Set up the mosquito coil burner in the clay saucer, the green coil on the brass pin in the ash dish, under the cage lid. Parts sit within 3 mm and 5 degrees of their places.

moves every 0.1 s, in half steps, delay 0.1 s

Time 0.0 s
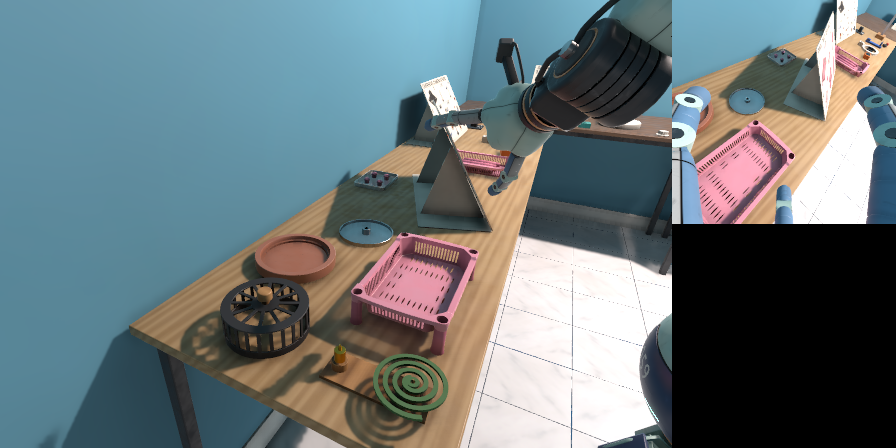C526 R558538403491547588597525496142t500418647i571541647m429541647e611436344

hold
B502497500
B507491499
B513482497
B517476496
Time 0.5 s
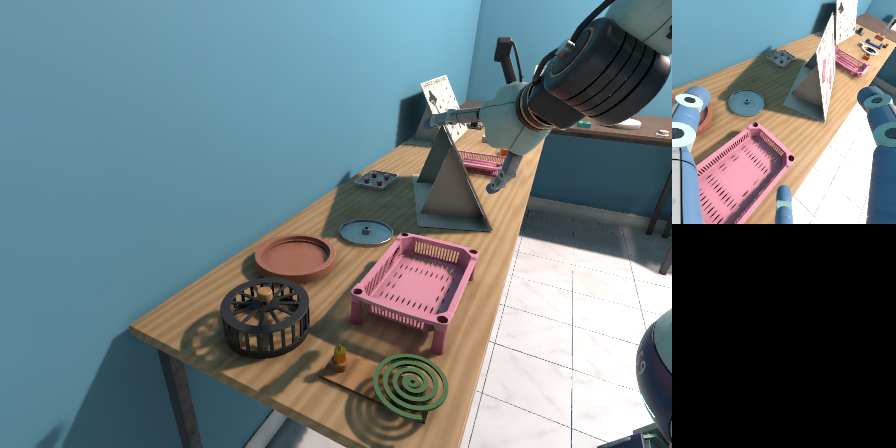C526 R557538406491547588597525496142t500418647i571541647m429541647e611436346

B520473496
B519474497
B515479497
B509487498
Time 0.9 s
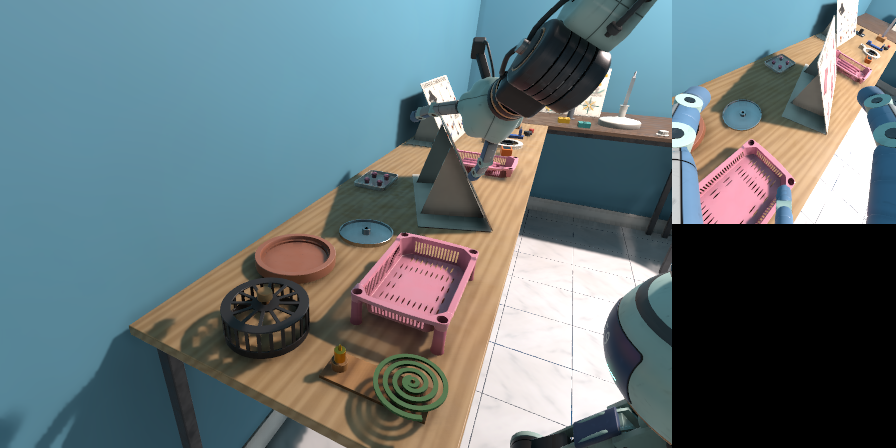C526 R555538422493547588597525495142t500418647i571541647m429541647e608436360

hold
hold
R492514508496508502500t500502500i498499500m502499500 B500500500
R484530522493518503500t500512500i490494500m510494500
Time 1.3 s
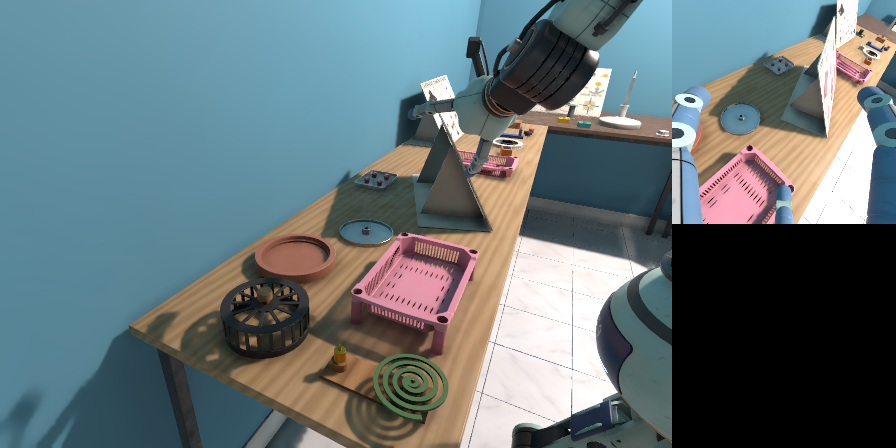C526 R555538424493547588597525494142t500418647i571541647m429541647e607436364

R476540535490526507500i490494500m510494500
R473542534488530507500t500510499i491495499m509495499
R476542530486532508500t500507499i491495499m509495499
R479538531487532510500t500505500i490495500m510495500
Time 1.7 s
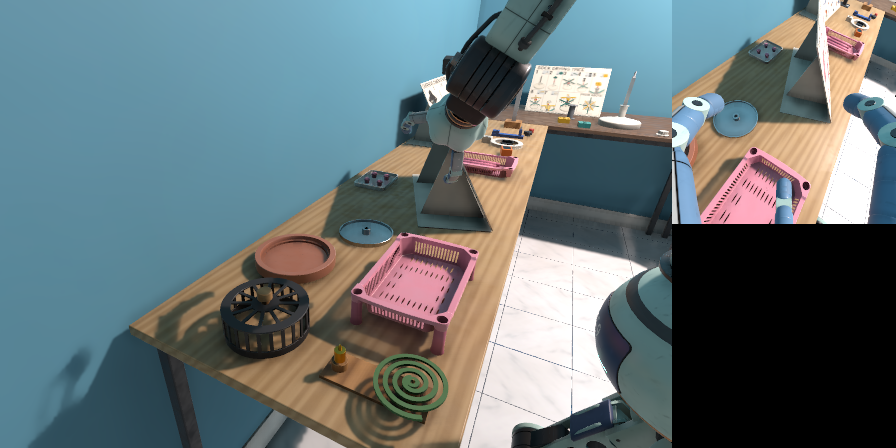C526 R550548431509554583592528472120t500432646i559534647m441534647e594440368

R479536531487530510500t500505500i489494500m511494500
R480534529487530510500t500506500i489494500m511494500
R479534527487530510500t500508500i490494500m510494500
R481532526488530512500t500508500i490494500m510494500
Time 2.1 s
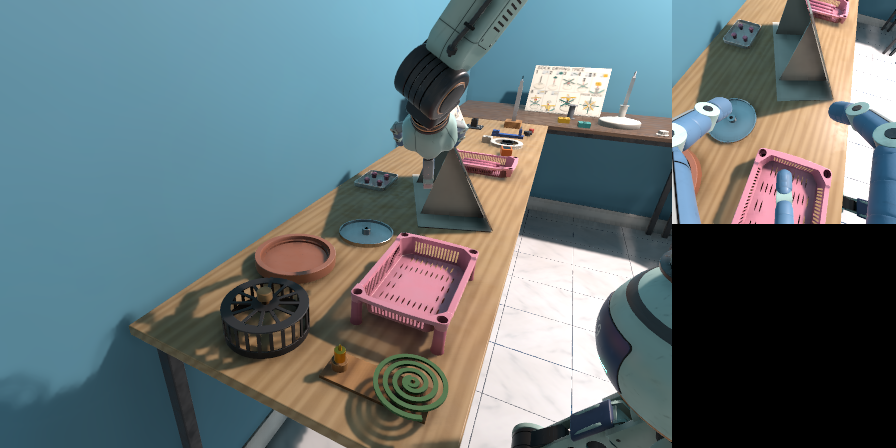C526 R546556437524564573579531448095t500439646i546527647m454527647e582446374

R483530525488530512500t500509500i490494500m510494500
R483530527488530512500t500509500i490494500m510494500
R483530527489530514500t500509500i490494500m510494500
R483530525489530514500t500512500i496497500m504497500
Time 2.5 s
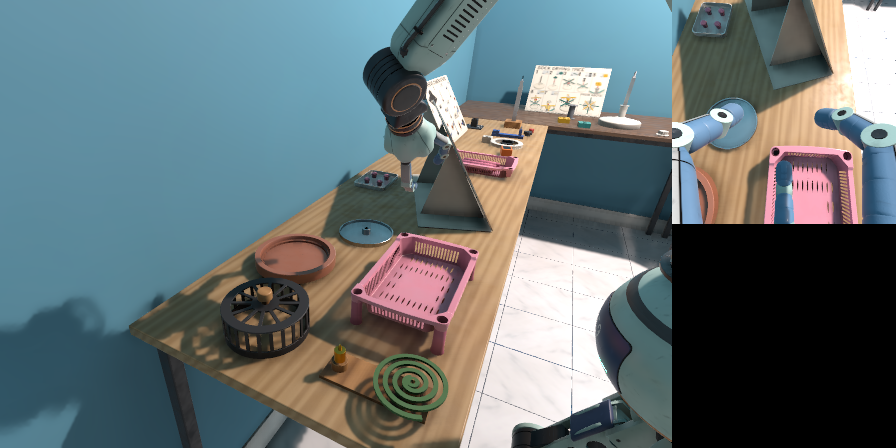C526 R542563443534572560562531428069t500450646i534520647m466520647e575452381

R483530525489530514500t500512500i496497500m504497500
R483530527489530516500t500512500
R485530526489530516500t500502500i493496499m507496499
R484530524488530516500t500510497i483491494m517491494
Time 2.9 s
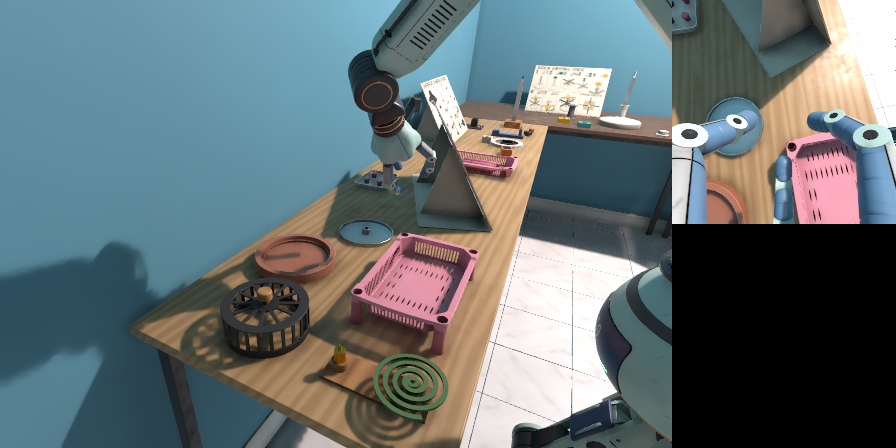C526 R538570448538581545539530413052t500465647i529516647m471516647e570459388

R483528525490530517500t500504499i495498499m505498499
R485528526490530517500t500502501i505503502m495503502
R485530526490530517500
R485532526491528519500
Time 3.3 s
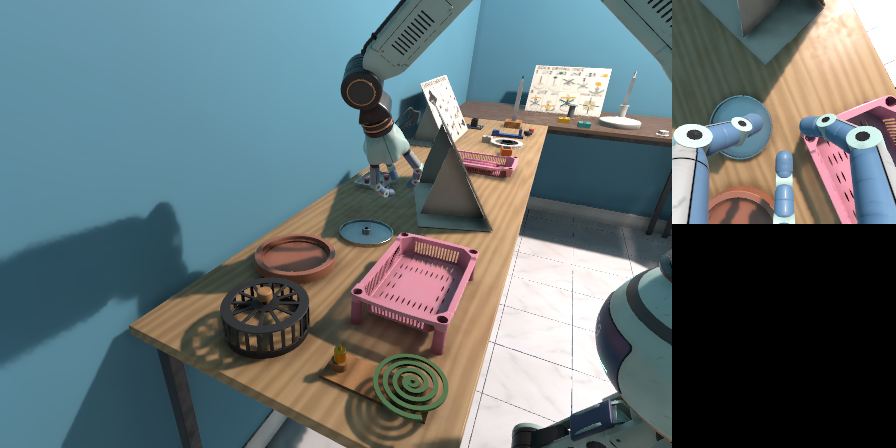C526 R535577453536588529514526404042t500468646i524514646m476514646e567465395

R485532526493528518500
R485530526493530518500i501501500
R483532527493530518500
R484534529493528518500
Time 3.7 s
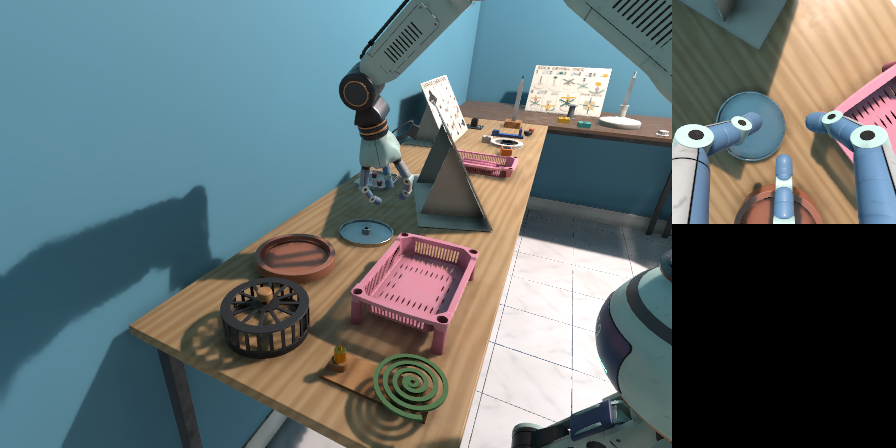C526 R531584459529594517488521403048t500468647i528516647m472516647e566471403

R484534529494528520500
R484536529494530522500
R482538530494530520500
R481538530494528520500
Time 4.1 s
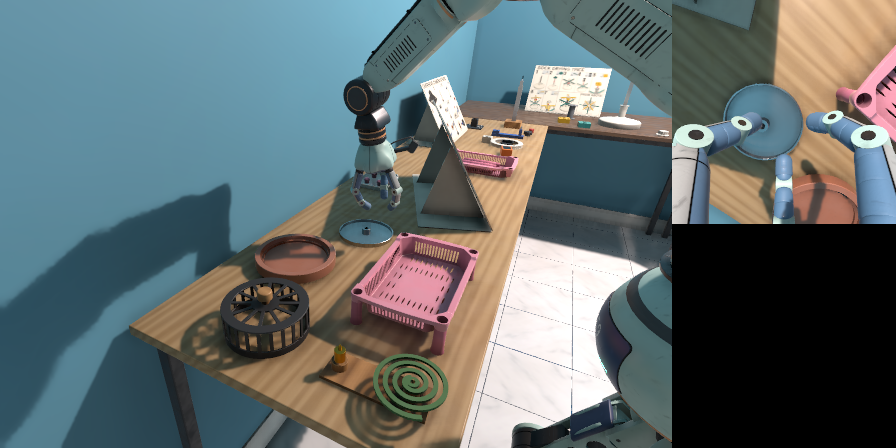C526 R527592465517598507464512408048t500468647i528516647m472516647e566478410

R481542532495526519500
R481542532495526519500
R483534527498520516500
R487526521499514512500
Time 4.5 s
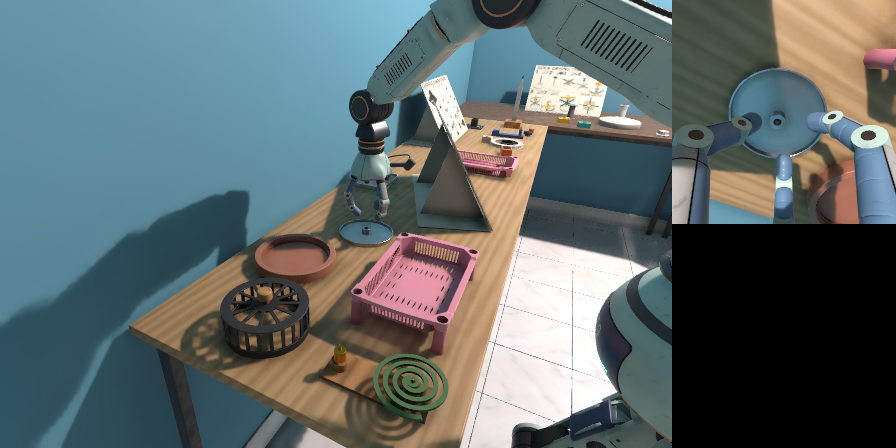C526 R523601472504600500445502417048t500468647i528516647m472516647e566486418

R493514510
hold
hold
hold
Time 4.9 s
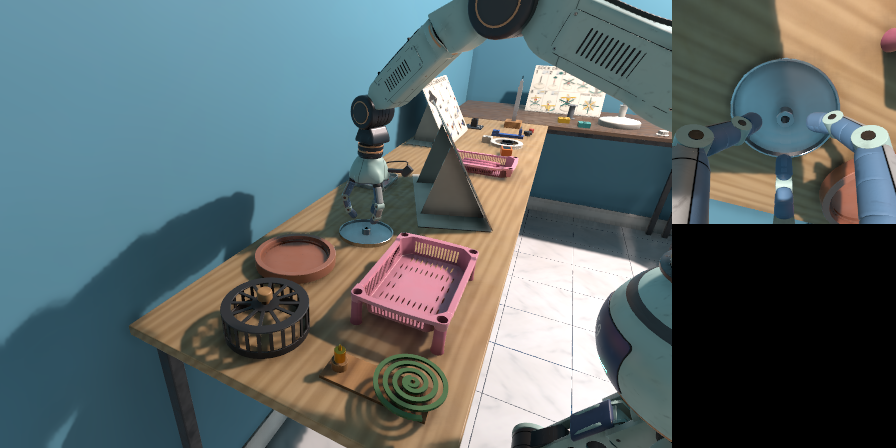C526 R521604473500600500441500419048t500468647i528516647m472516647e566490420

R502514499501500502500t500502500i499499500m501499500
R503530501t500505499i494496498m506497498
R503538501t500504500i496498500m503498500
R500536500t500504498i495497498m506497498
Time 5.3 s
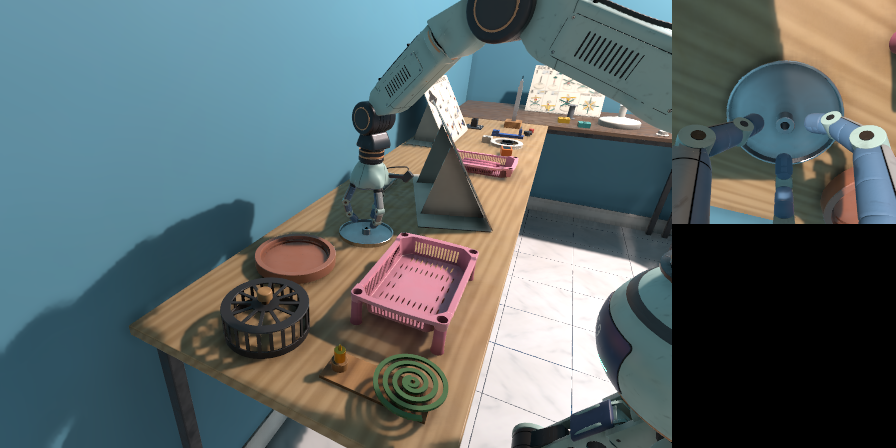C526 R521608473500600500441500419042t500471646i525514646m475514646e566491421

R499530498t500500501i501500500m499500500
R500520500t500499500i501500500m499500500
Rt500499501i501501501
R500502500
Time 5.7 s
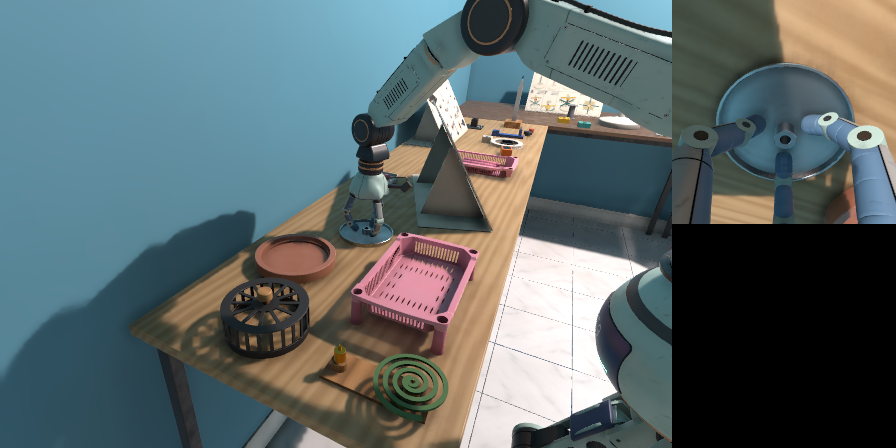C526 R521614473500600500441500419040t500472647i524514646m476514646e565495422

Rt500506500i496498501m504498501
Rt500512500i490494500m509495500
Rt500512500i490494500m510495500
Rt500511500i489494500m511494500
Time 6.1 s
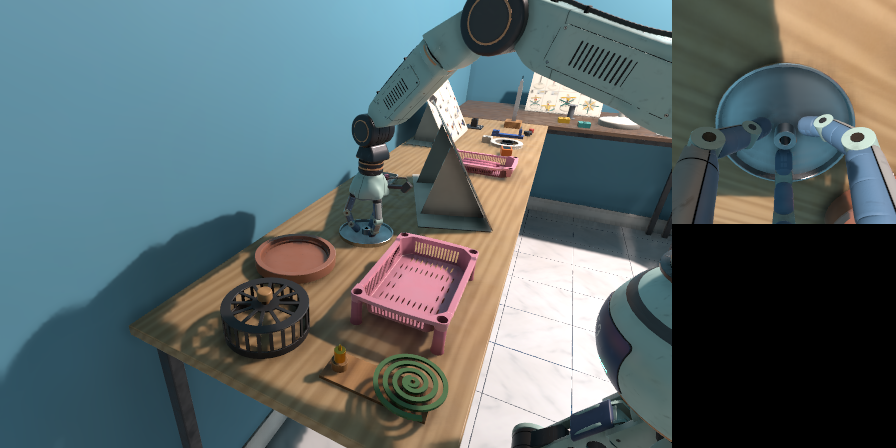C526 R521614473500600500441500419026t500480647i519511647m481511647e565496422

Rt500503498i496497498m504498498
Rt500506496i492495495m508495495
Rt500510494i487492491m513492491
Ri487493493m513493493
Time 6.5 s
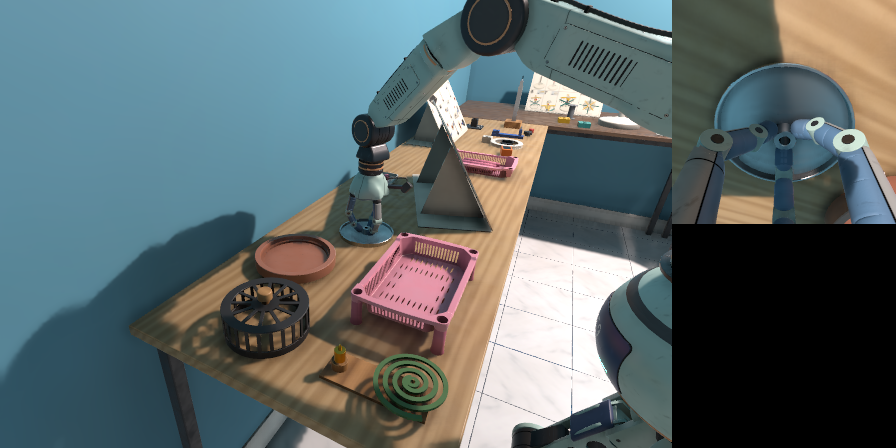C526 R521614473500600500441500419016t500485646i514508646m485508646e565496422

hold
Ri488495494
hold
hold
R499480498
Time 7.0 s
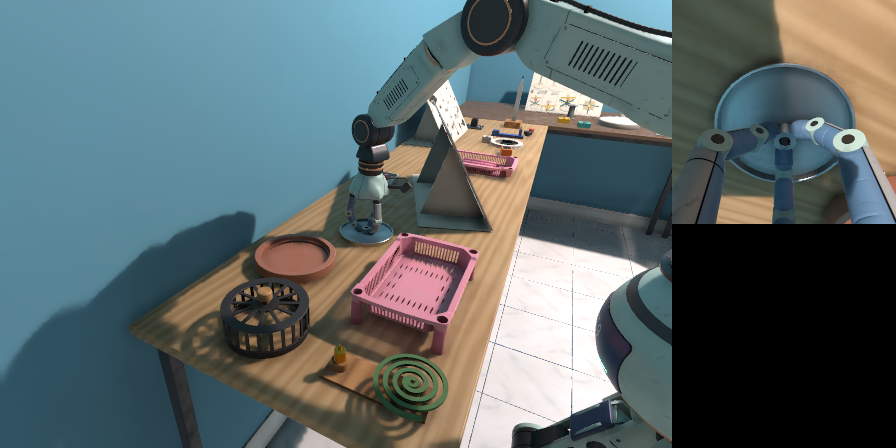C526 R521614473500600500441500419015t500485646i514507646m485508646e565496422

R494458496
R479448483500498500500
R462448469500496500500
R442456453500494500500
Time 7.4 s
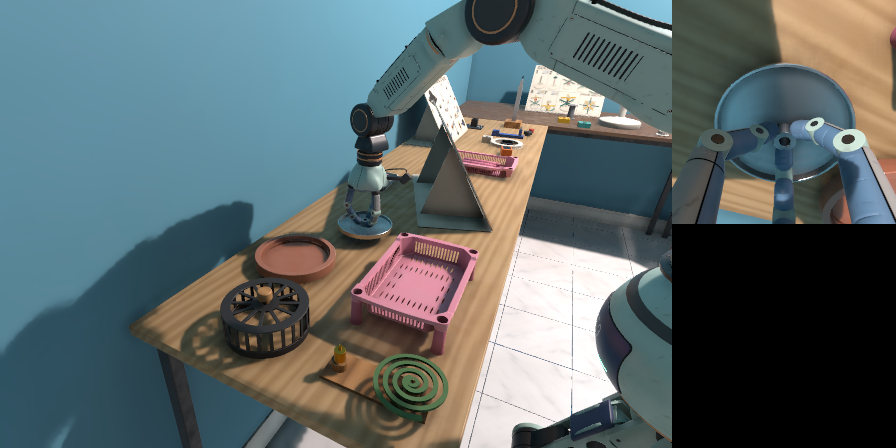C526 R519606472499600500442500419015t500485646i514507646m485508646e565491419

R428468440500494500500
R418484433500494500500
R416498432500494500500
R416510432498494501500
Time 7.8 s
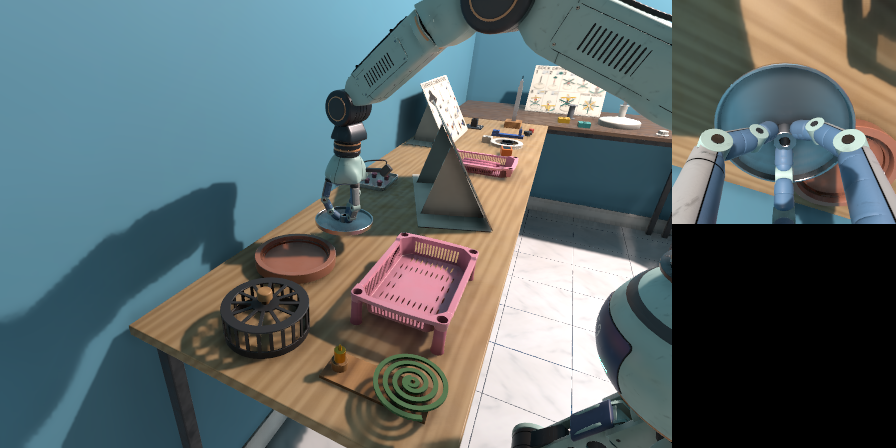C526 R504599460499600501445500416015t500485646i514508646m485508646e559488412

R419518435498494501500
R428522440500494500500
R439520450
R455514463
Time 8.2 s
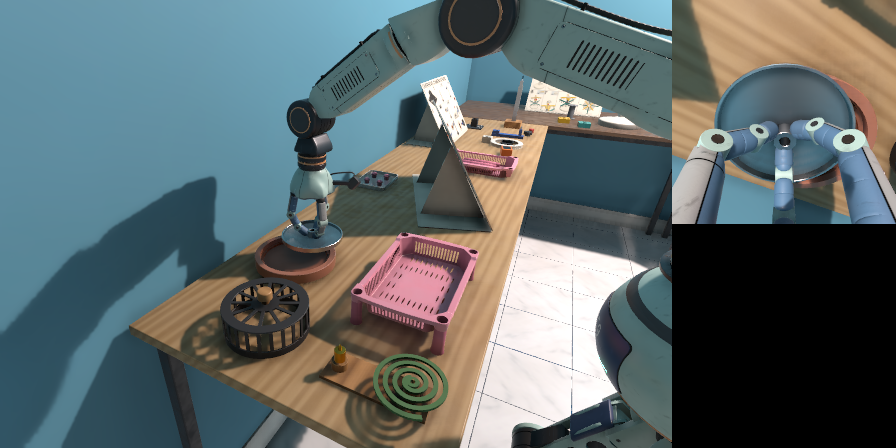C526 R487603445500600501449500414015t500485646i514508646m485508646e550497405

R470510476499498503500
R485506487
hold
R501500502500500500500i487495494m512492493
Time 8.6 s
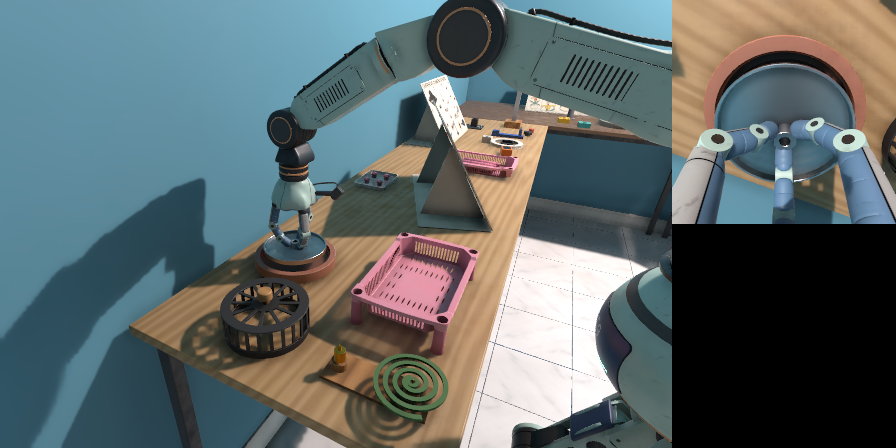C526 R479605440499600500450500413015t500485646i514508646m485508646e546502402

hold
hold
R500510500
R502522499499500503500
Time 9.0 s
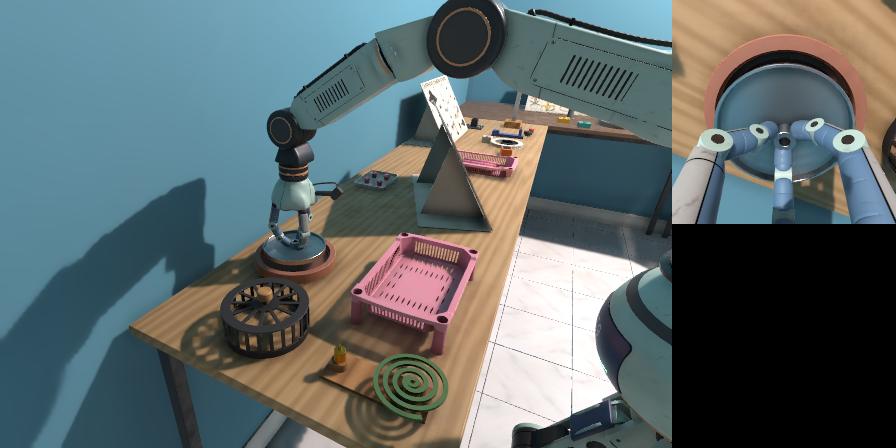C526 R479605440499600500450500413015t500485646i513508646m485508646e546502402

R501524502
R501520502
R500514500
R499510498
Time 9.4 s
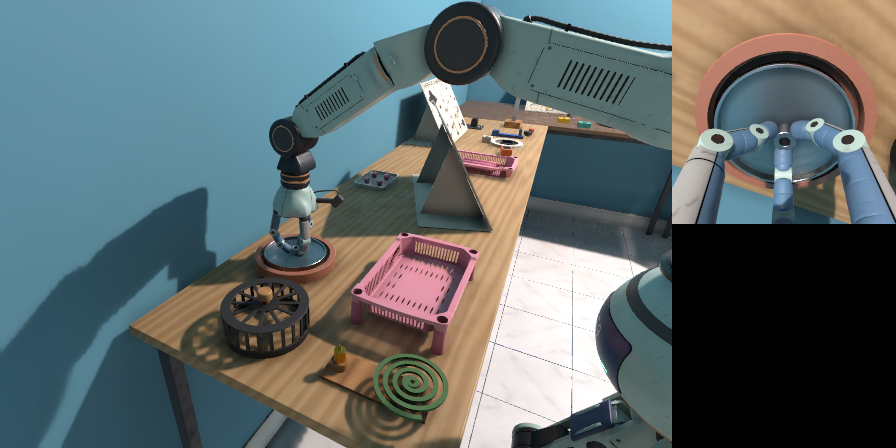C526 R479610440498600500450499413015t500485646i513508646m485508646e546504403

hold
R500502500
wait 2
Rt500507497i491496495m510495495
R500500500t500502499i497498499m504498499
Rt500499500i501501500m499500500
R500500500t500497500i503502500m497501500
Rt500496500i504502500m496502500
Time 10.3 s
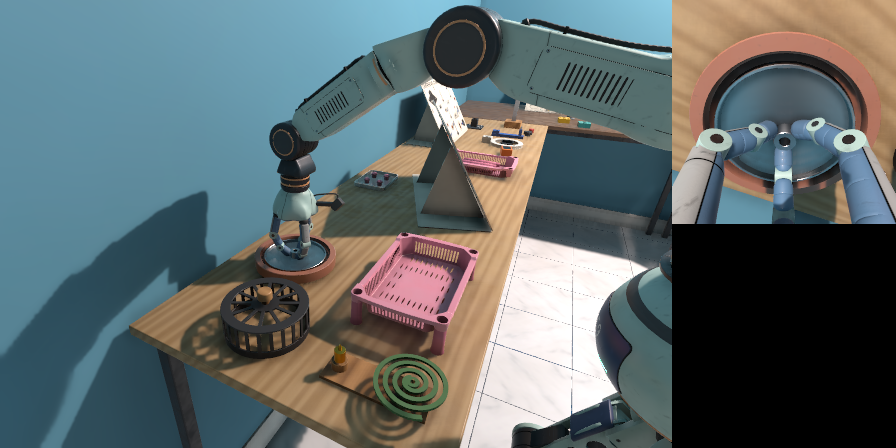C526 R479611440498600500450499413018t500484646i515509646m484509646e546505403

hold
Rt500497500m499501500
R500496500t500492500i506504500m495503500
R500480500m495503500
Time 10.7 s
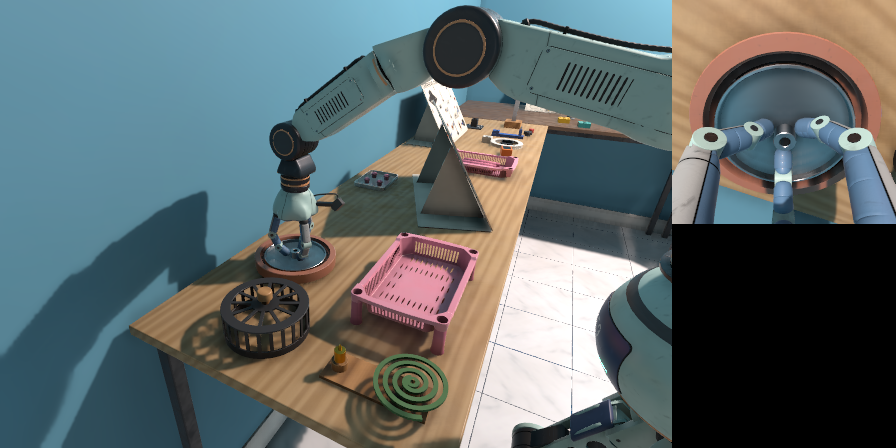C526 R479611440498600500450499413026t500480646i518510646m481510646e546505403

R503462497i505503500m496503500
R509452485500502500500
R515448469499506498500t500499500
R522446447499508498500
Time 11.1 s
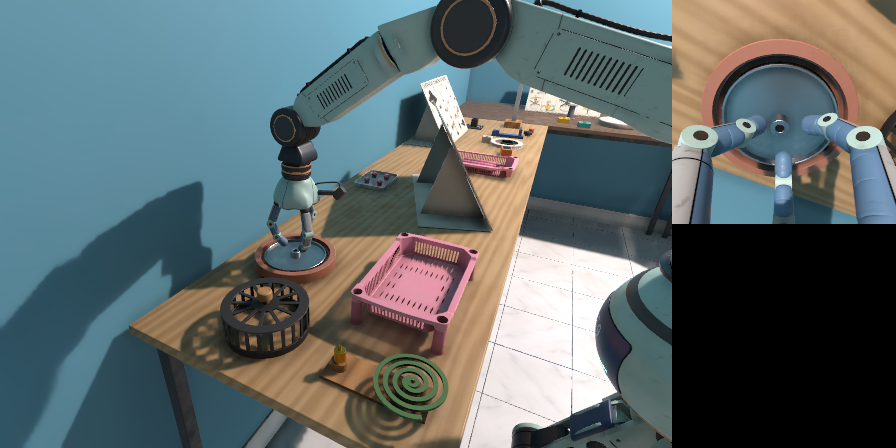C526 R481603437498600500449499414038t500473646i524514646m476513646e547498401

R530446428499510498500
R535454415501512497500
R535464406501512497500
R535476401499512498500
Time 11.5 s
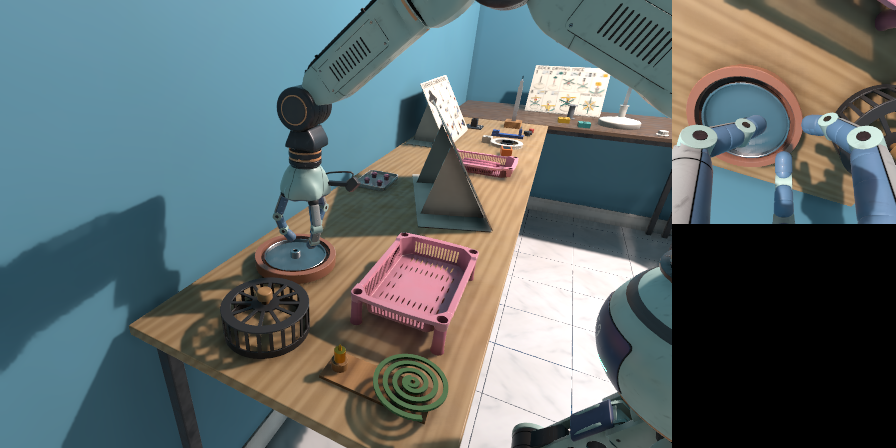C526 R487592421499600501442500418039t500472646i524514646m476513646e552481393

R535484400499514498500
R533492396499514498500
R532500399499512498500
R530508399497512499500
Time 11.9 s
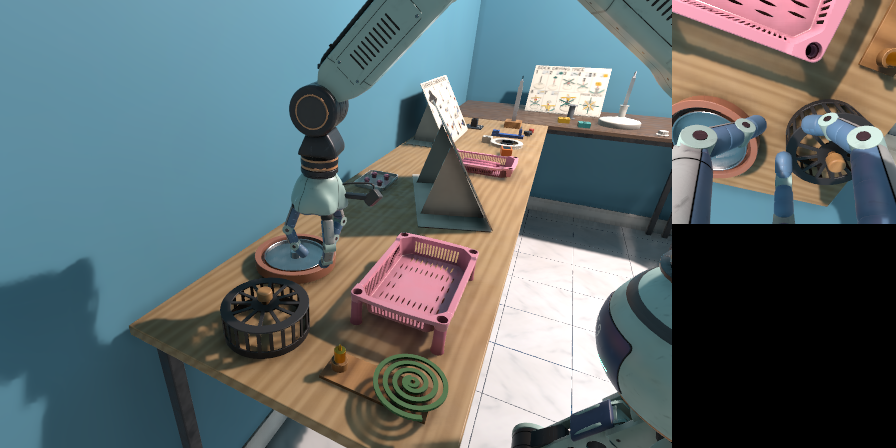C526 R495589399499600502434501425039t500472646i524514646m476513646e557469381

R528514398497512499500
R525522397497512499500
R520528402497510499500
R517532418497508499500
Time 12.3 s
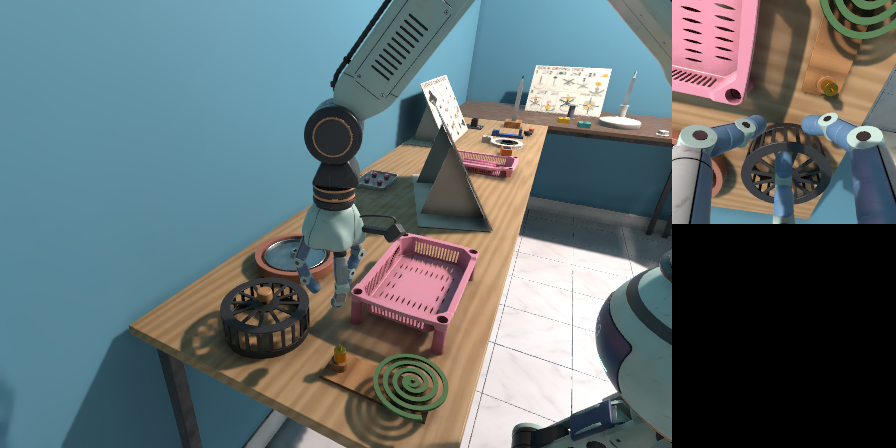C526 R501593376500600501428500431039t500472646i524514646m476513646e558464371

R512532433497506499500
R506526454
R502518471500502500500
R502510484
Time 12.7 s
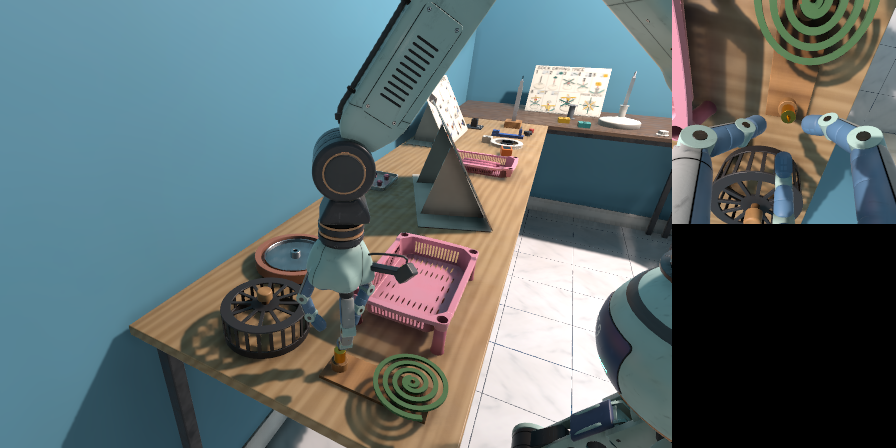C526 R503599363500600500425500434039t500472646i524514646m476513646e555466365

hold
hold
R499502503
R502512504
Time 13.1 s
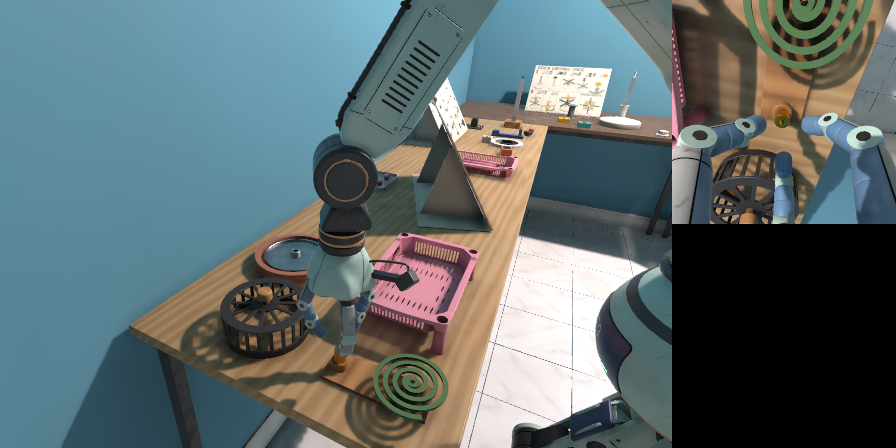C526 R503600362500600500425500434039t500472646i524514646m476513646e554467364

R503524507
R502532505498500501500
R501536502
R500530500
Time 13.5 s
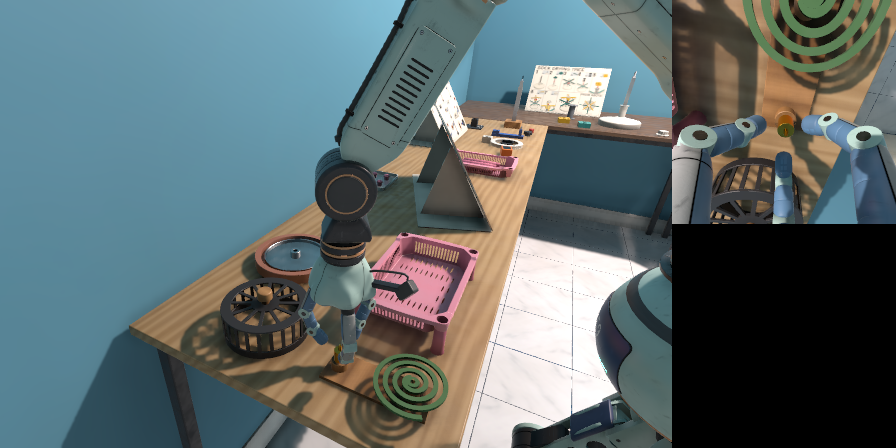C526 R503605363500600500425500434039t500472646i524514646m476513646e552470365

R500520500
R500510500
hold
hold
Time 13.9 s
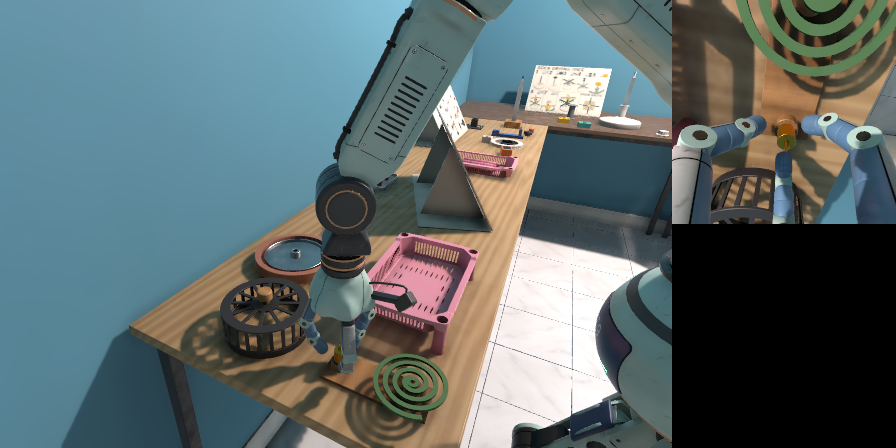C526 R504609363500600499425500434039t500472646i524514646m476513646e550473365

Rt500504500i496497500m505498500
Rt500510500i490494500m510495500
Rt500510500m510494500
Rt500511501i490494500m510494500
Rt500501500i498499499m502499499
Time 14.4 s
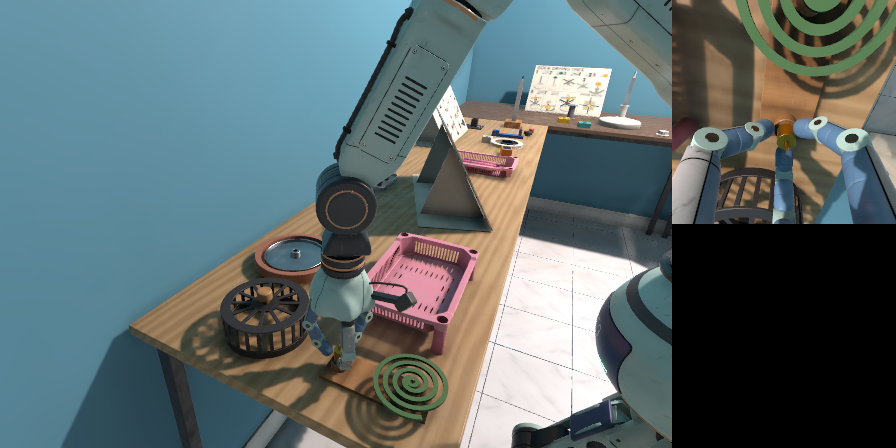C526 R503609363500600499425500434020t500482646i516509647m485509647e550473365

Rt500504498i493496497m507496497
Rt500508495i488493493m512493493
Rt500511494i484491491m515491491
Ri485492491
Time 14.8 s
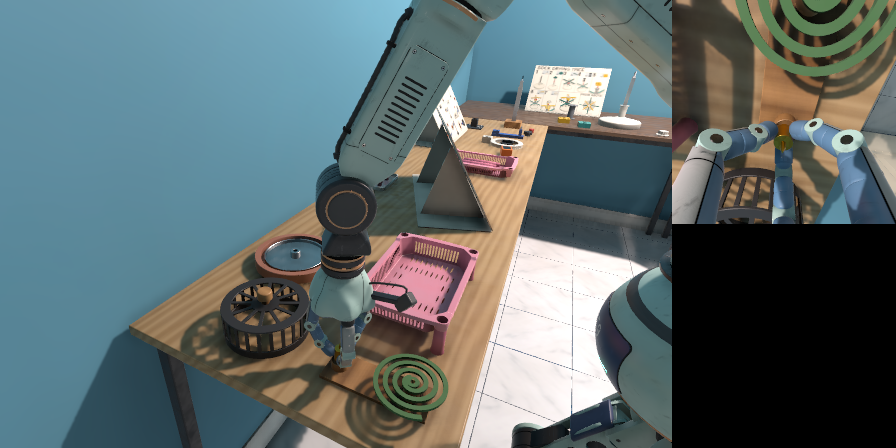C526 R503609363500600499425500434013t500485645i513507646m488507646e550473365

hold
Rm514493492
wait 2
R500480500
R501460502
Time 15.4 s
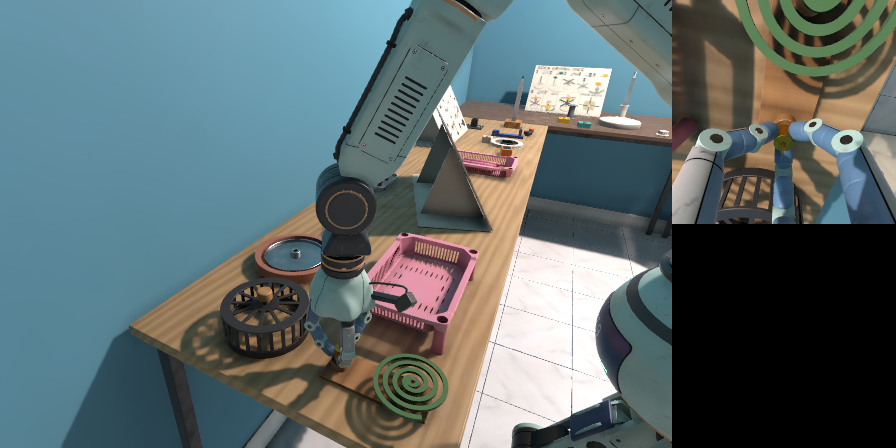C526 R503609363500600499425500434012t500485645i512507646m488506646e550473365

R500452509
R494454520
R484452544500502500500
R479454566
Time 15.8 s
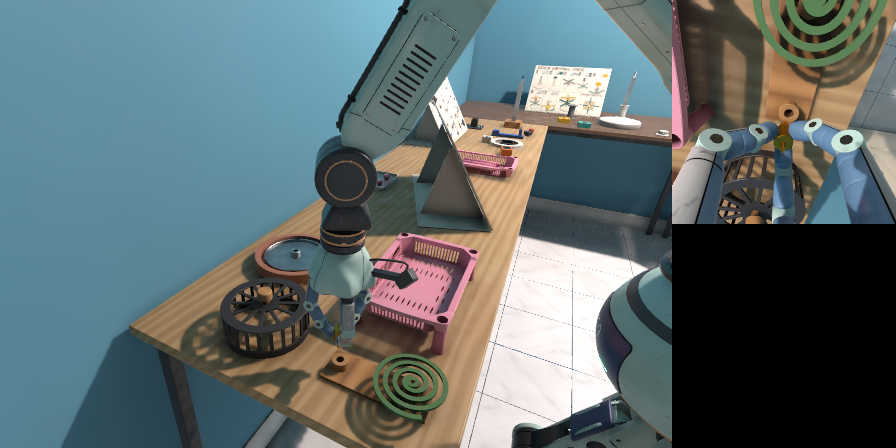C526 R503600365500600499425499434012t500485645i512507646m488506646e555467366

R472464586500502500500
R469476599
R466488602502502499500
R465498600502504499500
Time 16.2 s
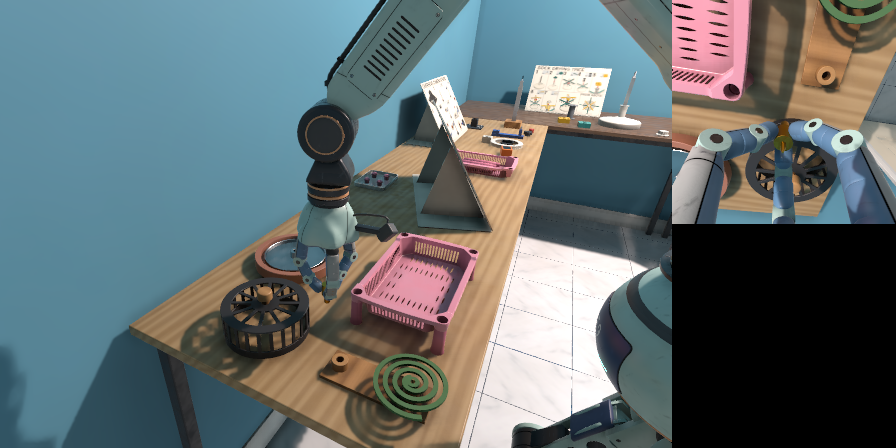C526 R497592383500600499424499435012t500485645i512507646m488506646e557466374

R468506601
R470510601500502500500
R469514599
R466520598503504501500
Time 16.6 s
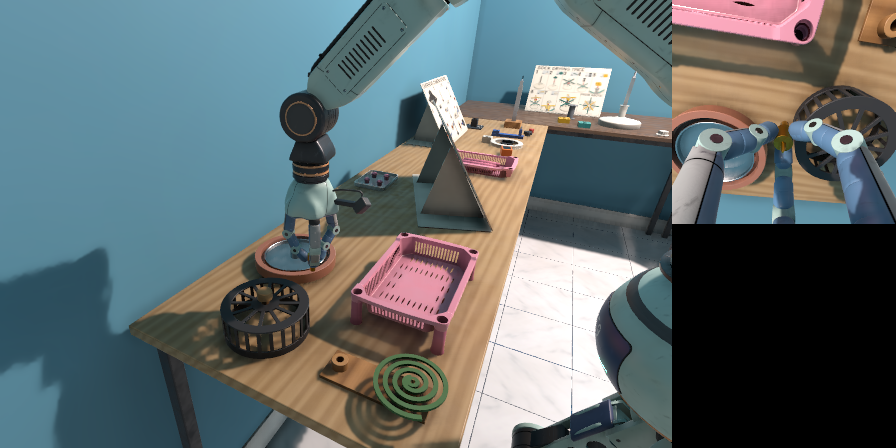C526 R490592406500600499423500437012t500485645i512507646m488506646e553474385

R468524597
R470524596
R473524584501502502500
R477522571
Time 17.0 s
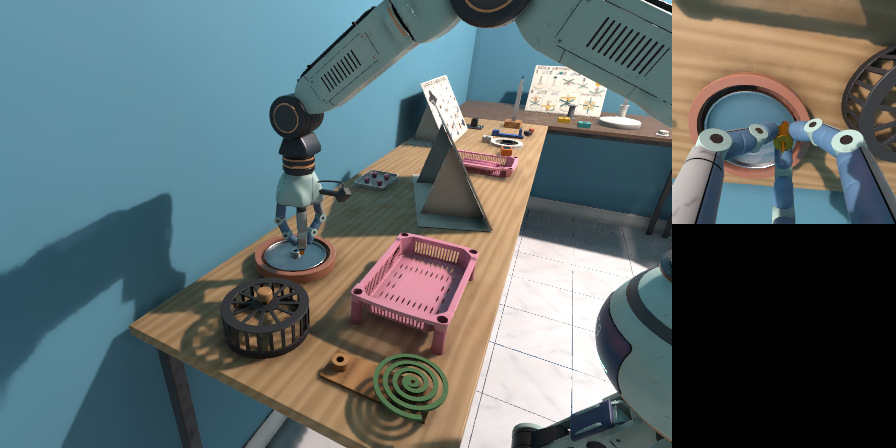C526 R483597427500600499421500438012t500485645i512507646m488506646e549488395

R483516551
R490512533
R494506516
hold
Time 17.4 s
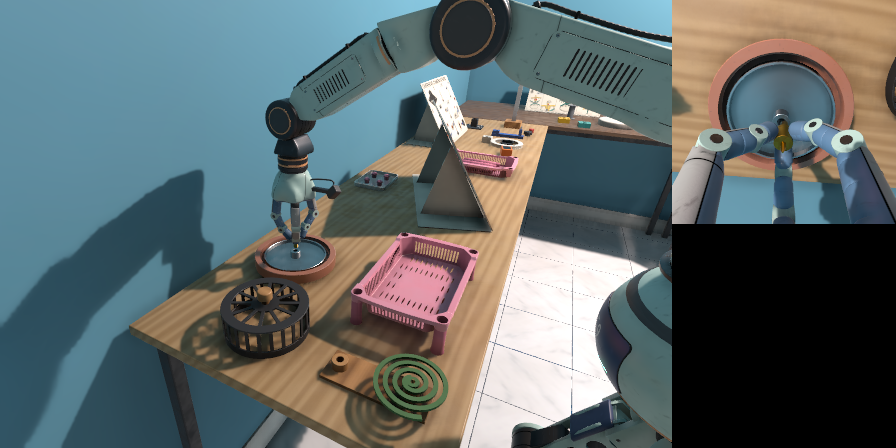C526 R479601439500600499421499439012t500485645i512507646m488506646e547500401

hold
hold
R500502500
R500504500
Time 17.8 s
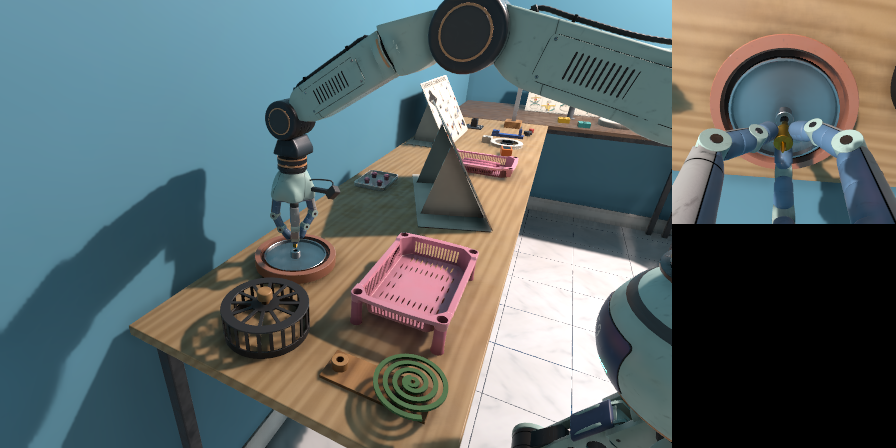C526 R479601440500600500421499439012t500485645i512507646m488506646e547500402

R500506500
R499508498
R500512500t500509496m515493491
R500512500
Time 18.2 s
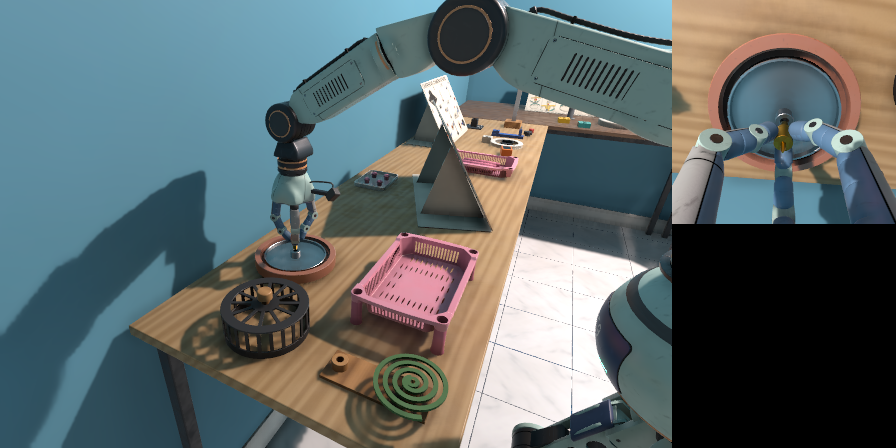C526 R479603440500600500421499439012t500485645i512507646m488506646e547501402

R500510500
R500510500
R500512500
R500512500
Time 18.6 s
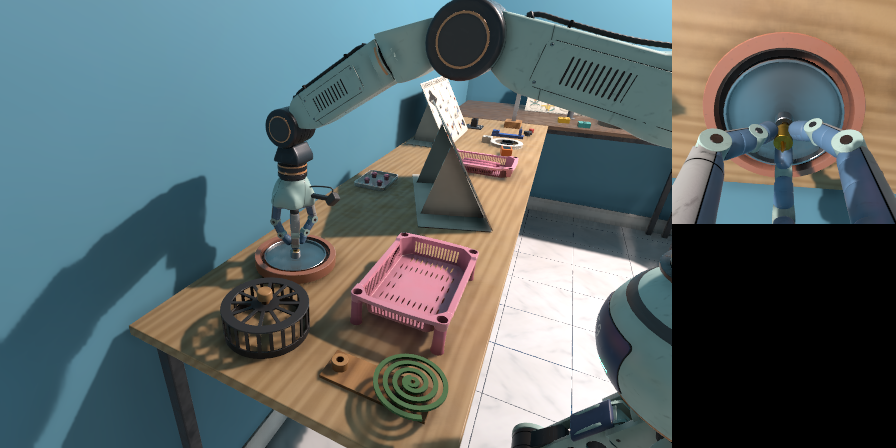C526 R479605440500600500421500439012t500485645i513507646m488506645e546503402

R501510497
R501510497
hold
R500500500
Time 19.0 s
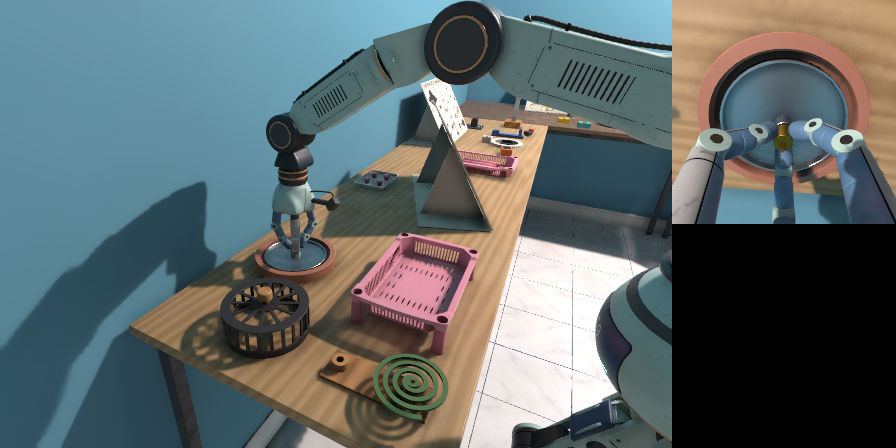C526 R479608439500600500421499439012t500485645i513507646m488506645e546504402

hold
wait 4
Rm514494492
Rt500504499i493496497m507497497
R500498500t500499500i501500500m499500500
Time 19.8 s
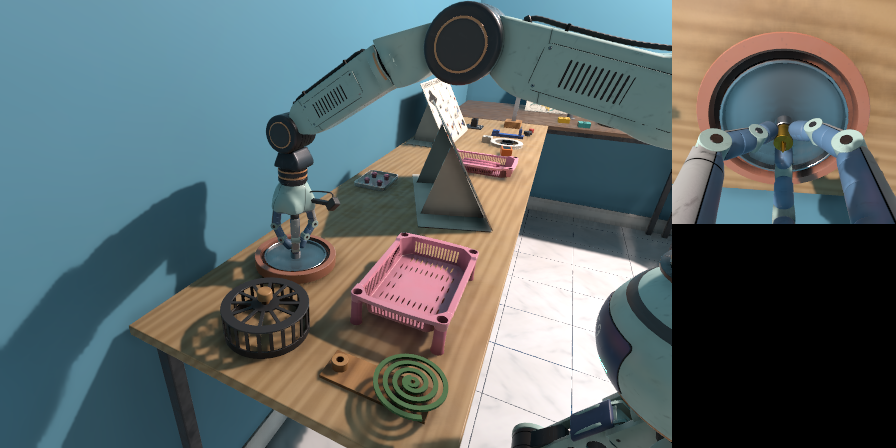C526 R479608439500600500421500439012t500485645i513507646m488506645e546504402

Rt500498500i502501500m498501500
Rt500496500i503502500m497502500
hold
Rt500499500
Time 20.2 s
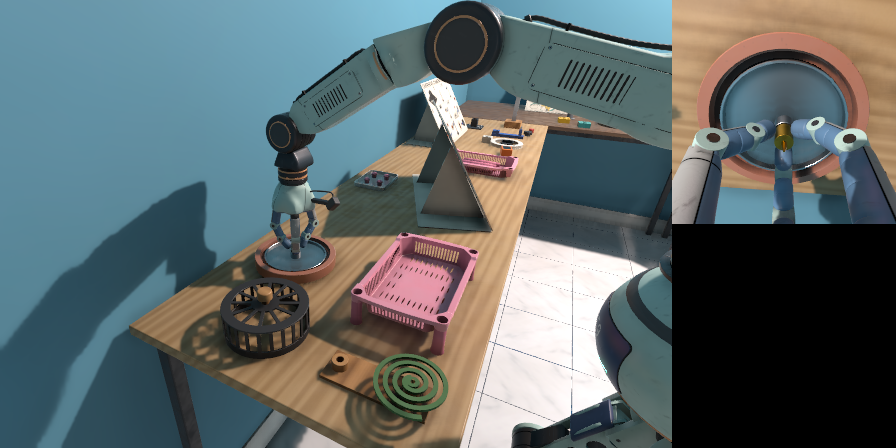C526 R479607439500600500421499439019t500481646i515508646m485508646e546504402

R501496502t500495500i506504500m494504500
R500480500t500483501i516510501m484510501
R500464500t500471501i525515501m474515501
R502458495504502500500t500465500i531518500m468518500
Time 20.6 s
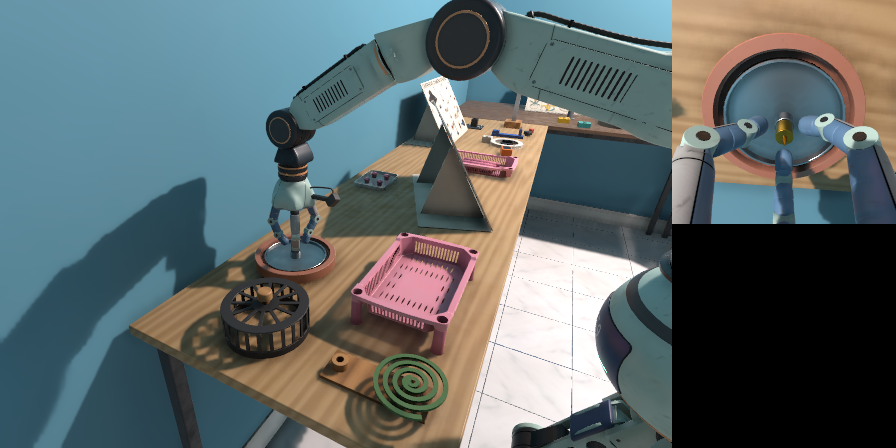C526 R479604440500600500421499439043t500470647i526514647m475514646e546502402

R505456491509506500500t500470500i528516500m472516500
R510454478517510504500i518511499
R517456464525512507500
R522462455530514509500
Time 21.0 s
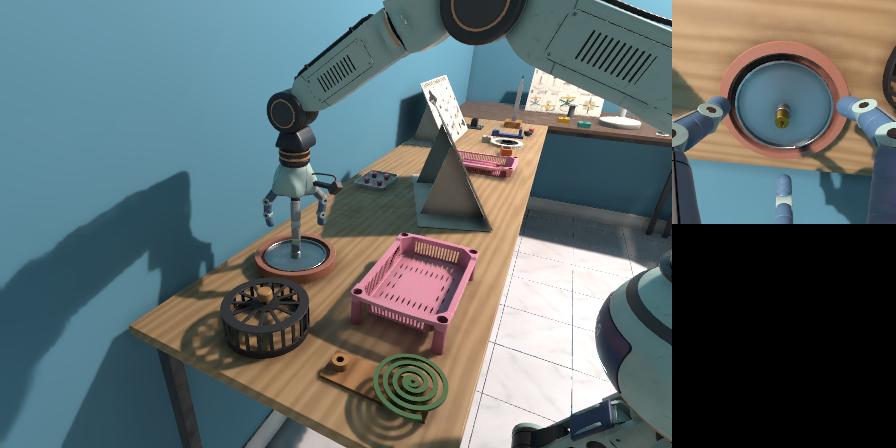C526 R481595436498600510418503443113t500435647i556532647m444532647e549491398

R524472455532514508500t500499500
R522478455531514511500
R523482453530516513500
R525486452528516514500
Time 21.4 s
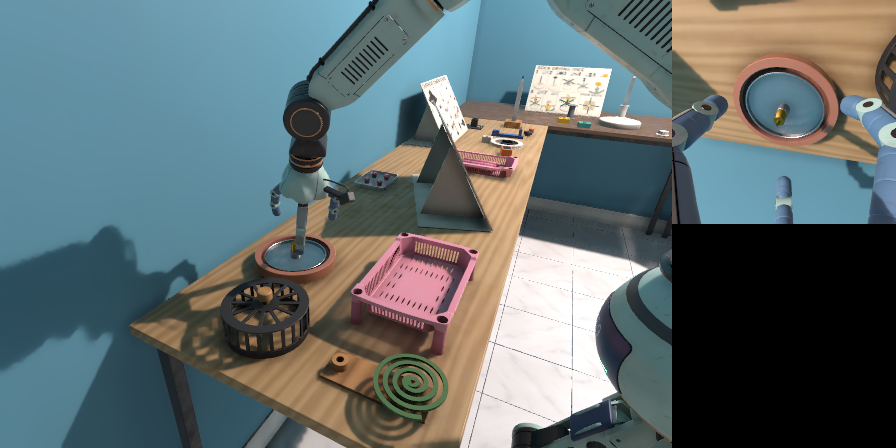C526 R486588427492594533412509454116t500434647i557533647m443533647e553475386

R524490455526514515500
R524492455525514517500
R525492452526514519500
R525494452525514522500
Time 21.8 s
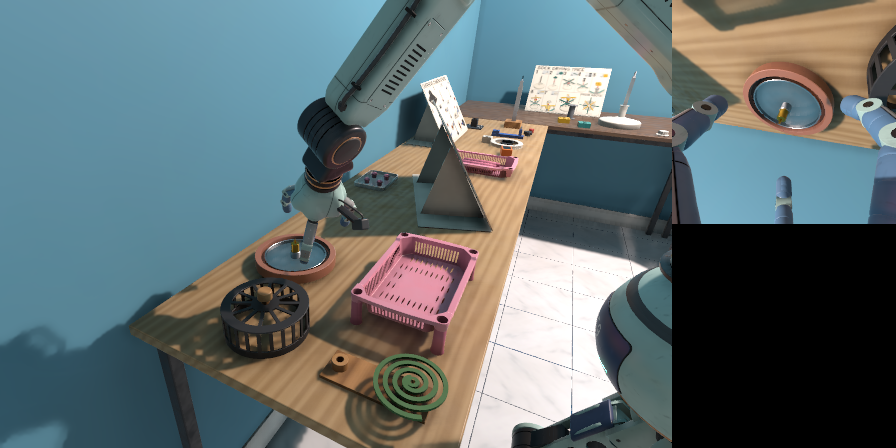C526 R491586417485584552406505465116t500434647i557533647m443533647e556468376

R528496449524514524500
R529498446518514527500
R531498441515516529500
R536498434507516530500
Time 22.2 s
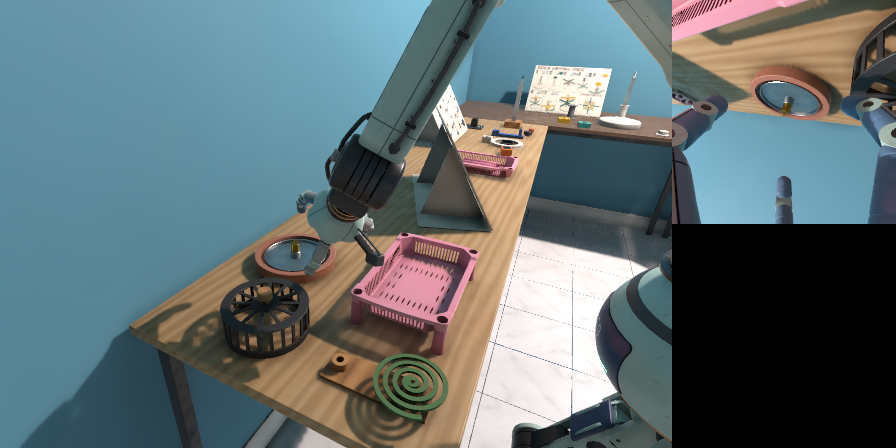C526 R497584406476570567404492475116t500434647i557533647m443533647e556465366

R539500430500516530500
R540502428491516528500
R539504429483514525500
R538504433474514520500
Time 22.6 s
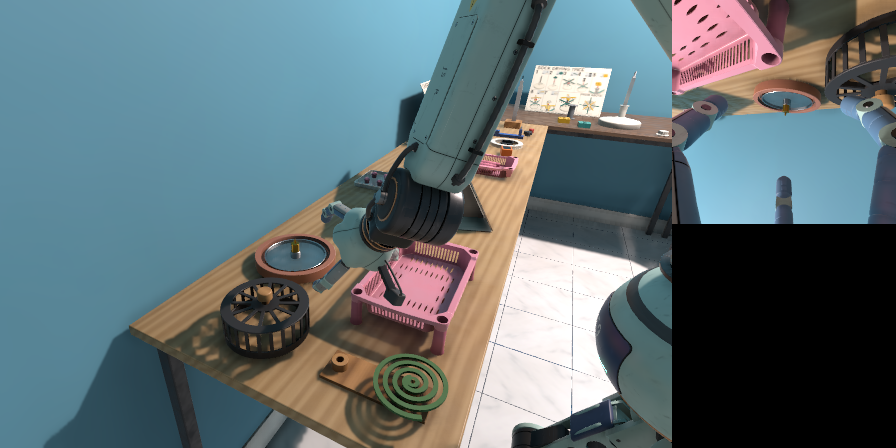C526 R505584390469566568406470486116t500434647i557533647m443533647e557463357

R535506441469514514500
R531506445466512508500
R528508449466512502500
R527508453464512498500
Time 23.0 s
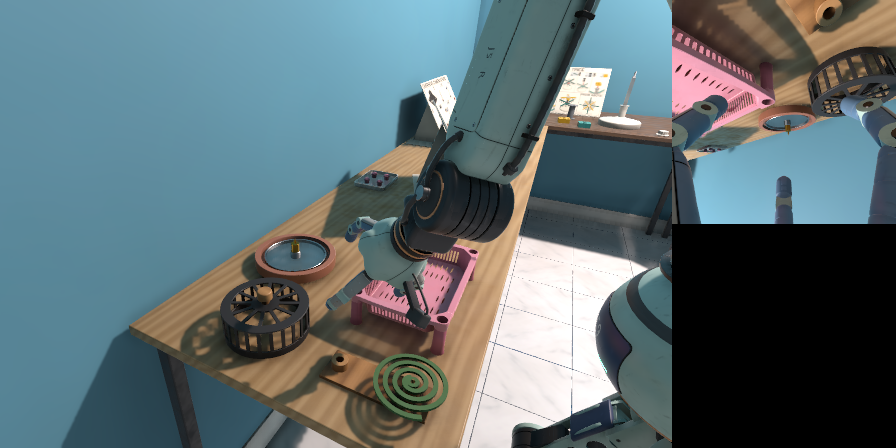C526 R513586377468577556409460504116t500434647i557533647m443533647e563458353

R525510456463512496500
R523512457464512494500
R523514457465512489500
R523516457467512488500
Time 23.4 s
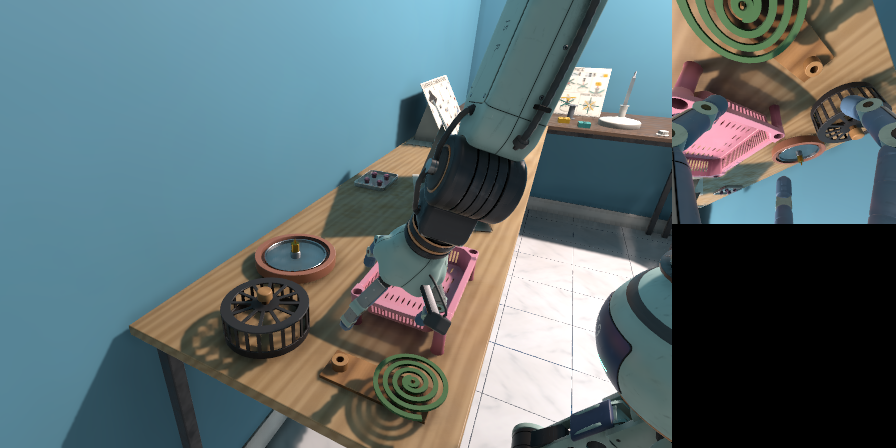C526 R519588366475590537409466522116t500434647i557533647m443533647e568454355

R523520457466512487500
R521524458467512484500
R519530459469512483500
R516538462473512483500
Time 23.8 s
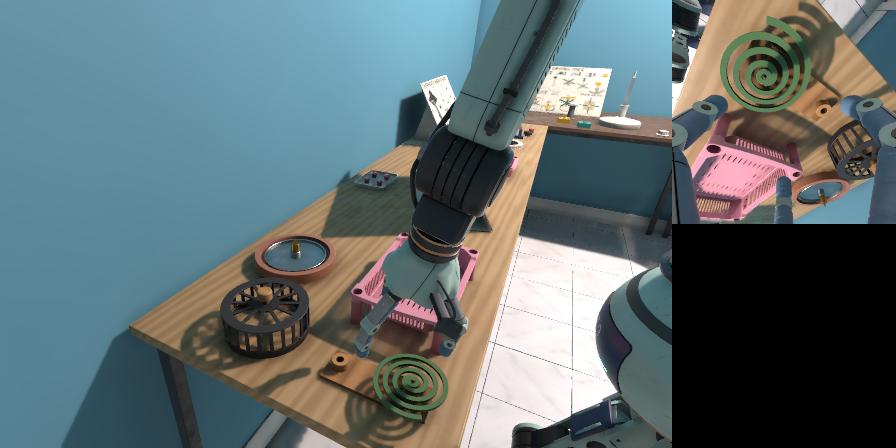C526 R524593356488598516409483537116t500434647i557533647m443533647e569453356

R514544468476512484500
R510542478481510487500
R503530492490506491500
R500516500494502496500
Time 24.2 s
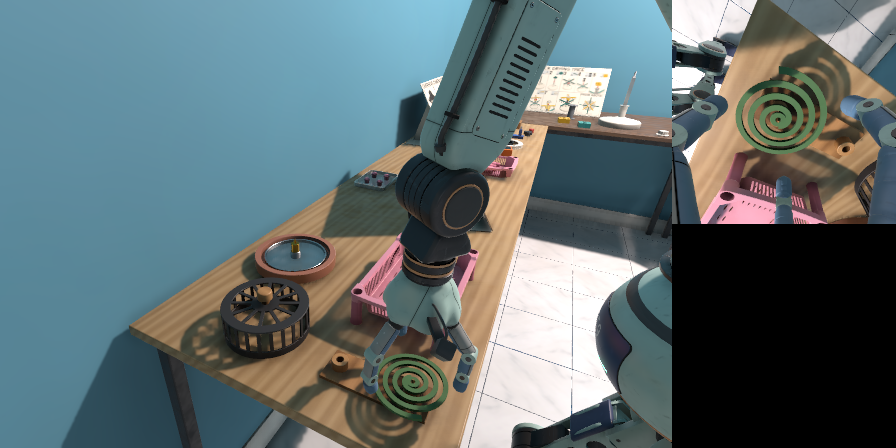C526 R527602350499600502411498546116t500434647i557533647m443533647e562459357

R500506500
hold
hold
R501514497
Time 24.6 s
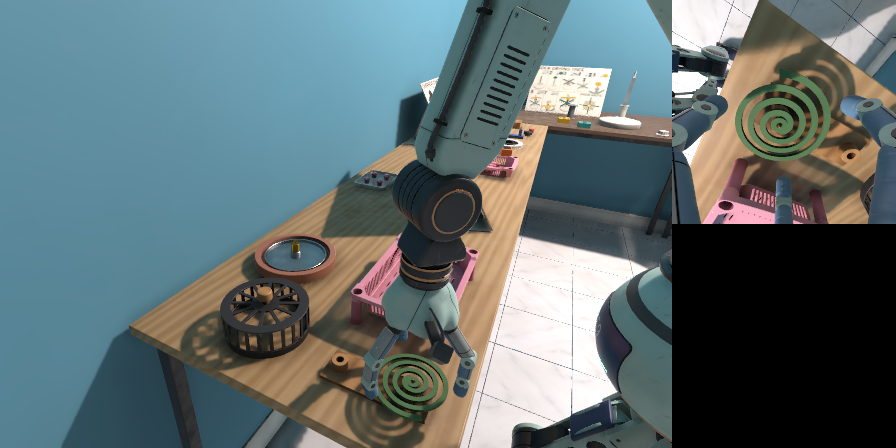C526 R528603349500600500412500547116t500434647i557533647m443533647e560460358

R501530497
R502540499
R500540500
R500532500
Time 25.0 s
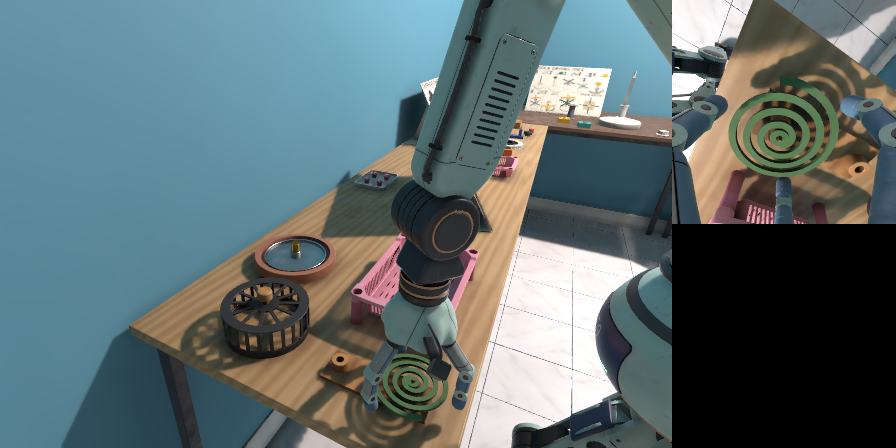C526 R528610349500600500411500547116t500434647i557533647m443533647e557464357

R500522500
R502512499
hold
hold
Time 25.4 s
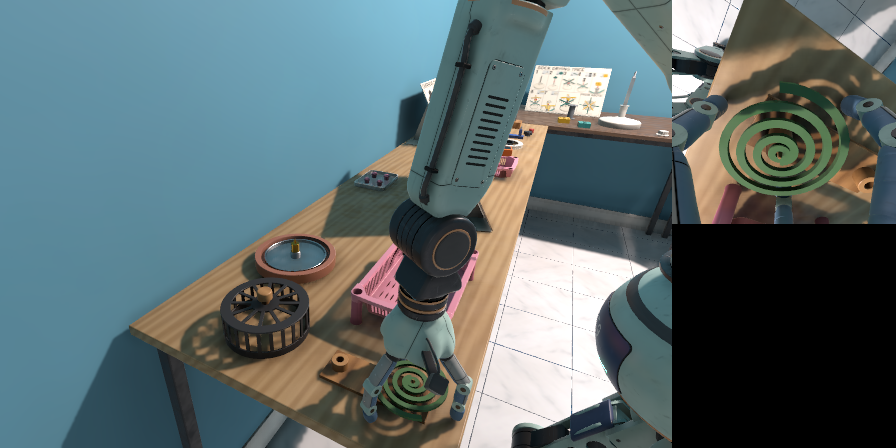C526 R528614349500600500412500547116t500434647i557533647m443533647e553468357

Rt500507500i495497500m505498500
Rt500513500i490494500m510495500
Ri490494500m510494500
Ri490494500m510494500
Rt500503500i491495500m509495500
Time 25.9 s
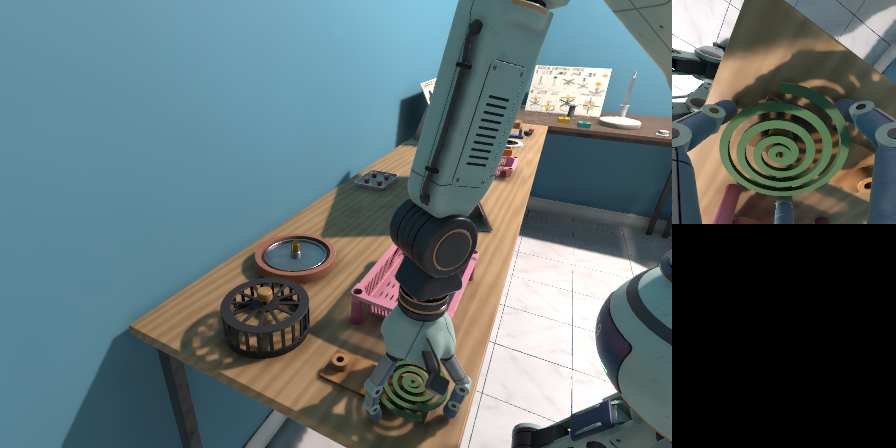C526 R528614349500600500412500547096t500445647i549529647m451529647e553468357

Rt500503500i496497500m504498500
Rt500506500i496498500m504498500
Rt500497500i497498500
Rt500500499i492495499m508495499
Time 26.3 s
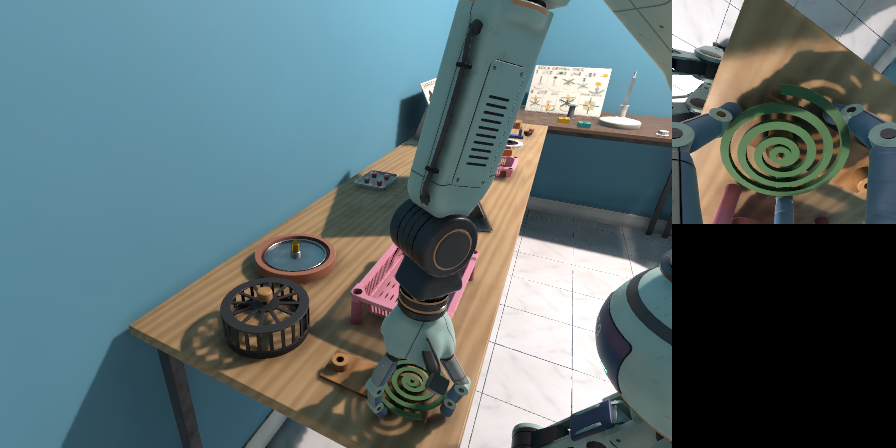C526 R528614349500600500412500547085t500448647i543525647m457525647e553468357

Rm507495499
Rt500506499i492496499m507495499
Rt500506500i494497500
hold
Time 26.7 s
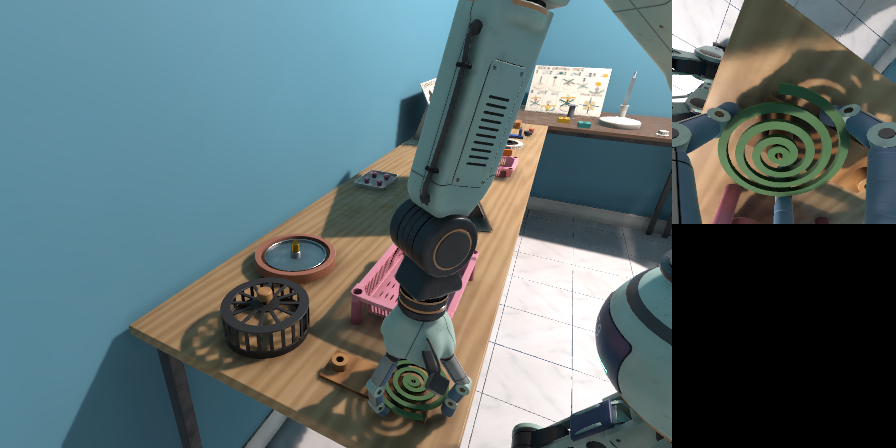C526 R528614349500600500412500547081t500447646i540523646m459523646e553468357

Rt500504501
Ri494496500
R500496500
R498480501
R497460503
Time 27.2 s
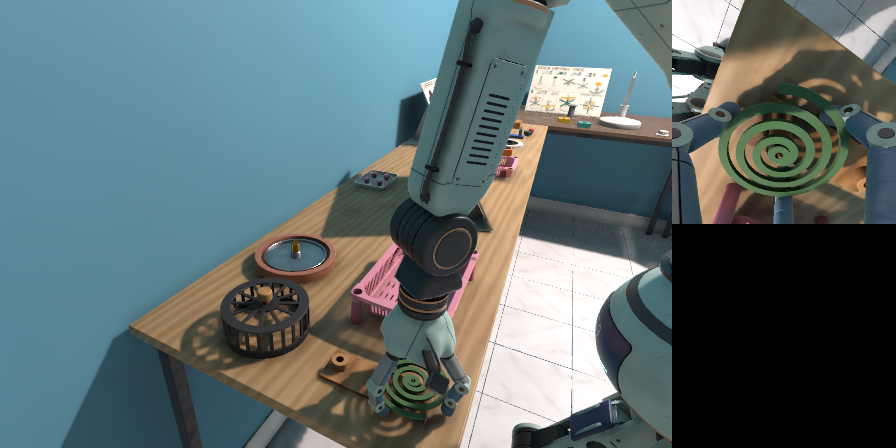C526 R528613349500600500412500547082t500446647i541523646m459523646e553468357

R490446513500502500500
R479440527500504500500
R465440546
R454442564502504499500i494496500m505496500
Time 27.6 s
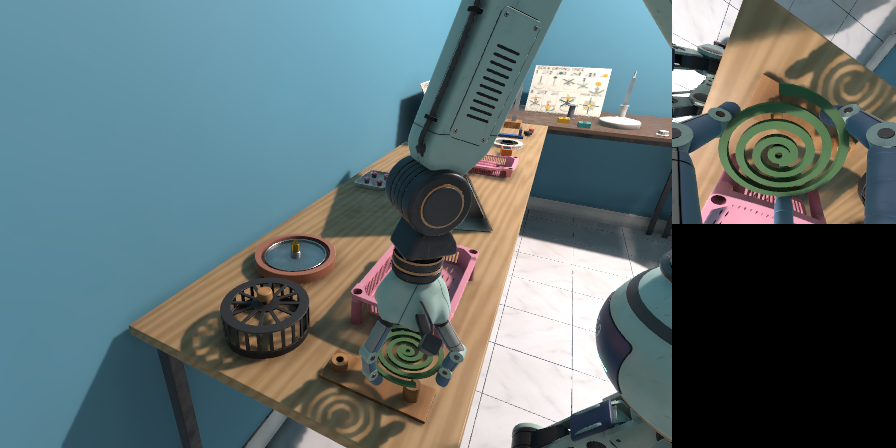C526 R525601353500600500412500548082t500446647i541523646m459523646e560461359

R447448578502504499500
R447456582500504500500
R446464587501506502500
R447470589503506501500
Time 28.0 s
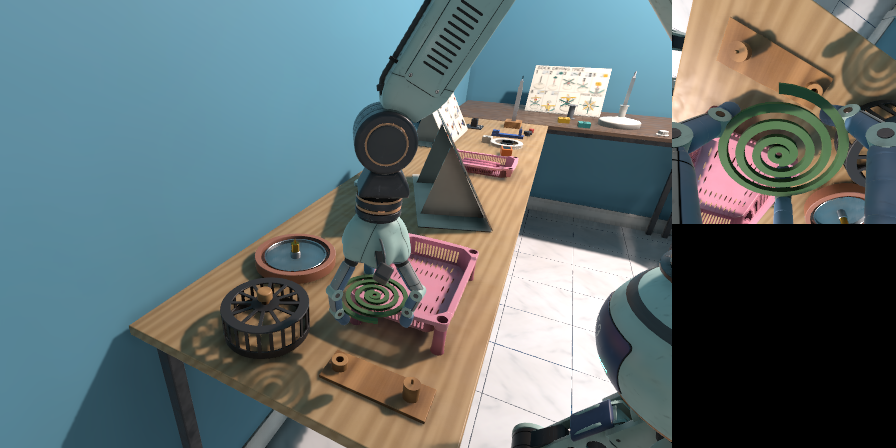C526 R513590370500600500414500551082t500446647i541523646m459522646e564457367

R449476588502504499500i495495500m505495500
R449480592503504501500
R450484596503506501500
R453490593503506501500
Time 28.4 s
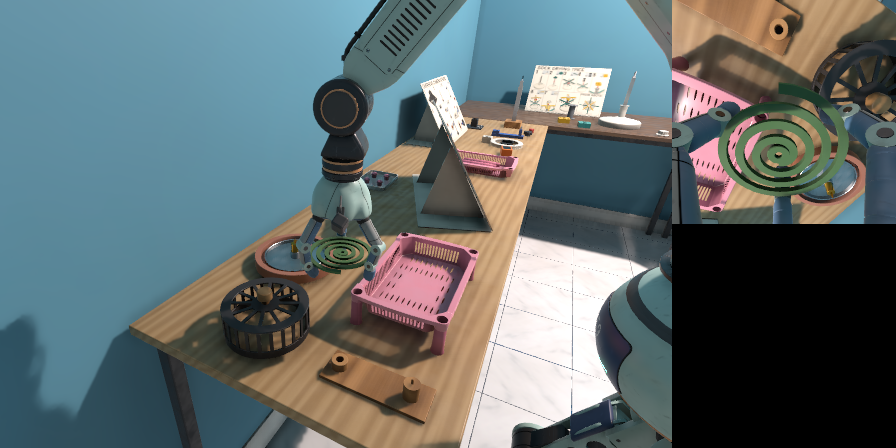C526 R502585391499600500416499554082t500446647i541522646m459522646e563460375

R452496595501506502500
R454504594501504502500
R454512594503504501500
R454518594503504501500
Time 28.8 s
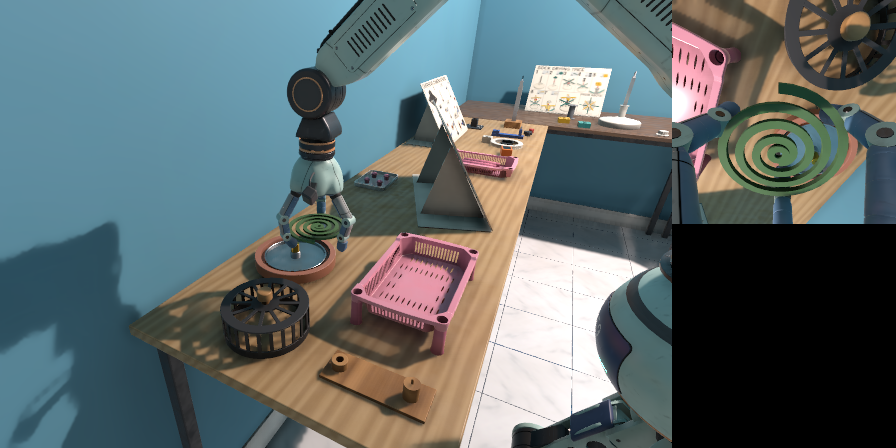C526 R491585412499600501418499557082t500446647i541522646m459522646e558469385

R458528593503504501500
R458538588501504502500
R462548578502504504500
R471552563
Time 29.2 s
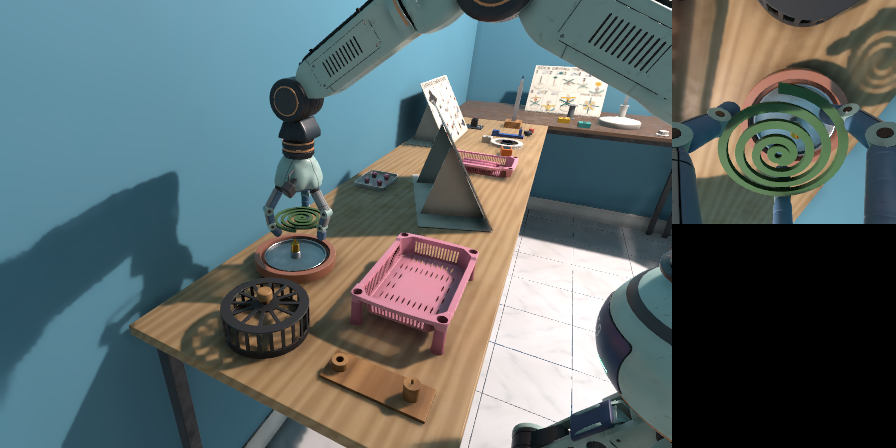C526 R482592432499600501420499560082t500446647i541522646m459522646e551485395

R481550541503502501500
R488546523
R495538509
R499530503
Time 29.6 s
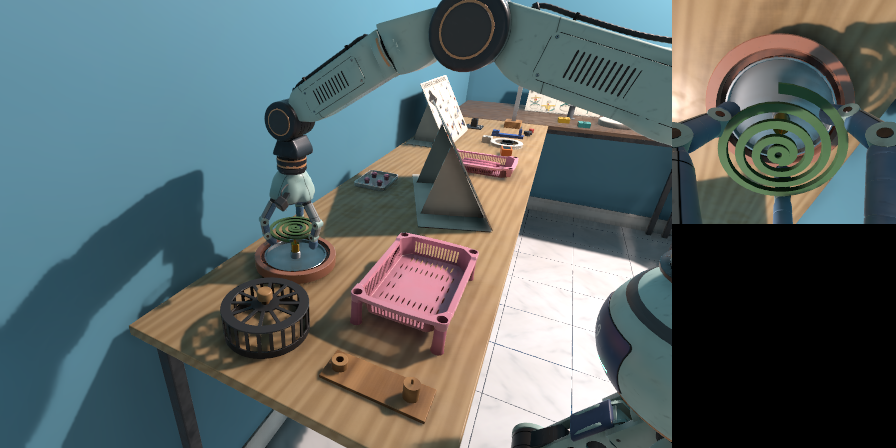C526 R478602440499600502421498561082t500446647i541522646m459522646e547500401

R500516500
hold
hold
hold
R500504496
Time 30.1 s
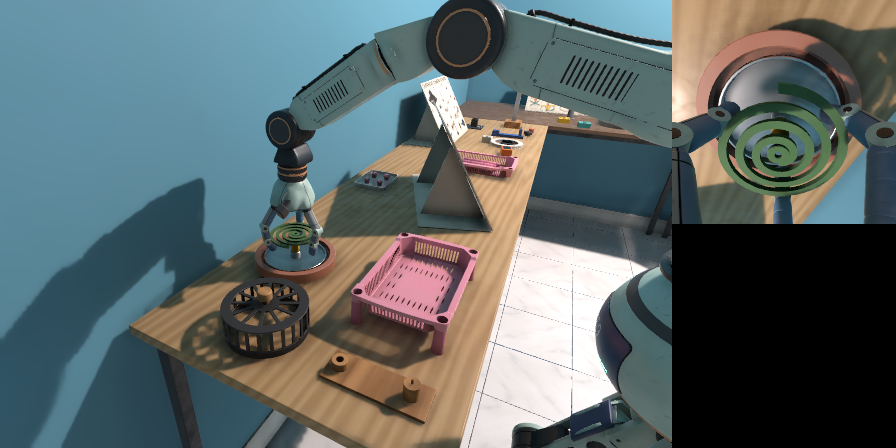C526 R478605440498600502421498561082t500446647i541522646m459522646e546502401

R499506494
R498508496
R499510498
R499512498
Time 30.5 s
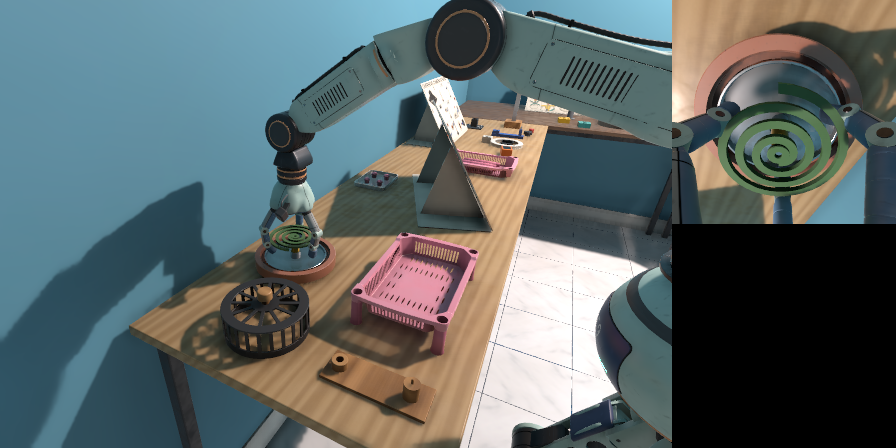C526 R478607439498600502421497561082t500446647i541522646m459522646e546502401

R500512500
R500512500
R500510500
R500508500
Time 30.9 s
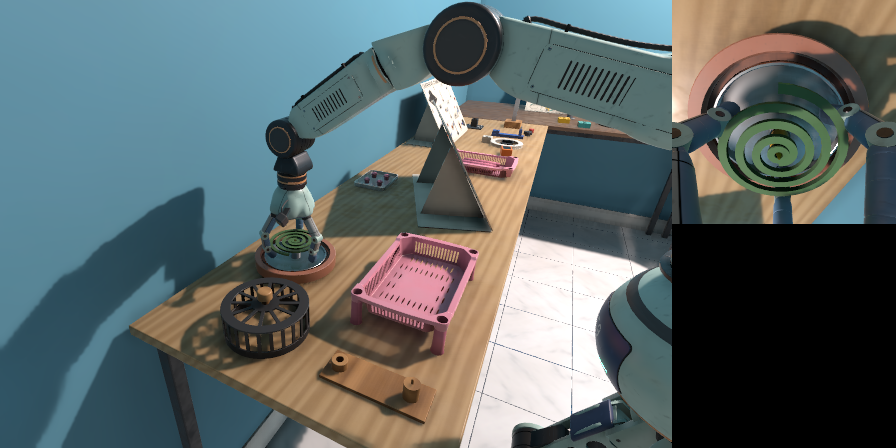C526 R478609439498600502421498561082t500446647i541522646m459522646e545504401

hold
hold
R500500500
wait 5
R500498500t500502500i498498500m503498500
R500496500t500501500i500500501m500500501
R500496500t500498500i502501500m498501500
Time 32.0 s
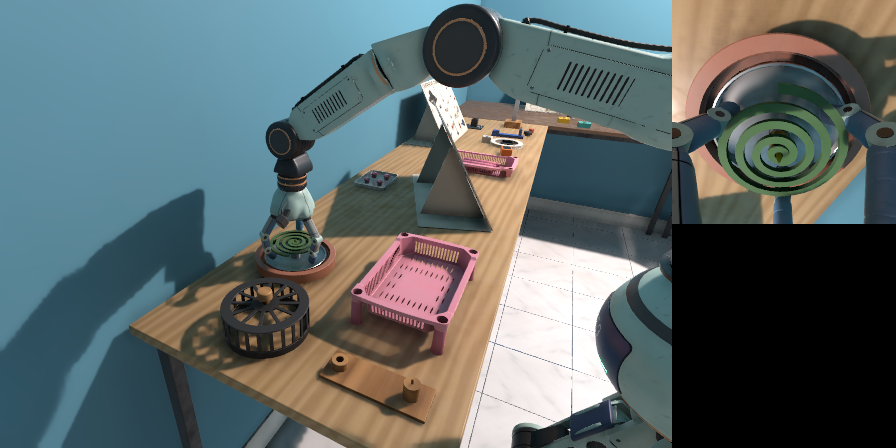C526 R478610439498600502421498561082t500446647i541522647m459522646e545505401

R500494500t500496500i503502500m497502500
R500492500t500490500i512507499m488507499
R500492500t500484499i517511499m484510499
R500494500t500491500i512508500m488508500
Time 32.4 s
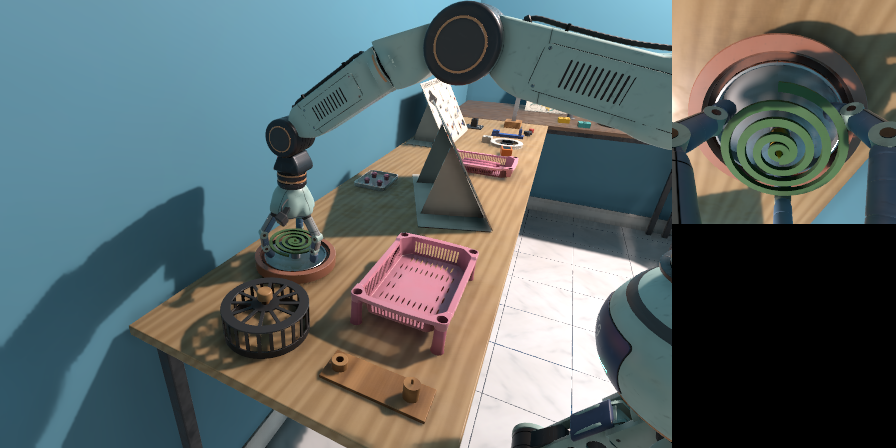C526 R478609439498600502421497561094t500440647i546525647m454525647e546504401

R500494500t500499500i505504500m495504500
R500492500t500504500
R500490500
hold
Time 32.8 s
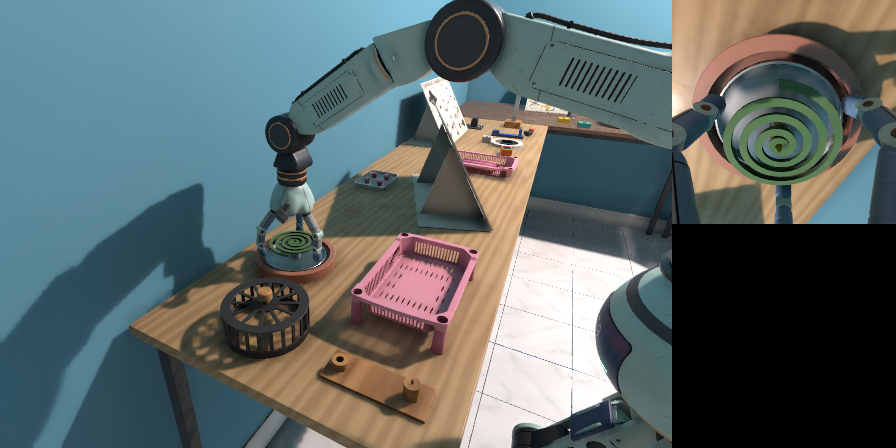C526 R478607439498600502421497561117t500433647i558533647m442533647e546503401

hold
hold
R500484500
R502466499
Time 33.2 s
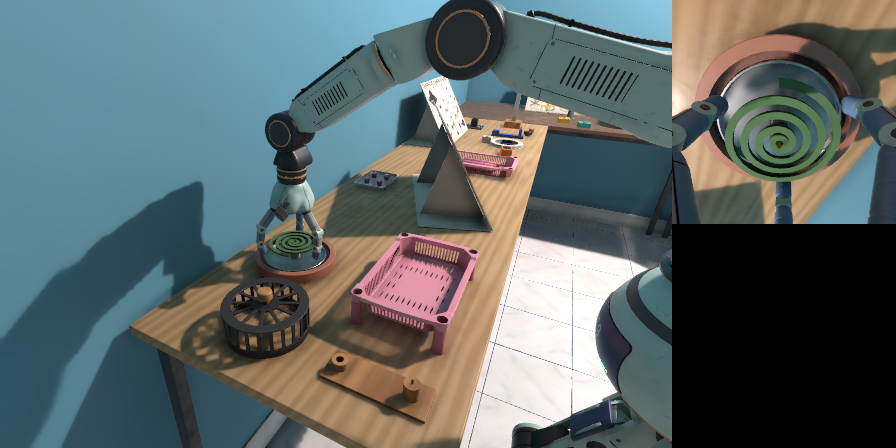C526 R478606439498600502421497561116t500434647i558533647m442533647e546502401

R500458496
R498456490t500505500i495497500m506497500
R495454474500498500500t500511500i490494500m511494500
R494454457i490494500m511494500
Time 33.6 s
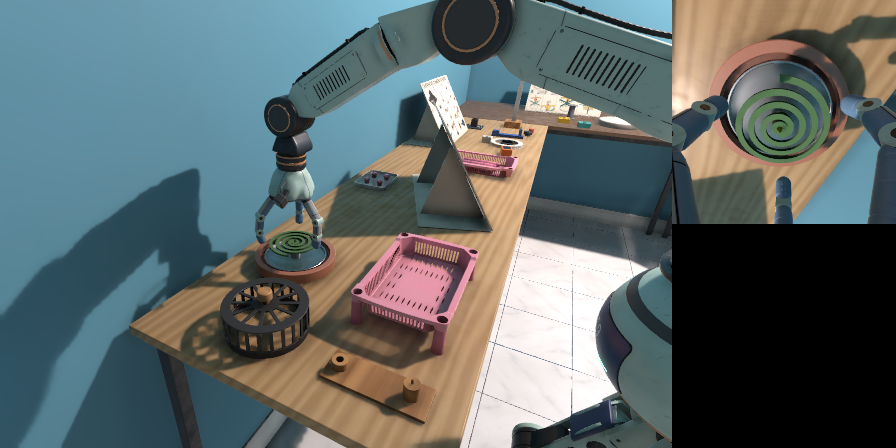C526 R478598438498600502421497561114t500435647i557532647m443532647e547496400

R491458439497496499500t500507500i490494500m511494500
R490466423497494499500t500504500i490494500m511494500
R488480413499494498500t500504500i490494500m511494500
R488492413499494498500t500506500i489494500m511494500
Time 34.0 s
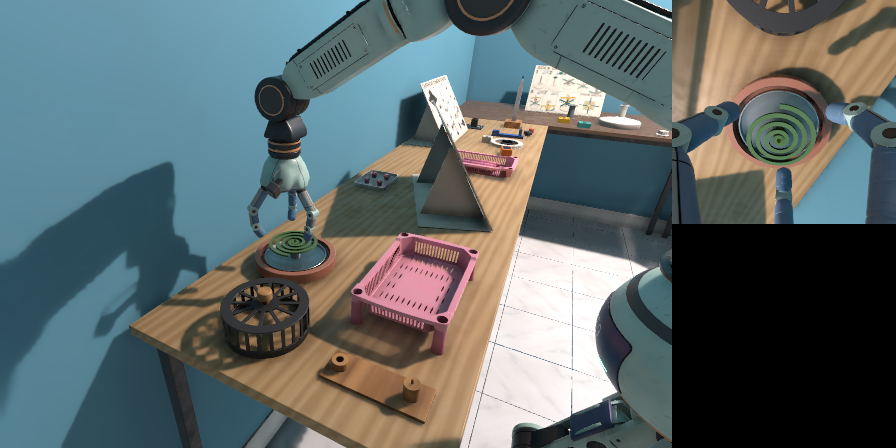C526 R476589425498600501419498558086t500446647i544525647m457524647e548487393

R489500411497494499500t500508500i489494500m510494500
R489506411497496499500t500512500i489494500m510495500
R490512413499496498500t500512500i495498500m504498500
R492516416499494498500t500512500i495498500m504498500
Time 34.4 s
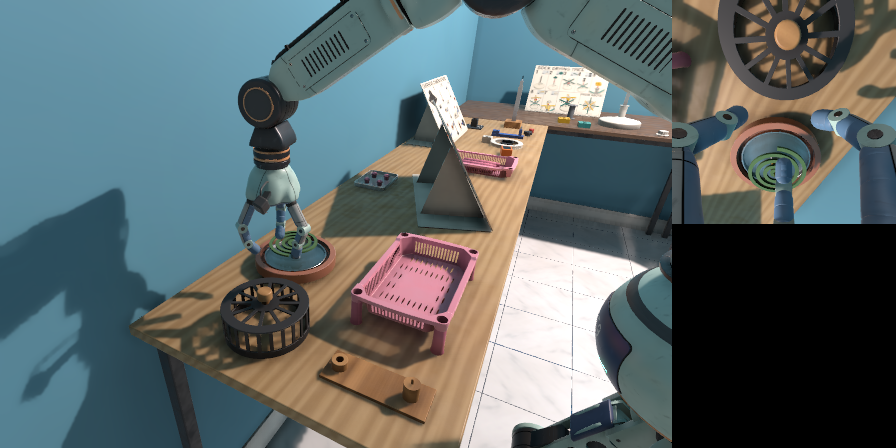C526 R474588406499600501416499555061t500456647i531518647m470517647e547483383

R494516426t500501499i497498499m503498499
R497516443498498501500t500503499i491495498m508495498
R498512460498498501500t500501500i499499500m501499500
R499508472t500506499i497498499m503498499
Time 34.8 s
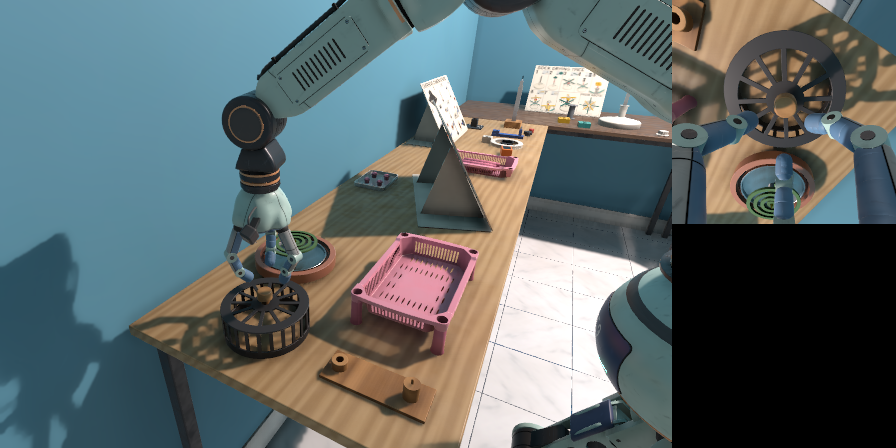C526 R472592390499600500415499552047t500464646i525515646m475514646e545483376

R499506487t500503501i503502501m497502501
R498502496t500500501i500500501m499500500
Rt500502500i496498499m504498499
Rt500502500i501501500m498501501
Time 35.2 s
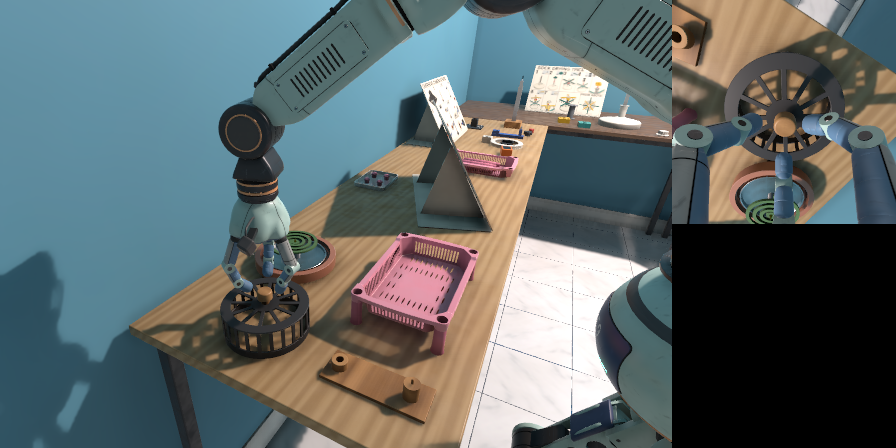C526 R472593386499600500415500552044t500468647i525515646m475514646e544484374

R500502500
R502514499499500498500
R502528499
R500530500
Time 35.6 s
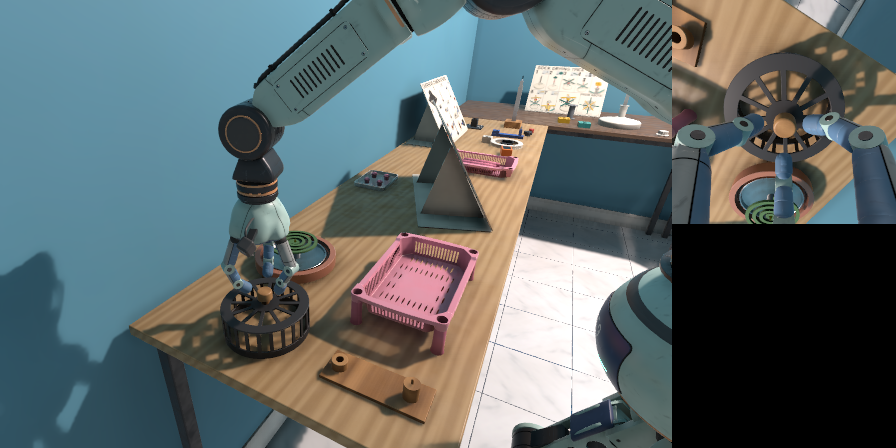C526 R472594386500600500415500552043t500470646i525515646m474515647e544484375

R500522500
R503512501
hold
R500500500
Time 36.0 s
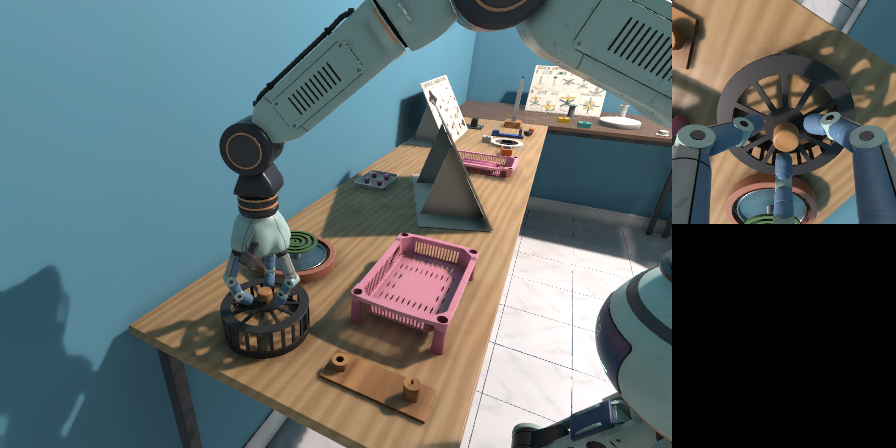C526 R472599386500600500415501552044t500470647i526515646m474515647e542487375

Rt500506500i496497500m506497500
Rt500512500i491494500m511494500
Rt500512500i490494500m511494500
Rt500511500i490494500m510494499
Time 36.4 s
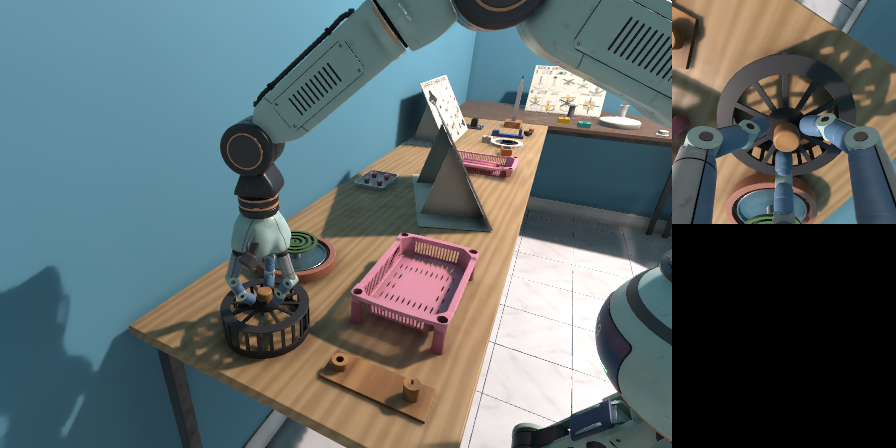C526 R472599386500600500415500552029t500478647i521512646m480511647e543487375

Rt500505500i499499500m505497499
Rt500503498i495498497m506497497
Rt500510494i486492492m515492491
Rt500516491i478488487m522487486
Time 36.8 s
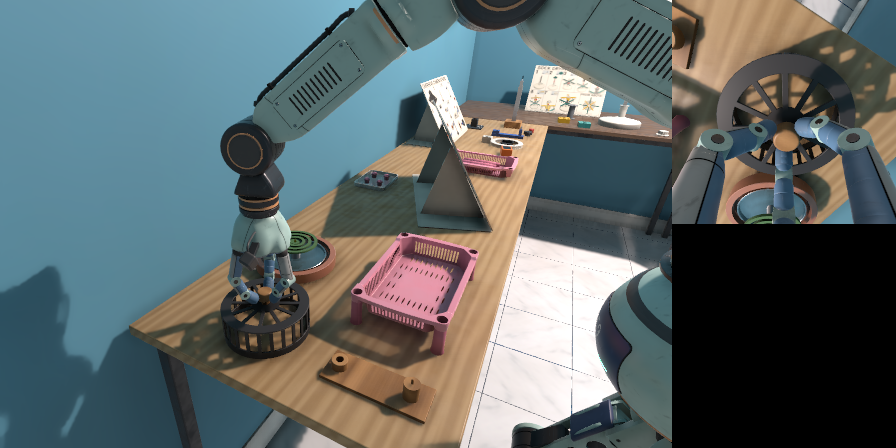C526 R472599386500600500415500552021t500483647i518510647m484509647e543487375

Rm521488487
hold
Rm521489487
Ri478488487m522489487
hold
R500496500t500516491m523488486
R501478502i477487486
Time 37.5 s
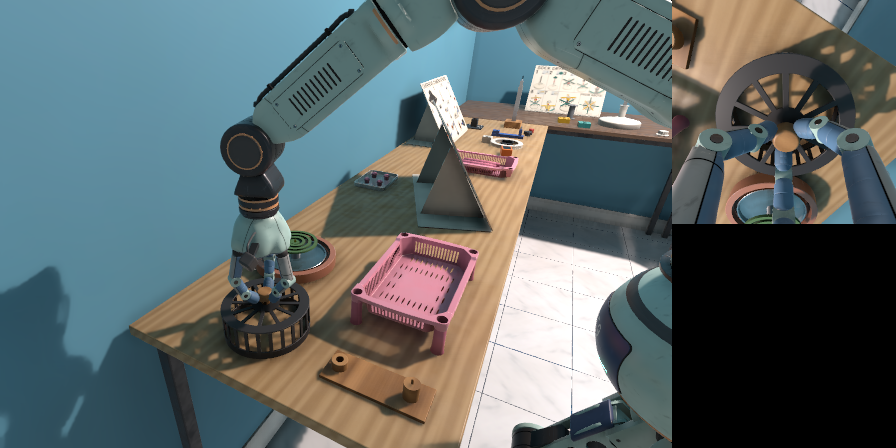C526 R472599386500600500415500552019t500484646i517509646m485508646e542487375

R501456508t500517491m524488485
R505442526502502499500i476487485m524487485
R507438547
R510442572500504500500
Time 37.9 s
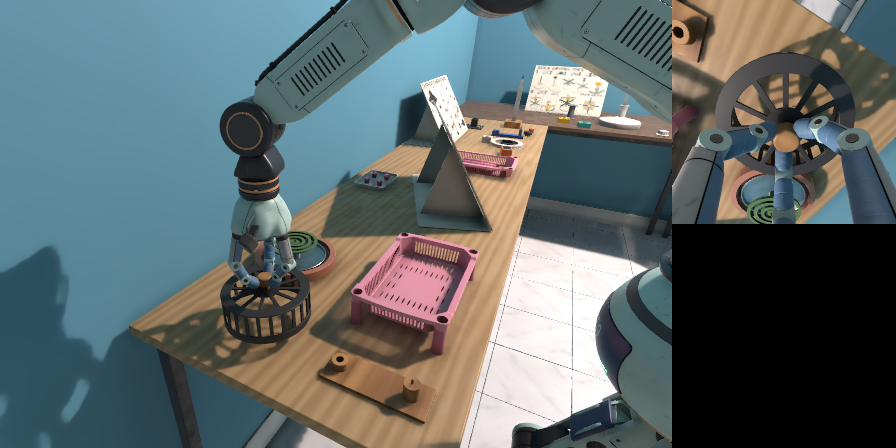C526 R473591389500600500415500552019t500485646i517509646m485509646e545483376

R512450591498506501500
R512464602500506500500
R513474605501506502500
R514488607501506502500
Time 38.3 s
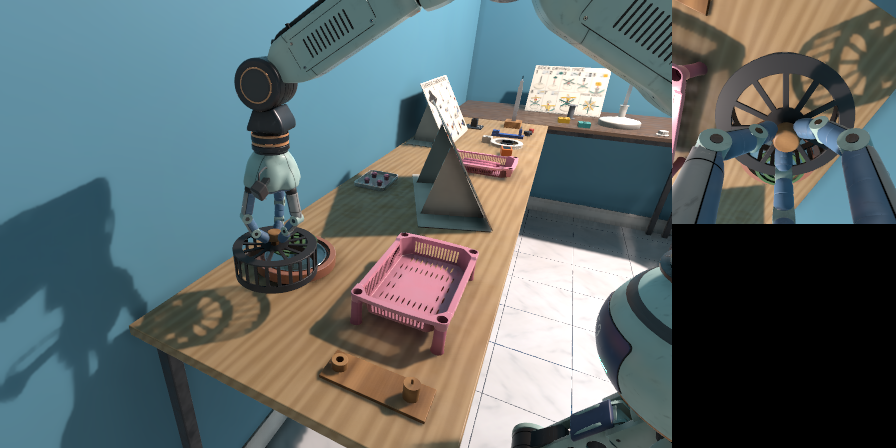C526 R475580407500600500417500556019t500485646i517510646m485509646e549479384

R513498605500506500500
R512508593502506499500
R512512582503504501500
R509512560
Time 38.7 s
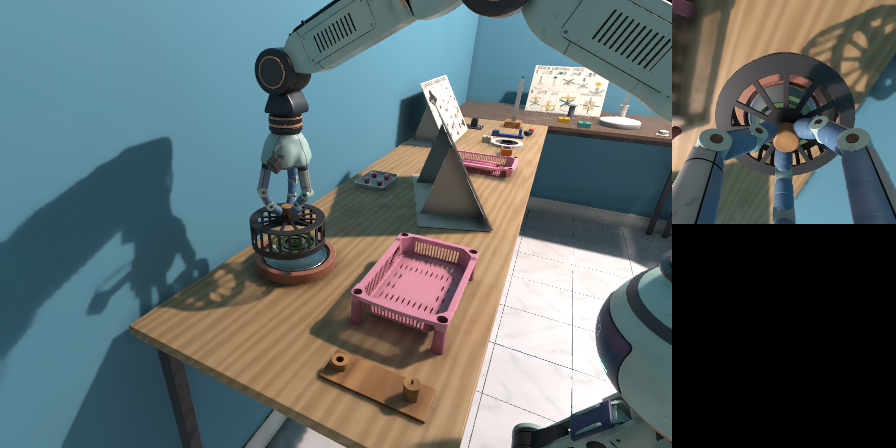C526 R478580430499600500420500559019t500485646i517510646m485509646e551484394

R507510541
R502506519m525488485
hold
hold
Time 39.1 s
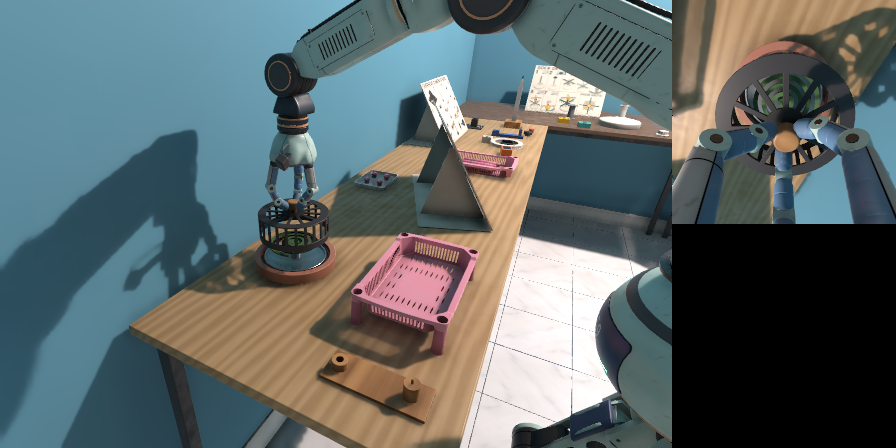C526 R479582439499600500420499560019t500485646i517510646m485509646e551488399

R502500499
hold
R500502500
R502516499501502502500
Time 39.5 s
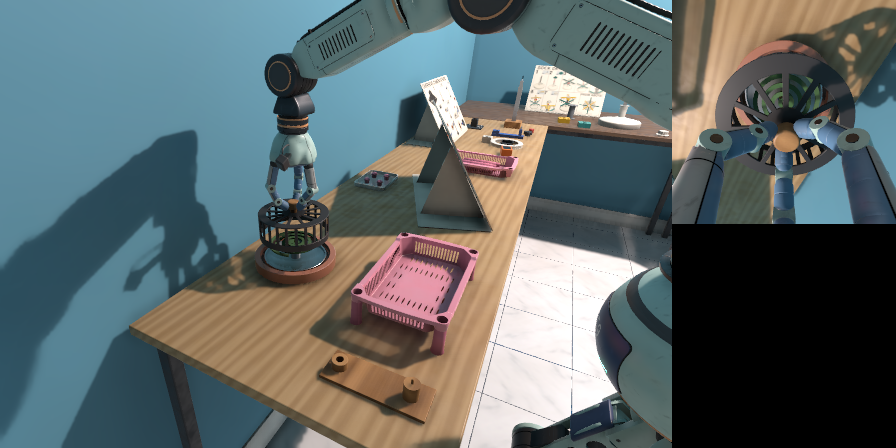C526 R480582439499600500420499560019t500485646i517510646m485509646e551488399

R504532500
R504540500501500502500
R502542499
R500536500
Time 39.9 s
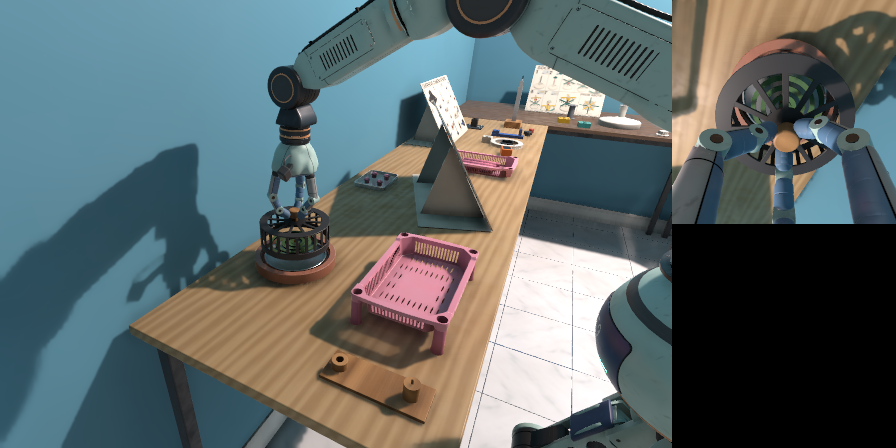C526 R480588439498600501420498560019t500485646i517510646m485509646e550490400

R500528500
R500520500
R500514500
hold
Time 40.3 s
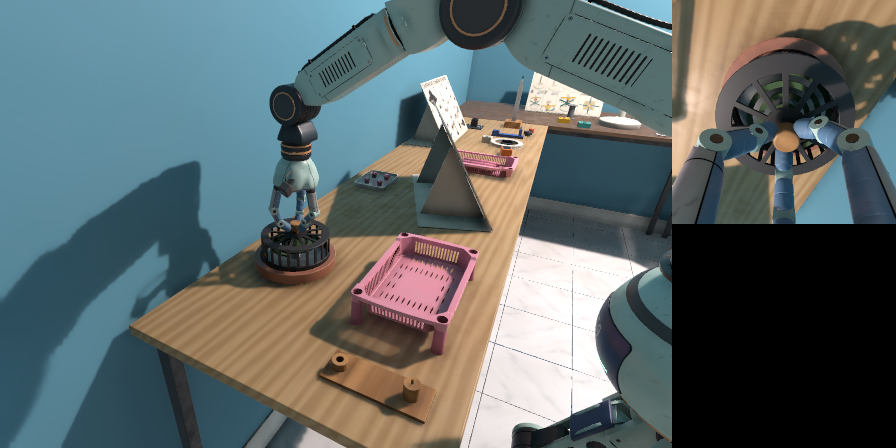C526 R480595439498600501420497560019t500485646i517510646m485509646e549493400

R502502499
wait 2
Rt500508496i487493493m513494493
Rt500499500i499500500m501500500
Rt500498500i502501500m498501500
Rt500496500i503501500m497502500
Rt500493500i504502499m495502499
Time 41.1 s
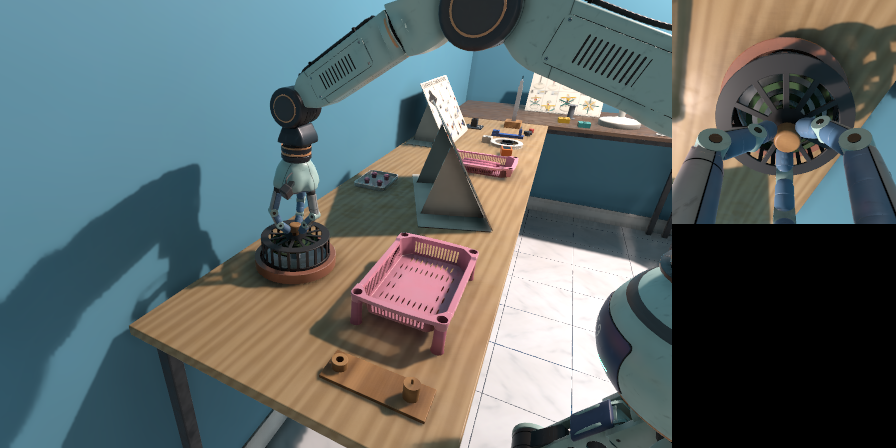C526 R480595439497600501420497560022t500483646i519511647m483510647e549493400

Rt500493501i504502500m495502500
Ri502501500m497501500
R498496501t500493501i504503501m494503501
R500478500498500501500t500491500i506504500m493504500
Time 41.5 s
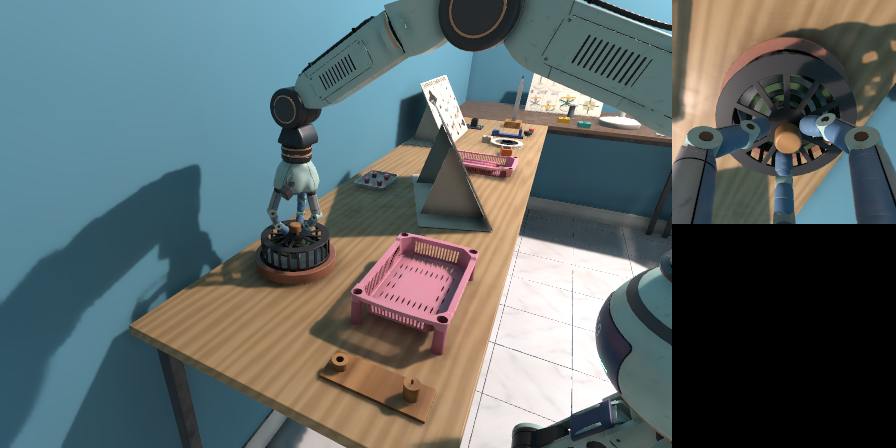C526 R480596439497600501420497560033t500476646i523513646m479512646e549493400

R502460499496500502500
R506456499485498506500t500496500m496502500
R512462497472494510500
R516468497467494514500
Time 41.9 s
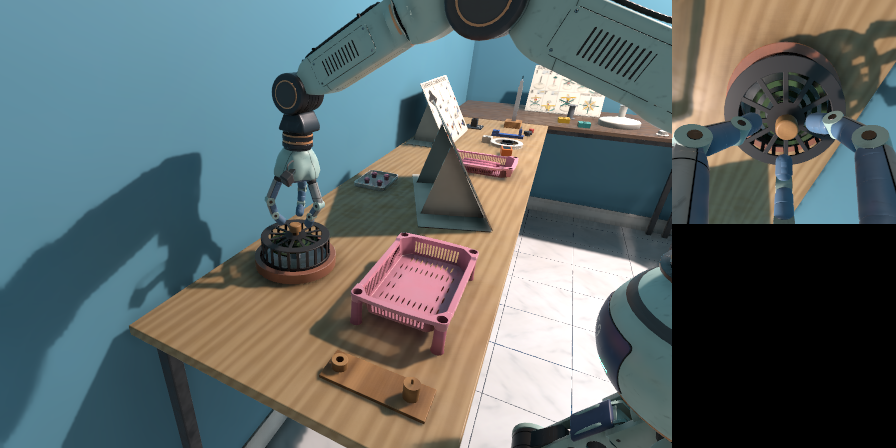C526 R481589439495600496420498560048t500468646i528517646m472516647e551489401

R519474494467498519500
R521476493468500523500
R523478492472502525500
R525482491475506528500
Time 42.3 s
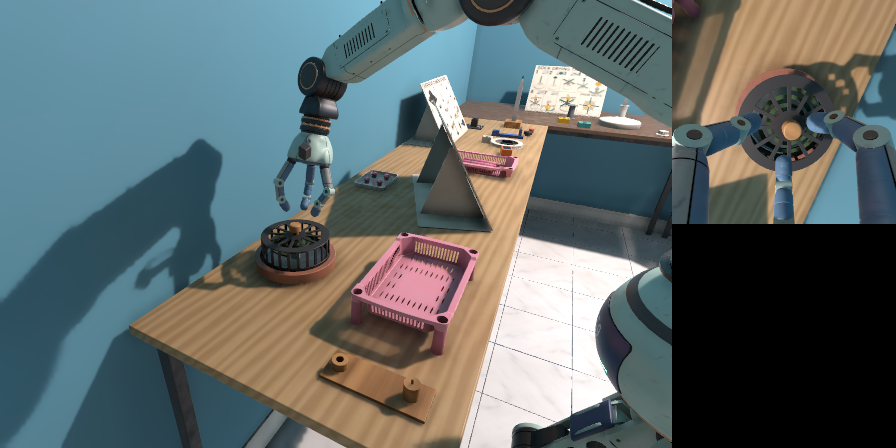C526 R484582437482594472419501558050t500467647i528517646m472516647e558485407

R526482491478508529500
R526484491481512530500
R526484489485514531500
R527484486491518530500
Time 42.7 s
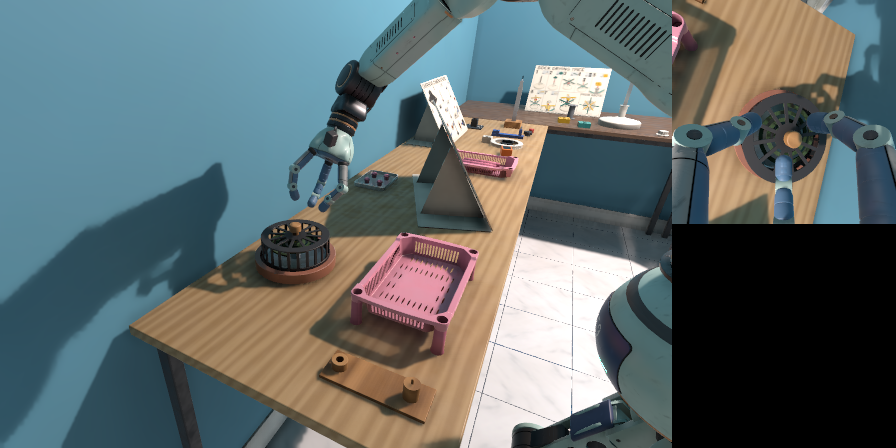C526 R489578434459582460423493564050t500467647i529517646m471516647e566477410

R529484485496522530500
R532482484499524529500
R532482484505526526500
R530482483506524519500
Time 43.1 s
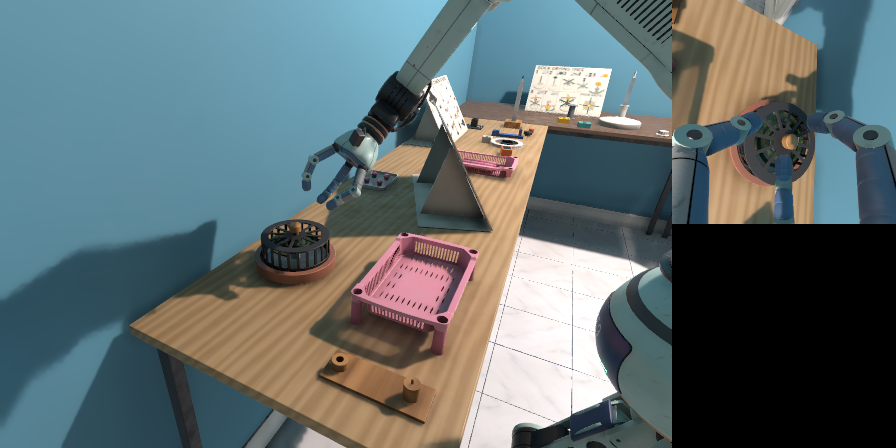C526 R495574431436569466437480575050t500467647i529517646m471516647e574467408

R526484484506520513500
R516492491503512507500
R505498498
hold
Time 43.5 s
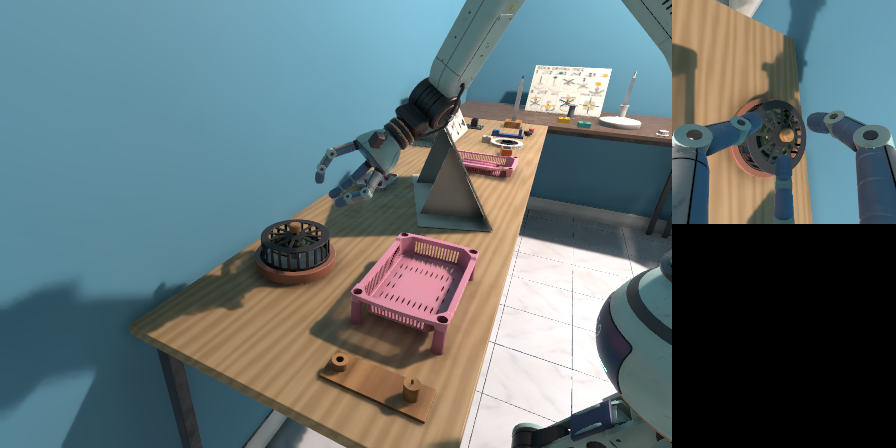C526 R500571428425562479452470583050t500467647i529517646m471516647e578460403

hold
hold
hold
hold
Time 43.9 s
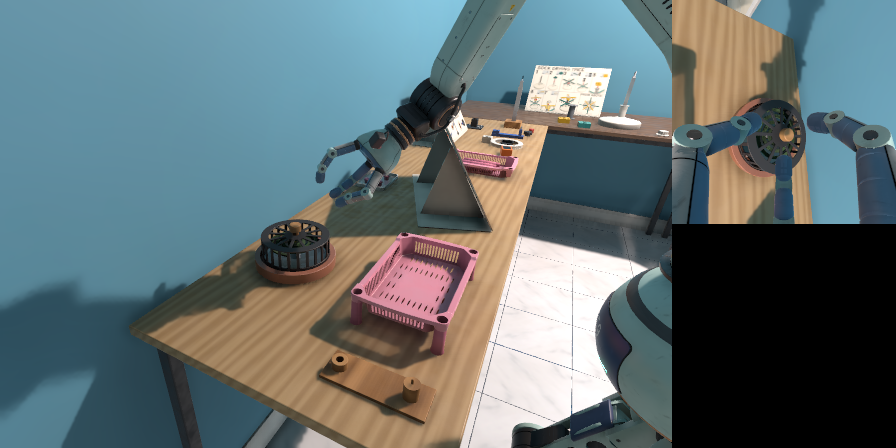C526 R500570428425562479452470583050t500467647i529517646m471516647e578460403

hold
hold
hold
hold
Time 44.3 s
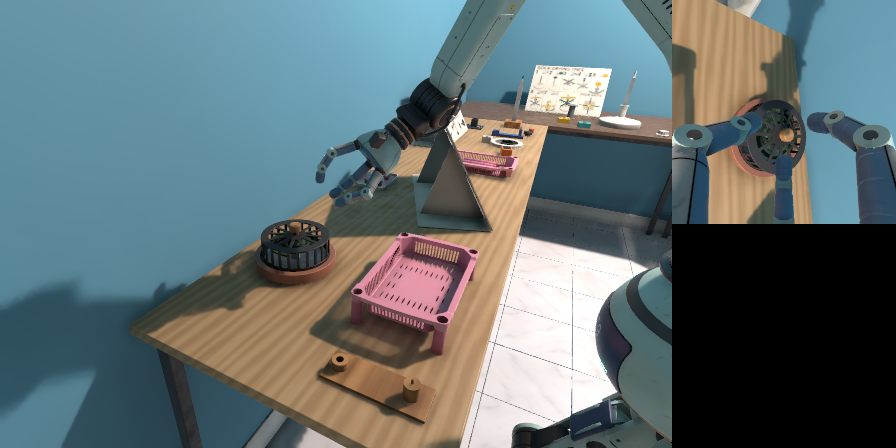C526 R500570428425562479452470583050t500467647i529517646m471516647e578460403

hold
hold
hold
hold
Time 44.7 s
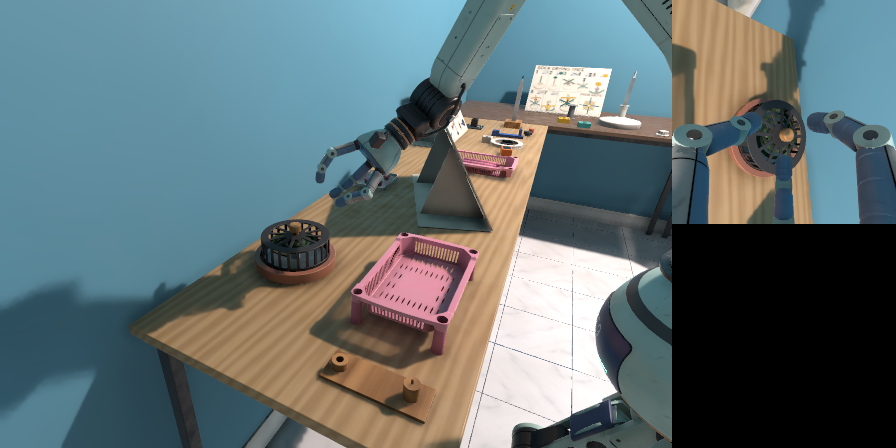C526 R500570428425562479452470583050t500467647i529517646m471516647e578460403

done
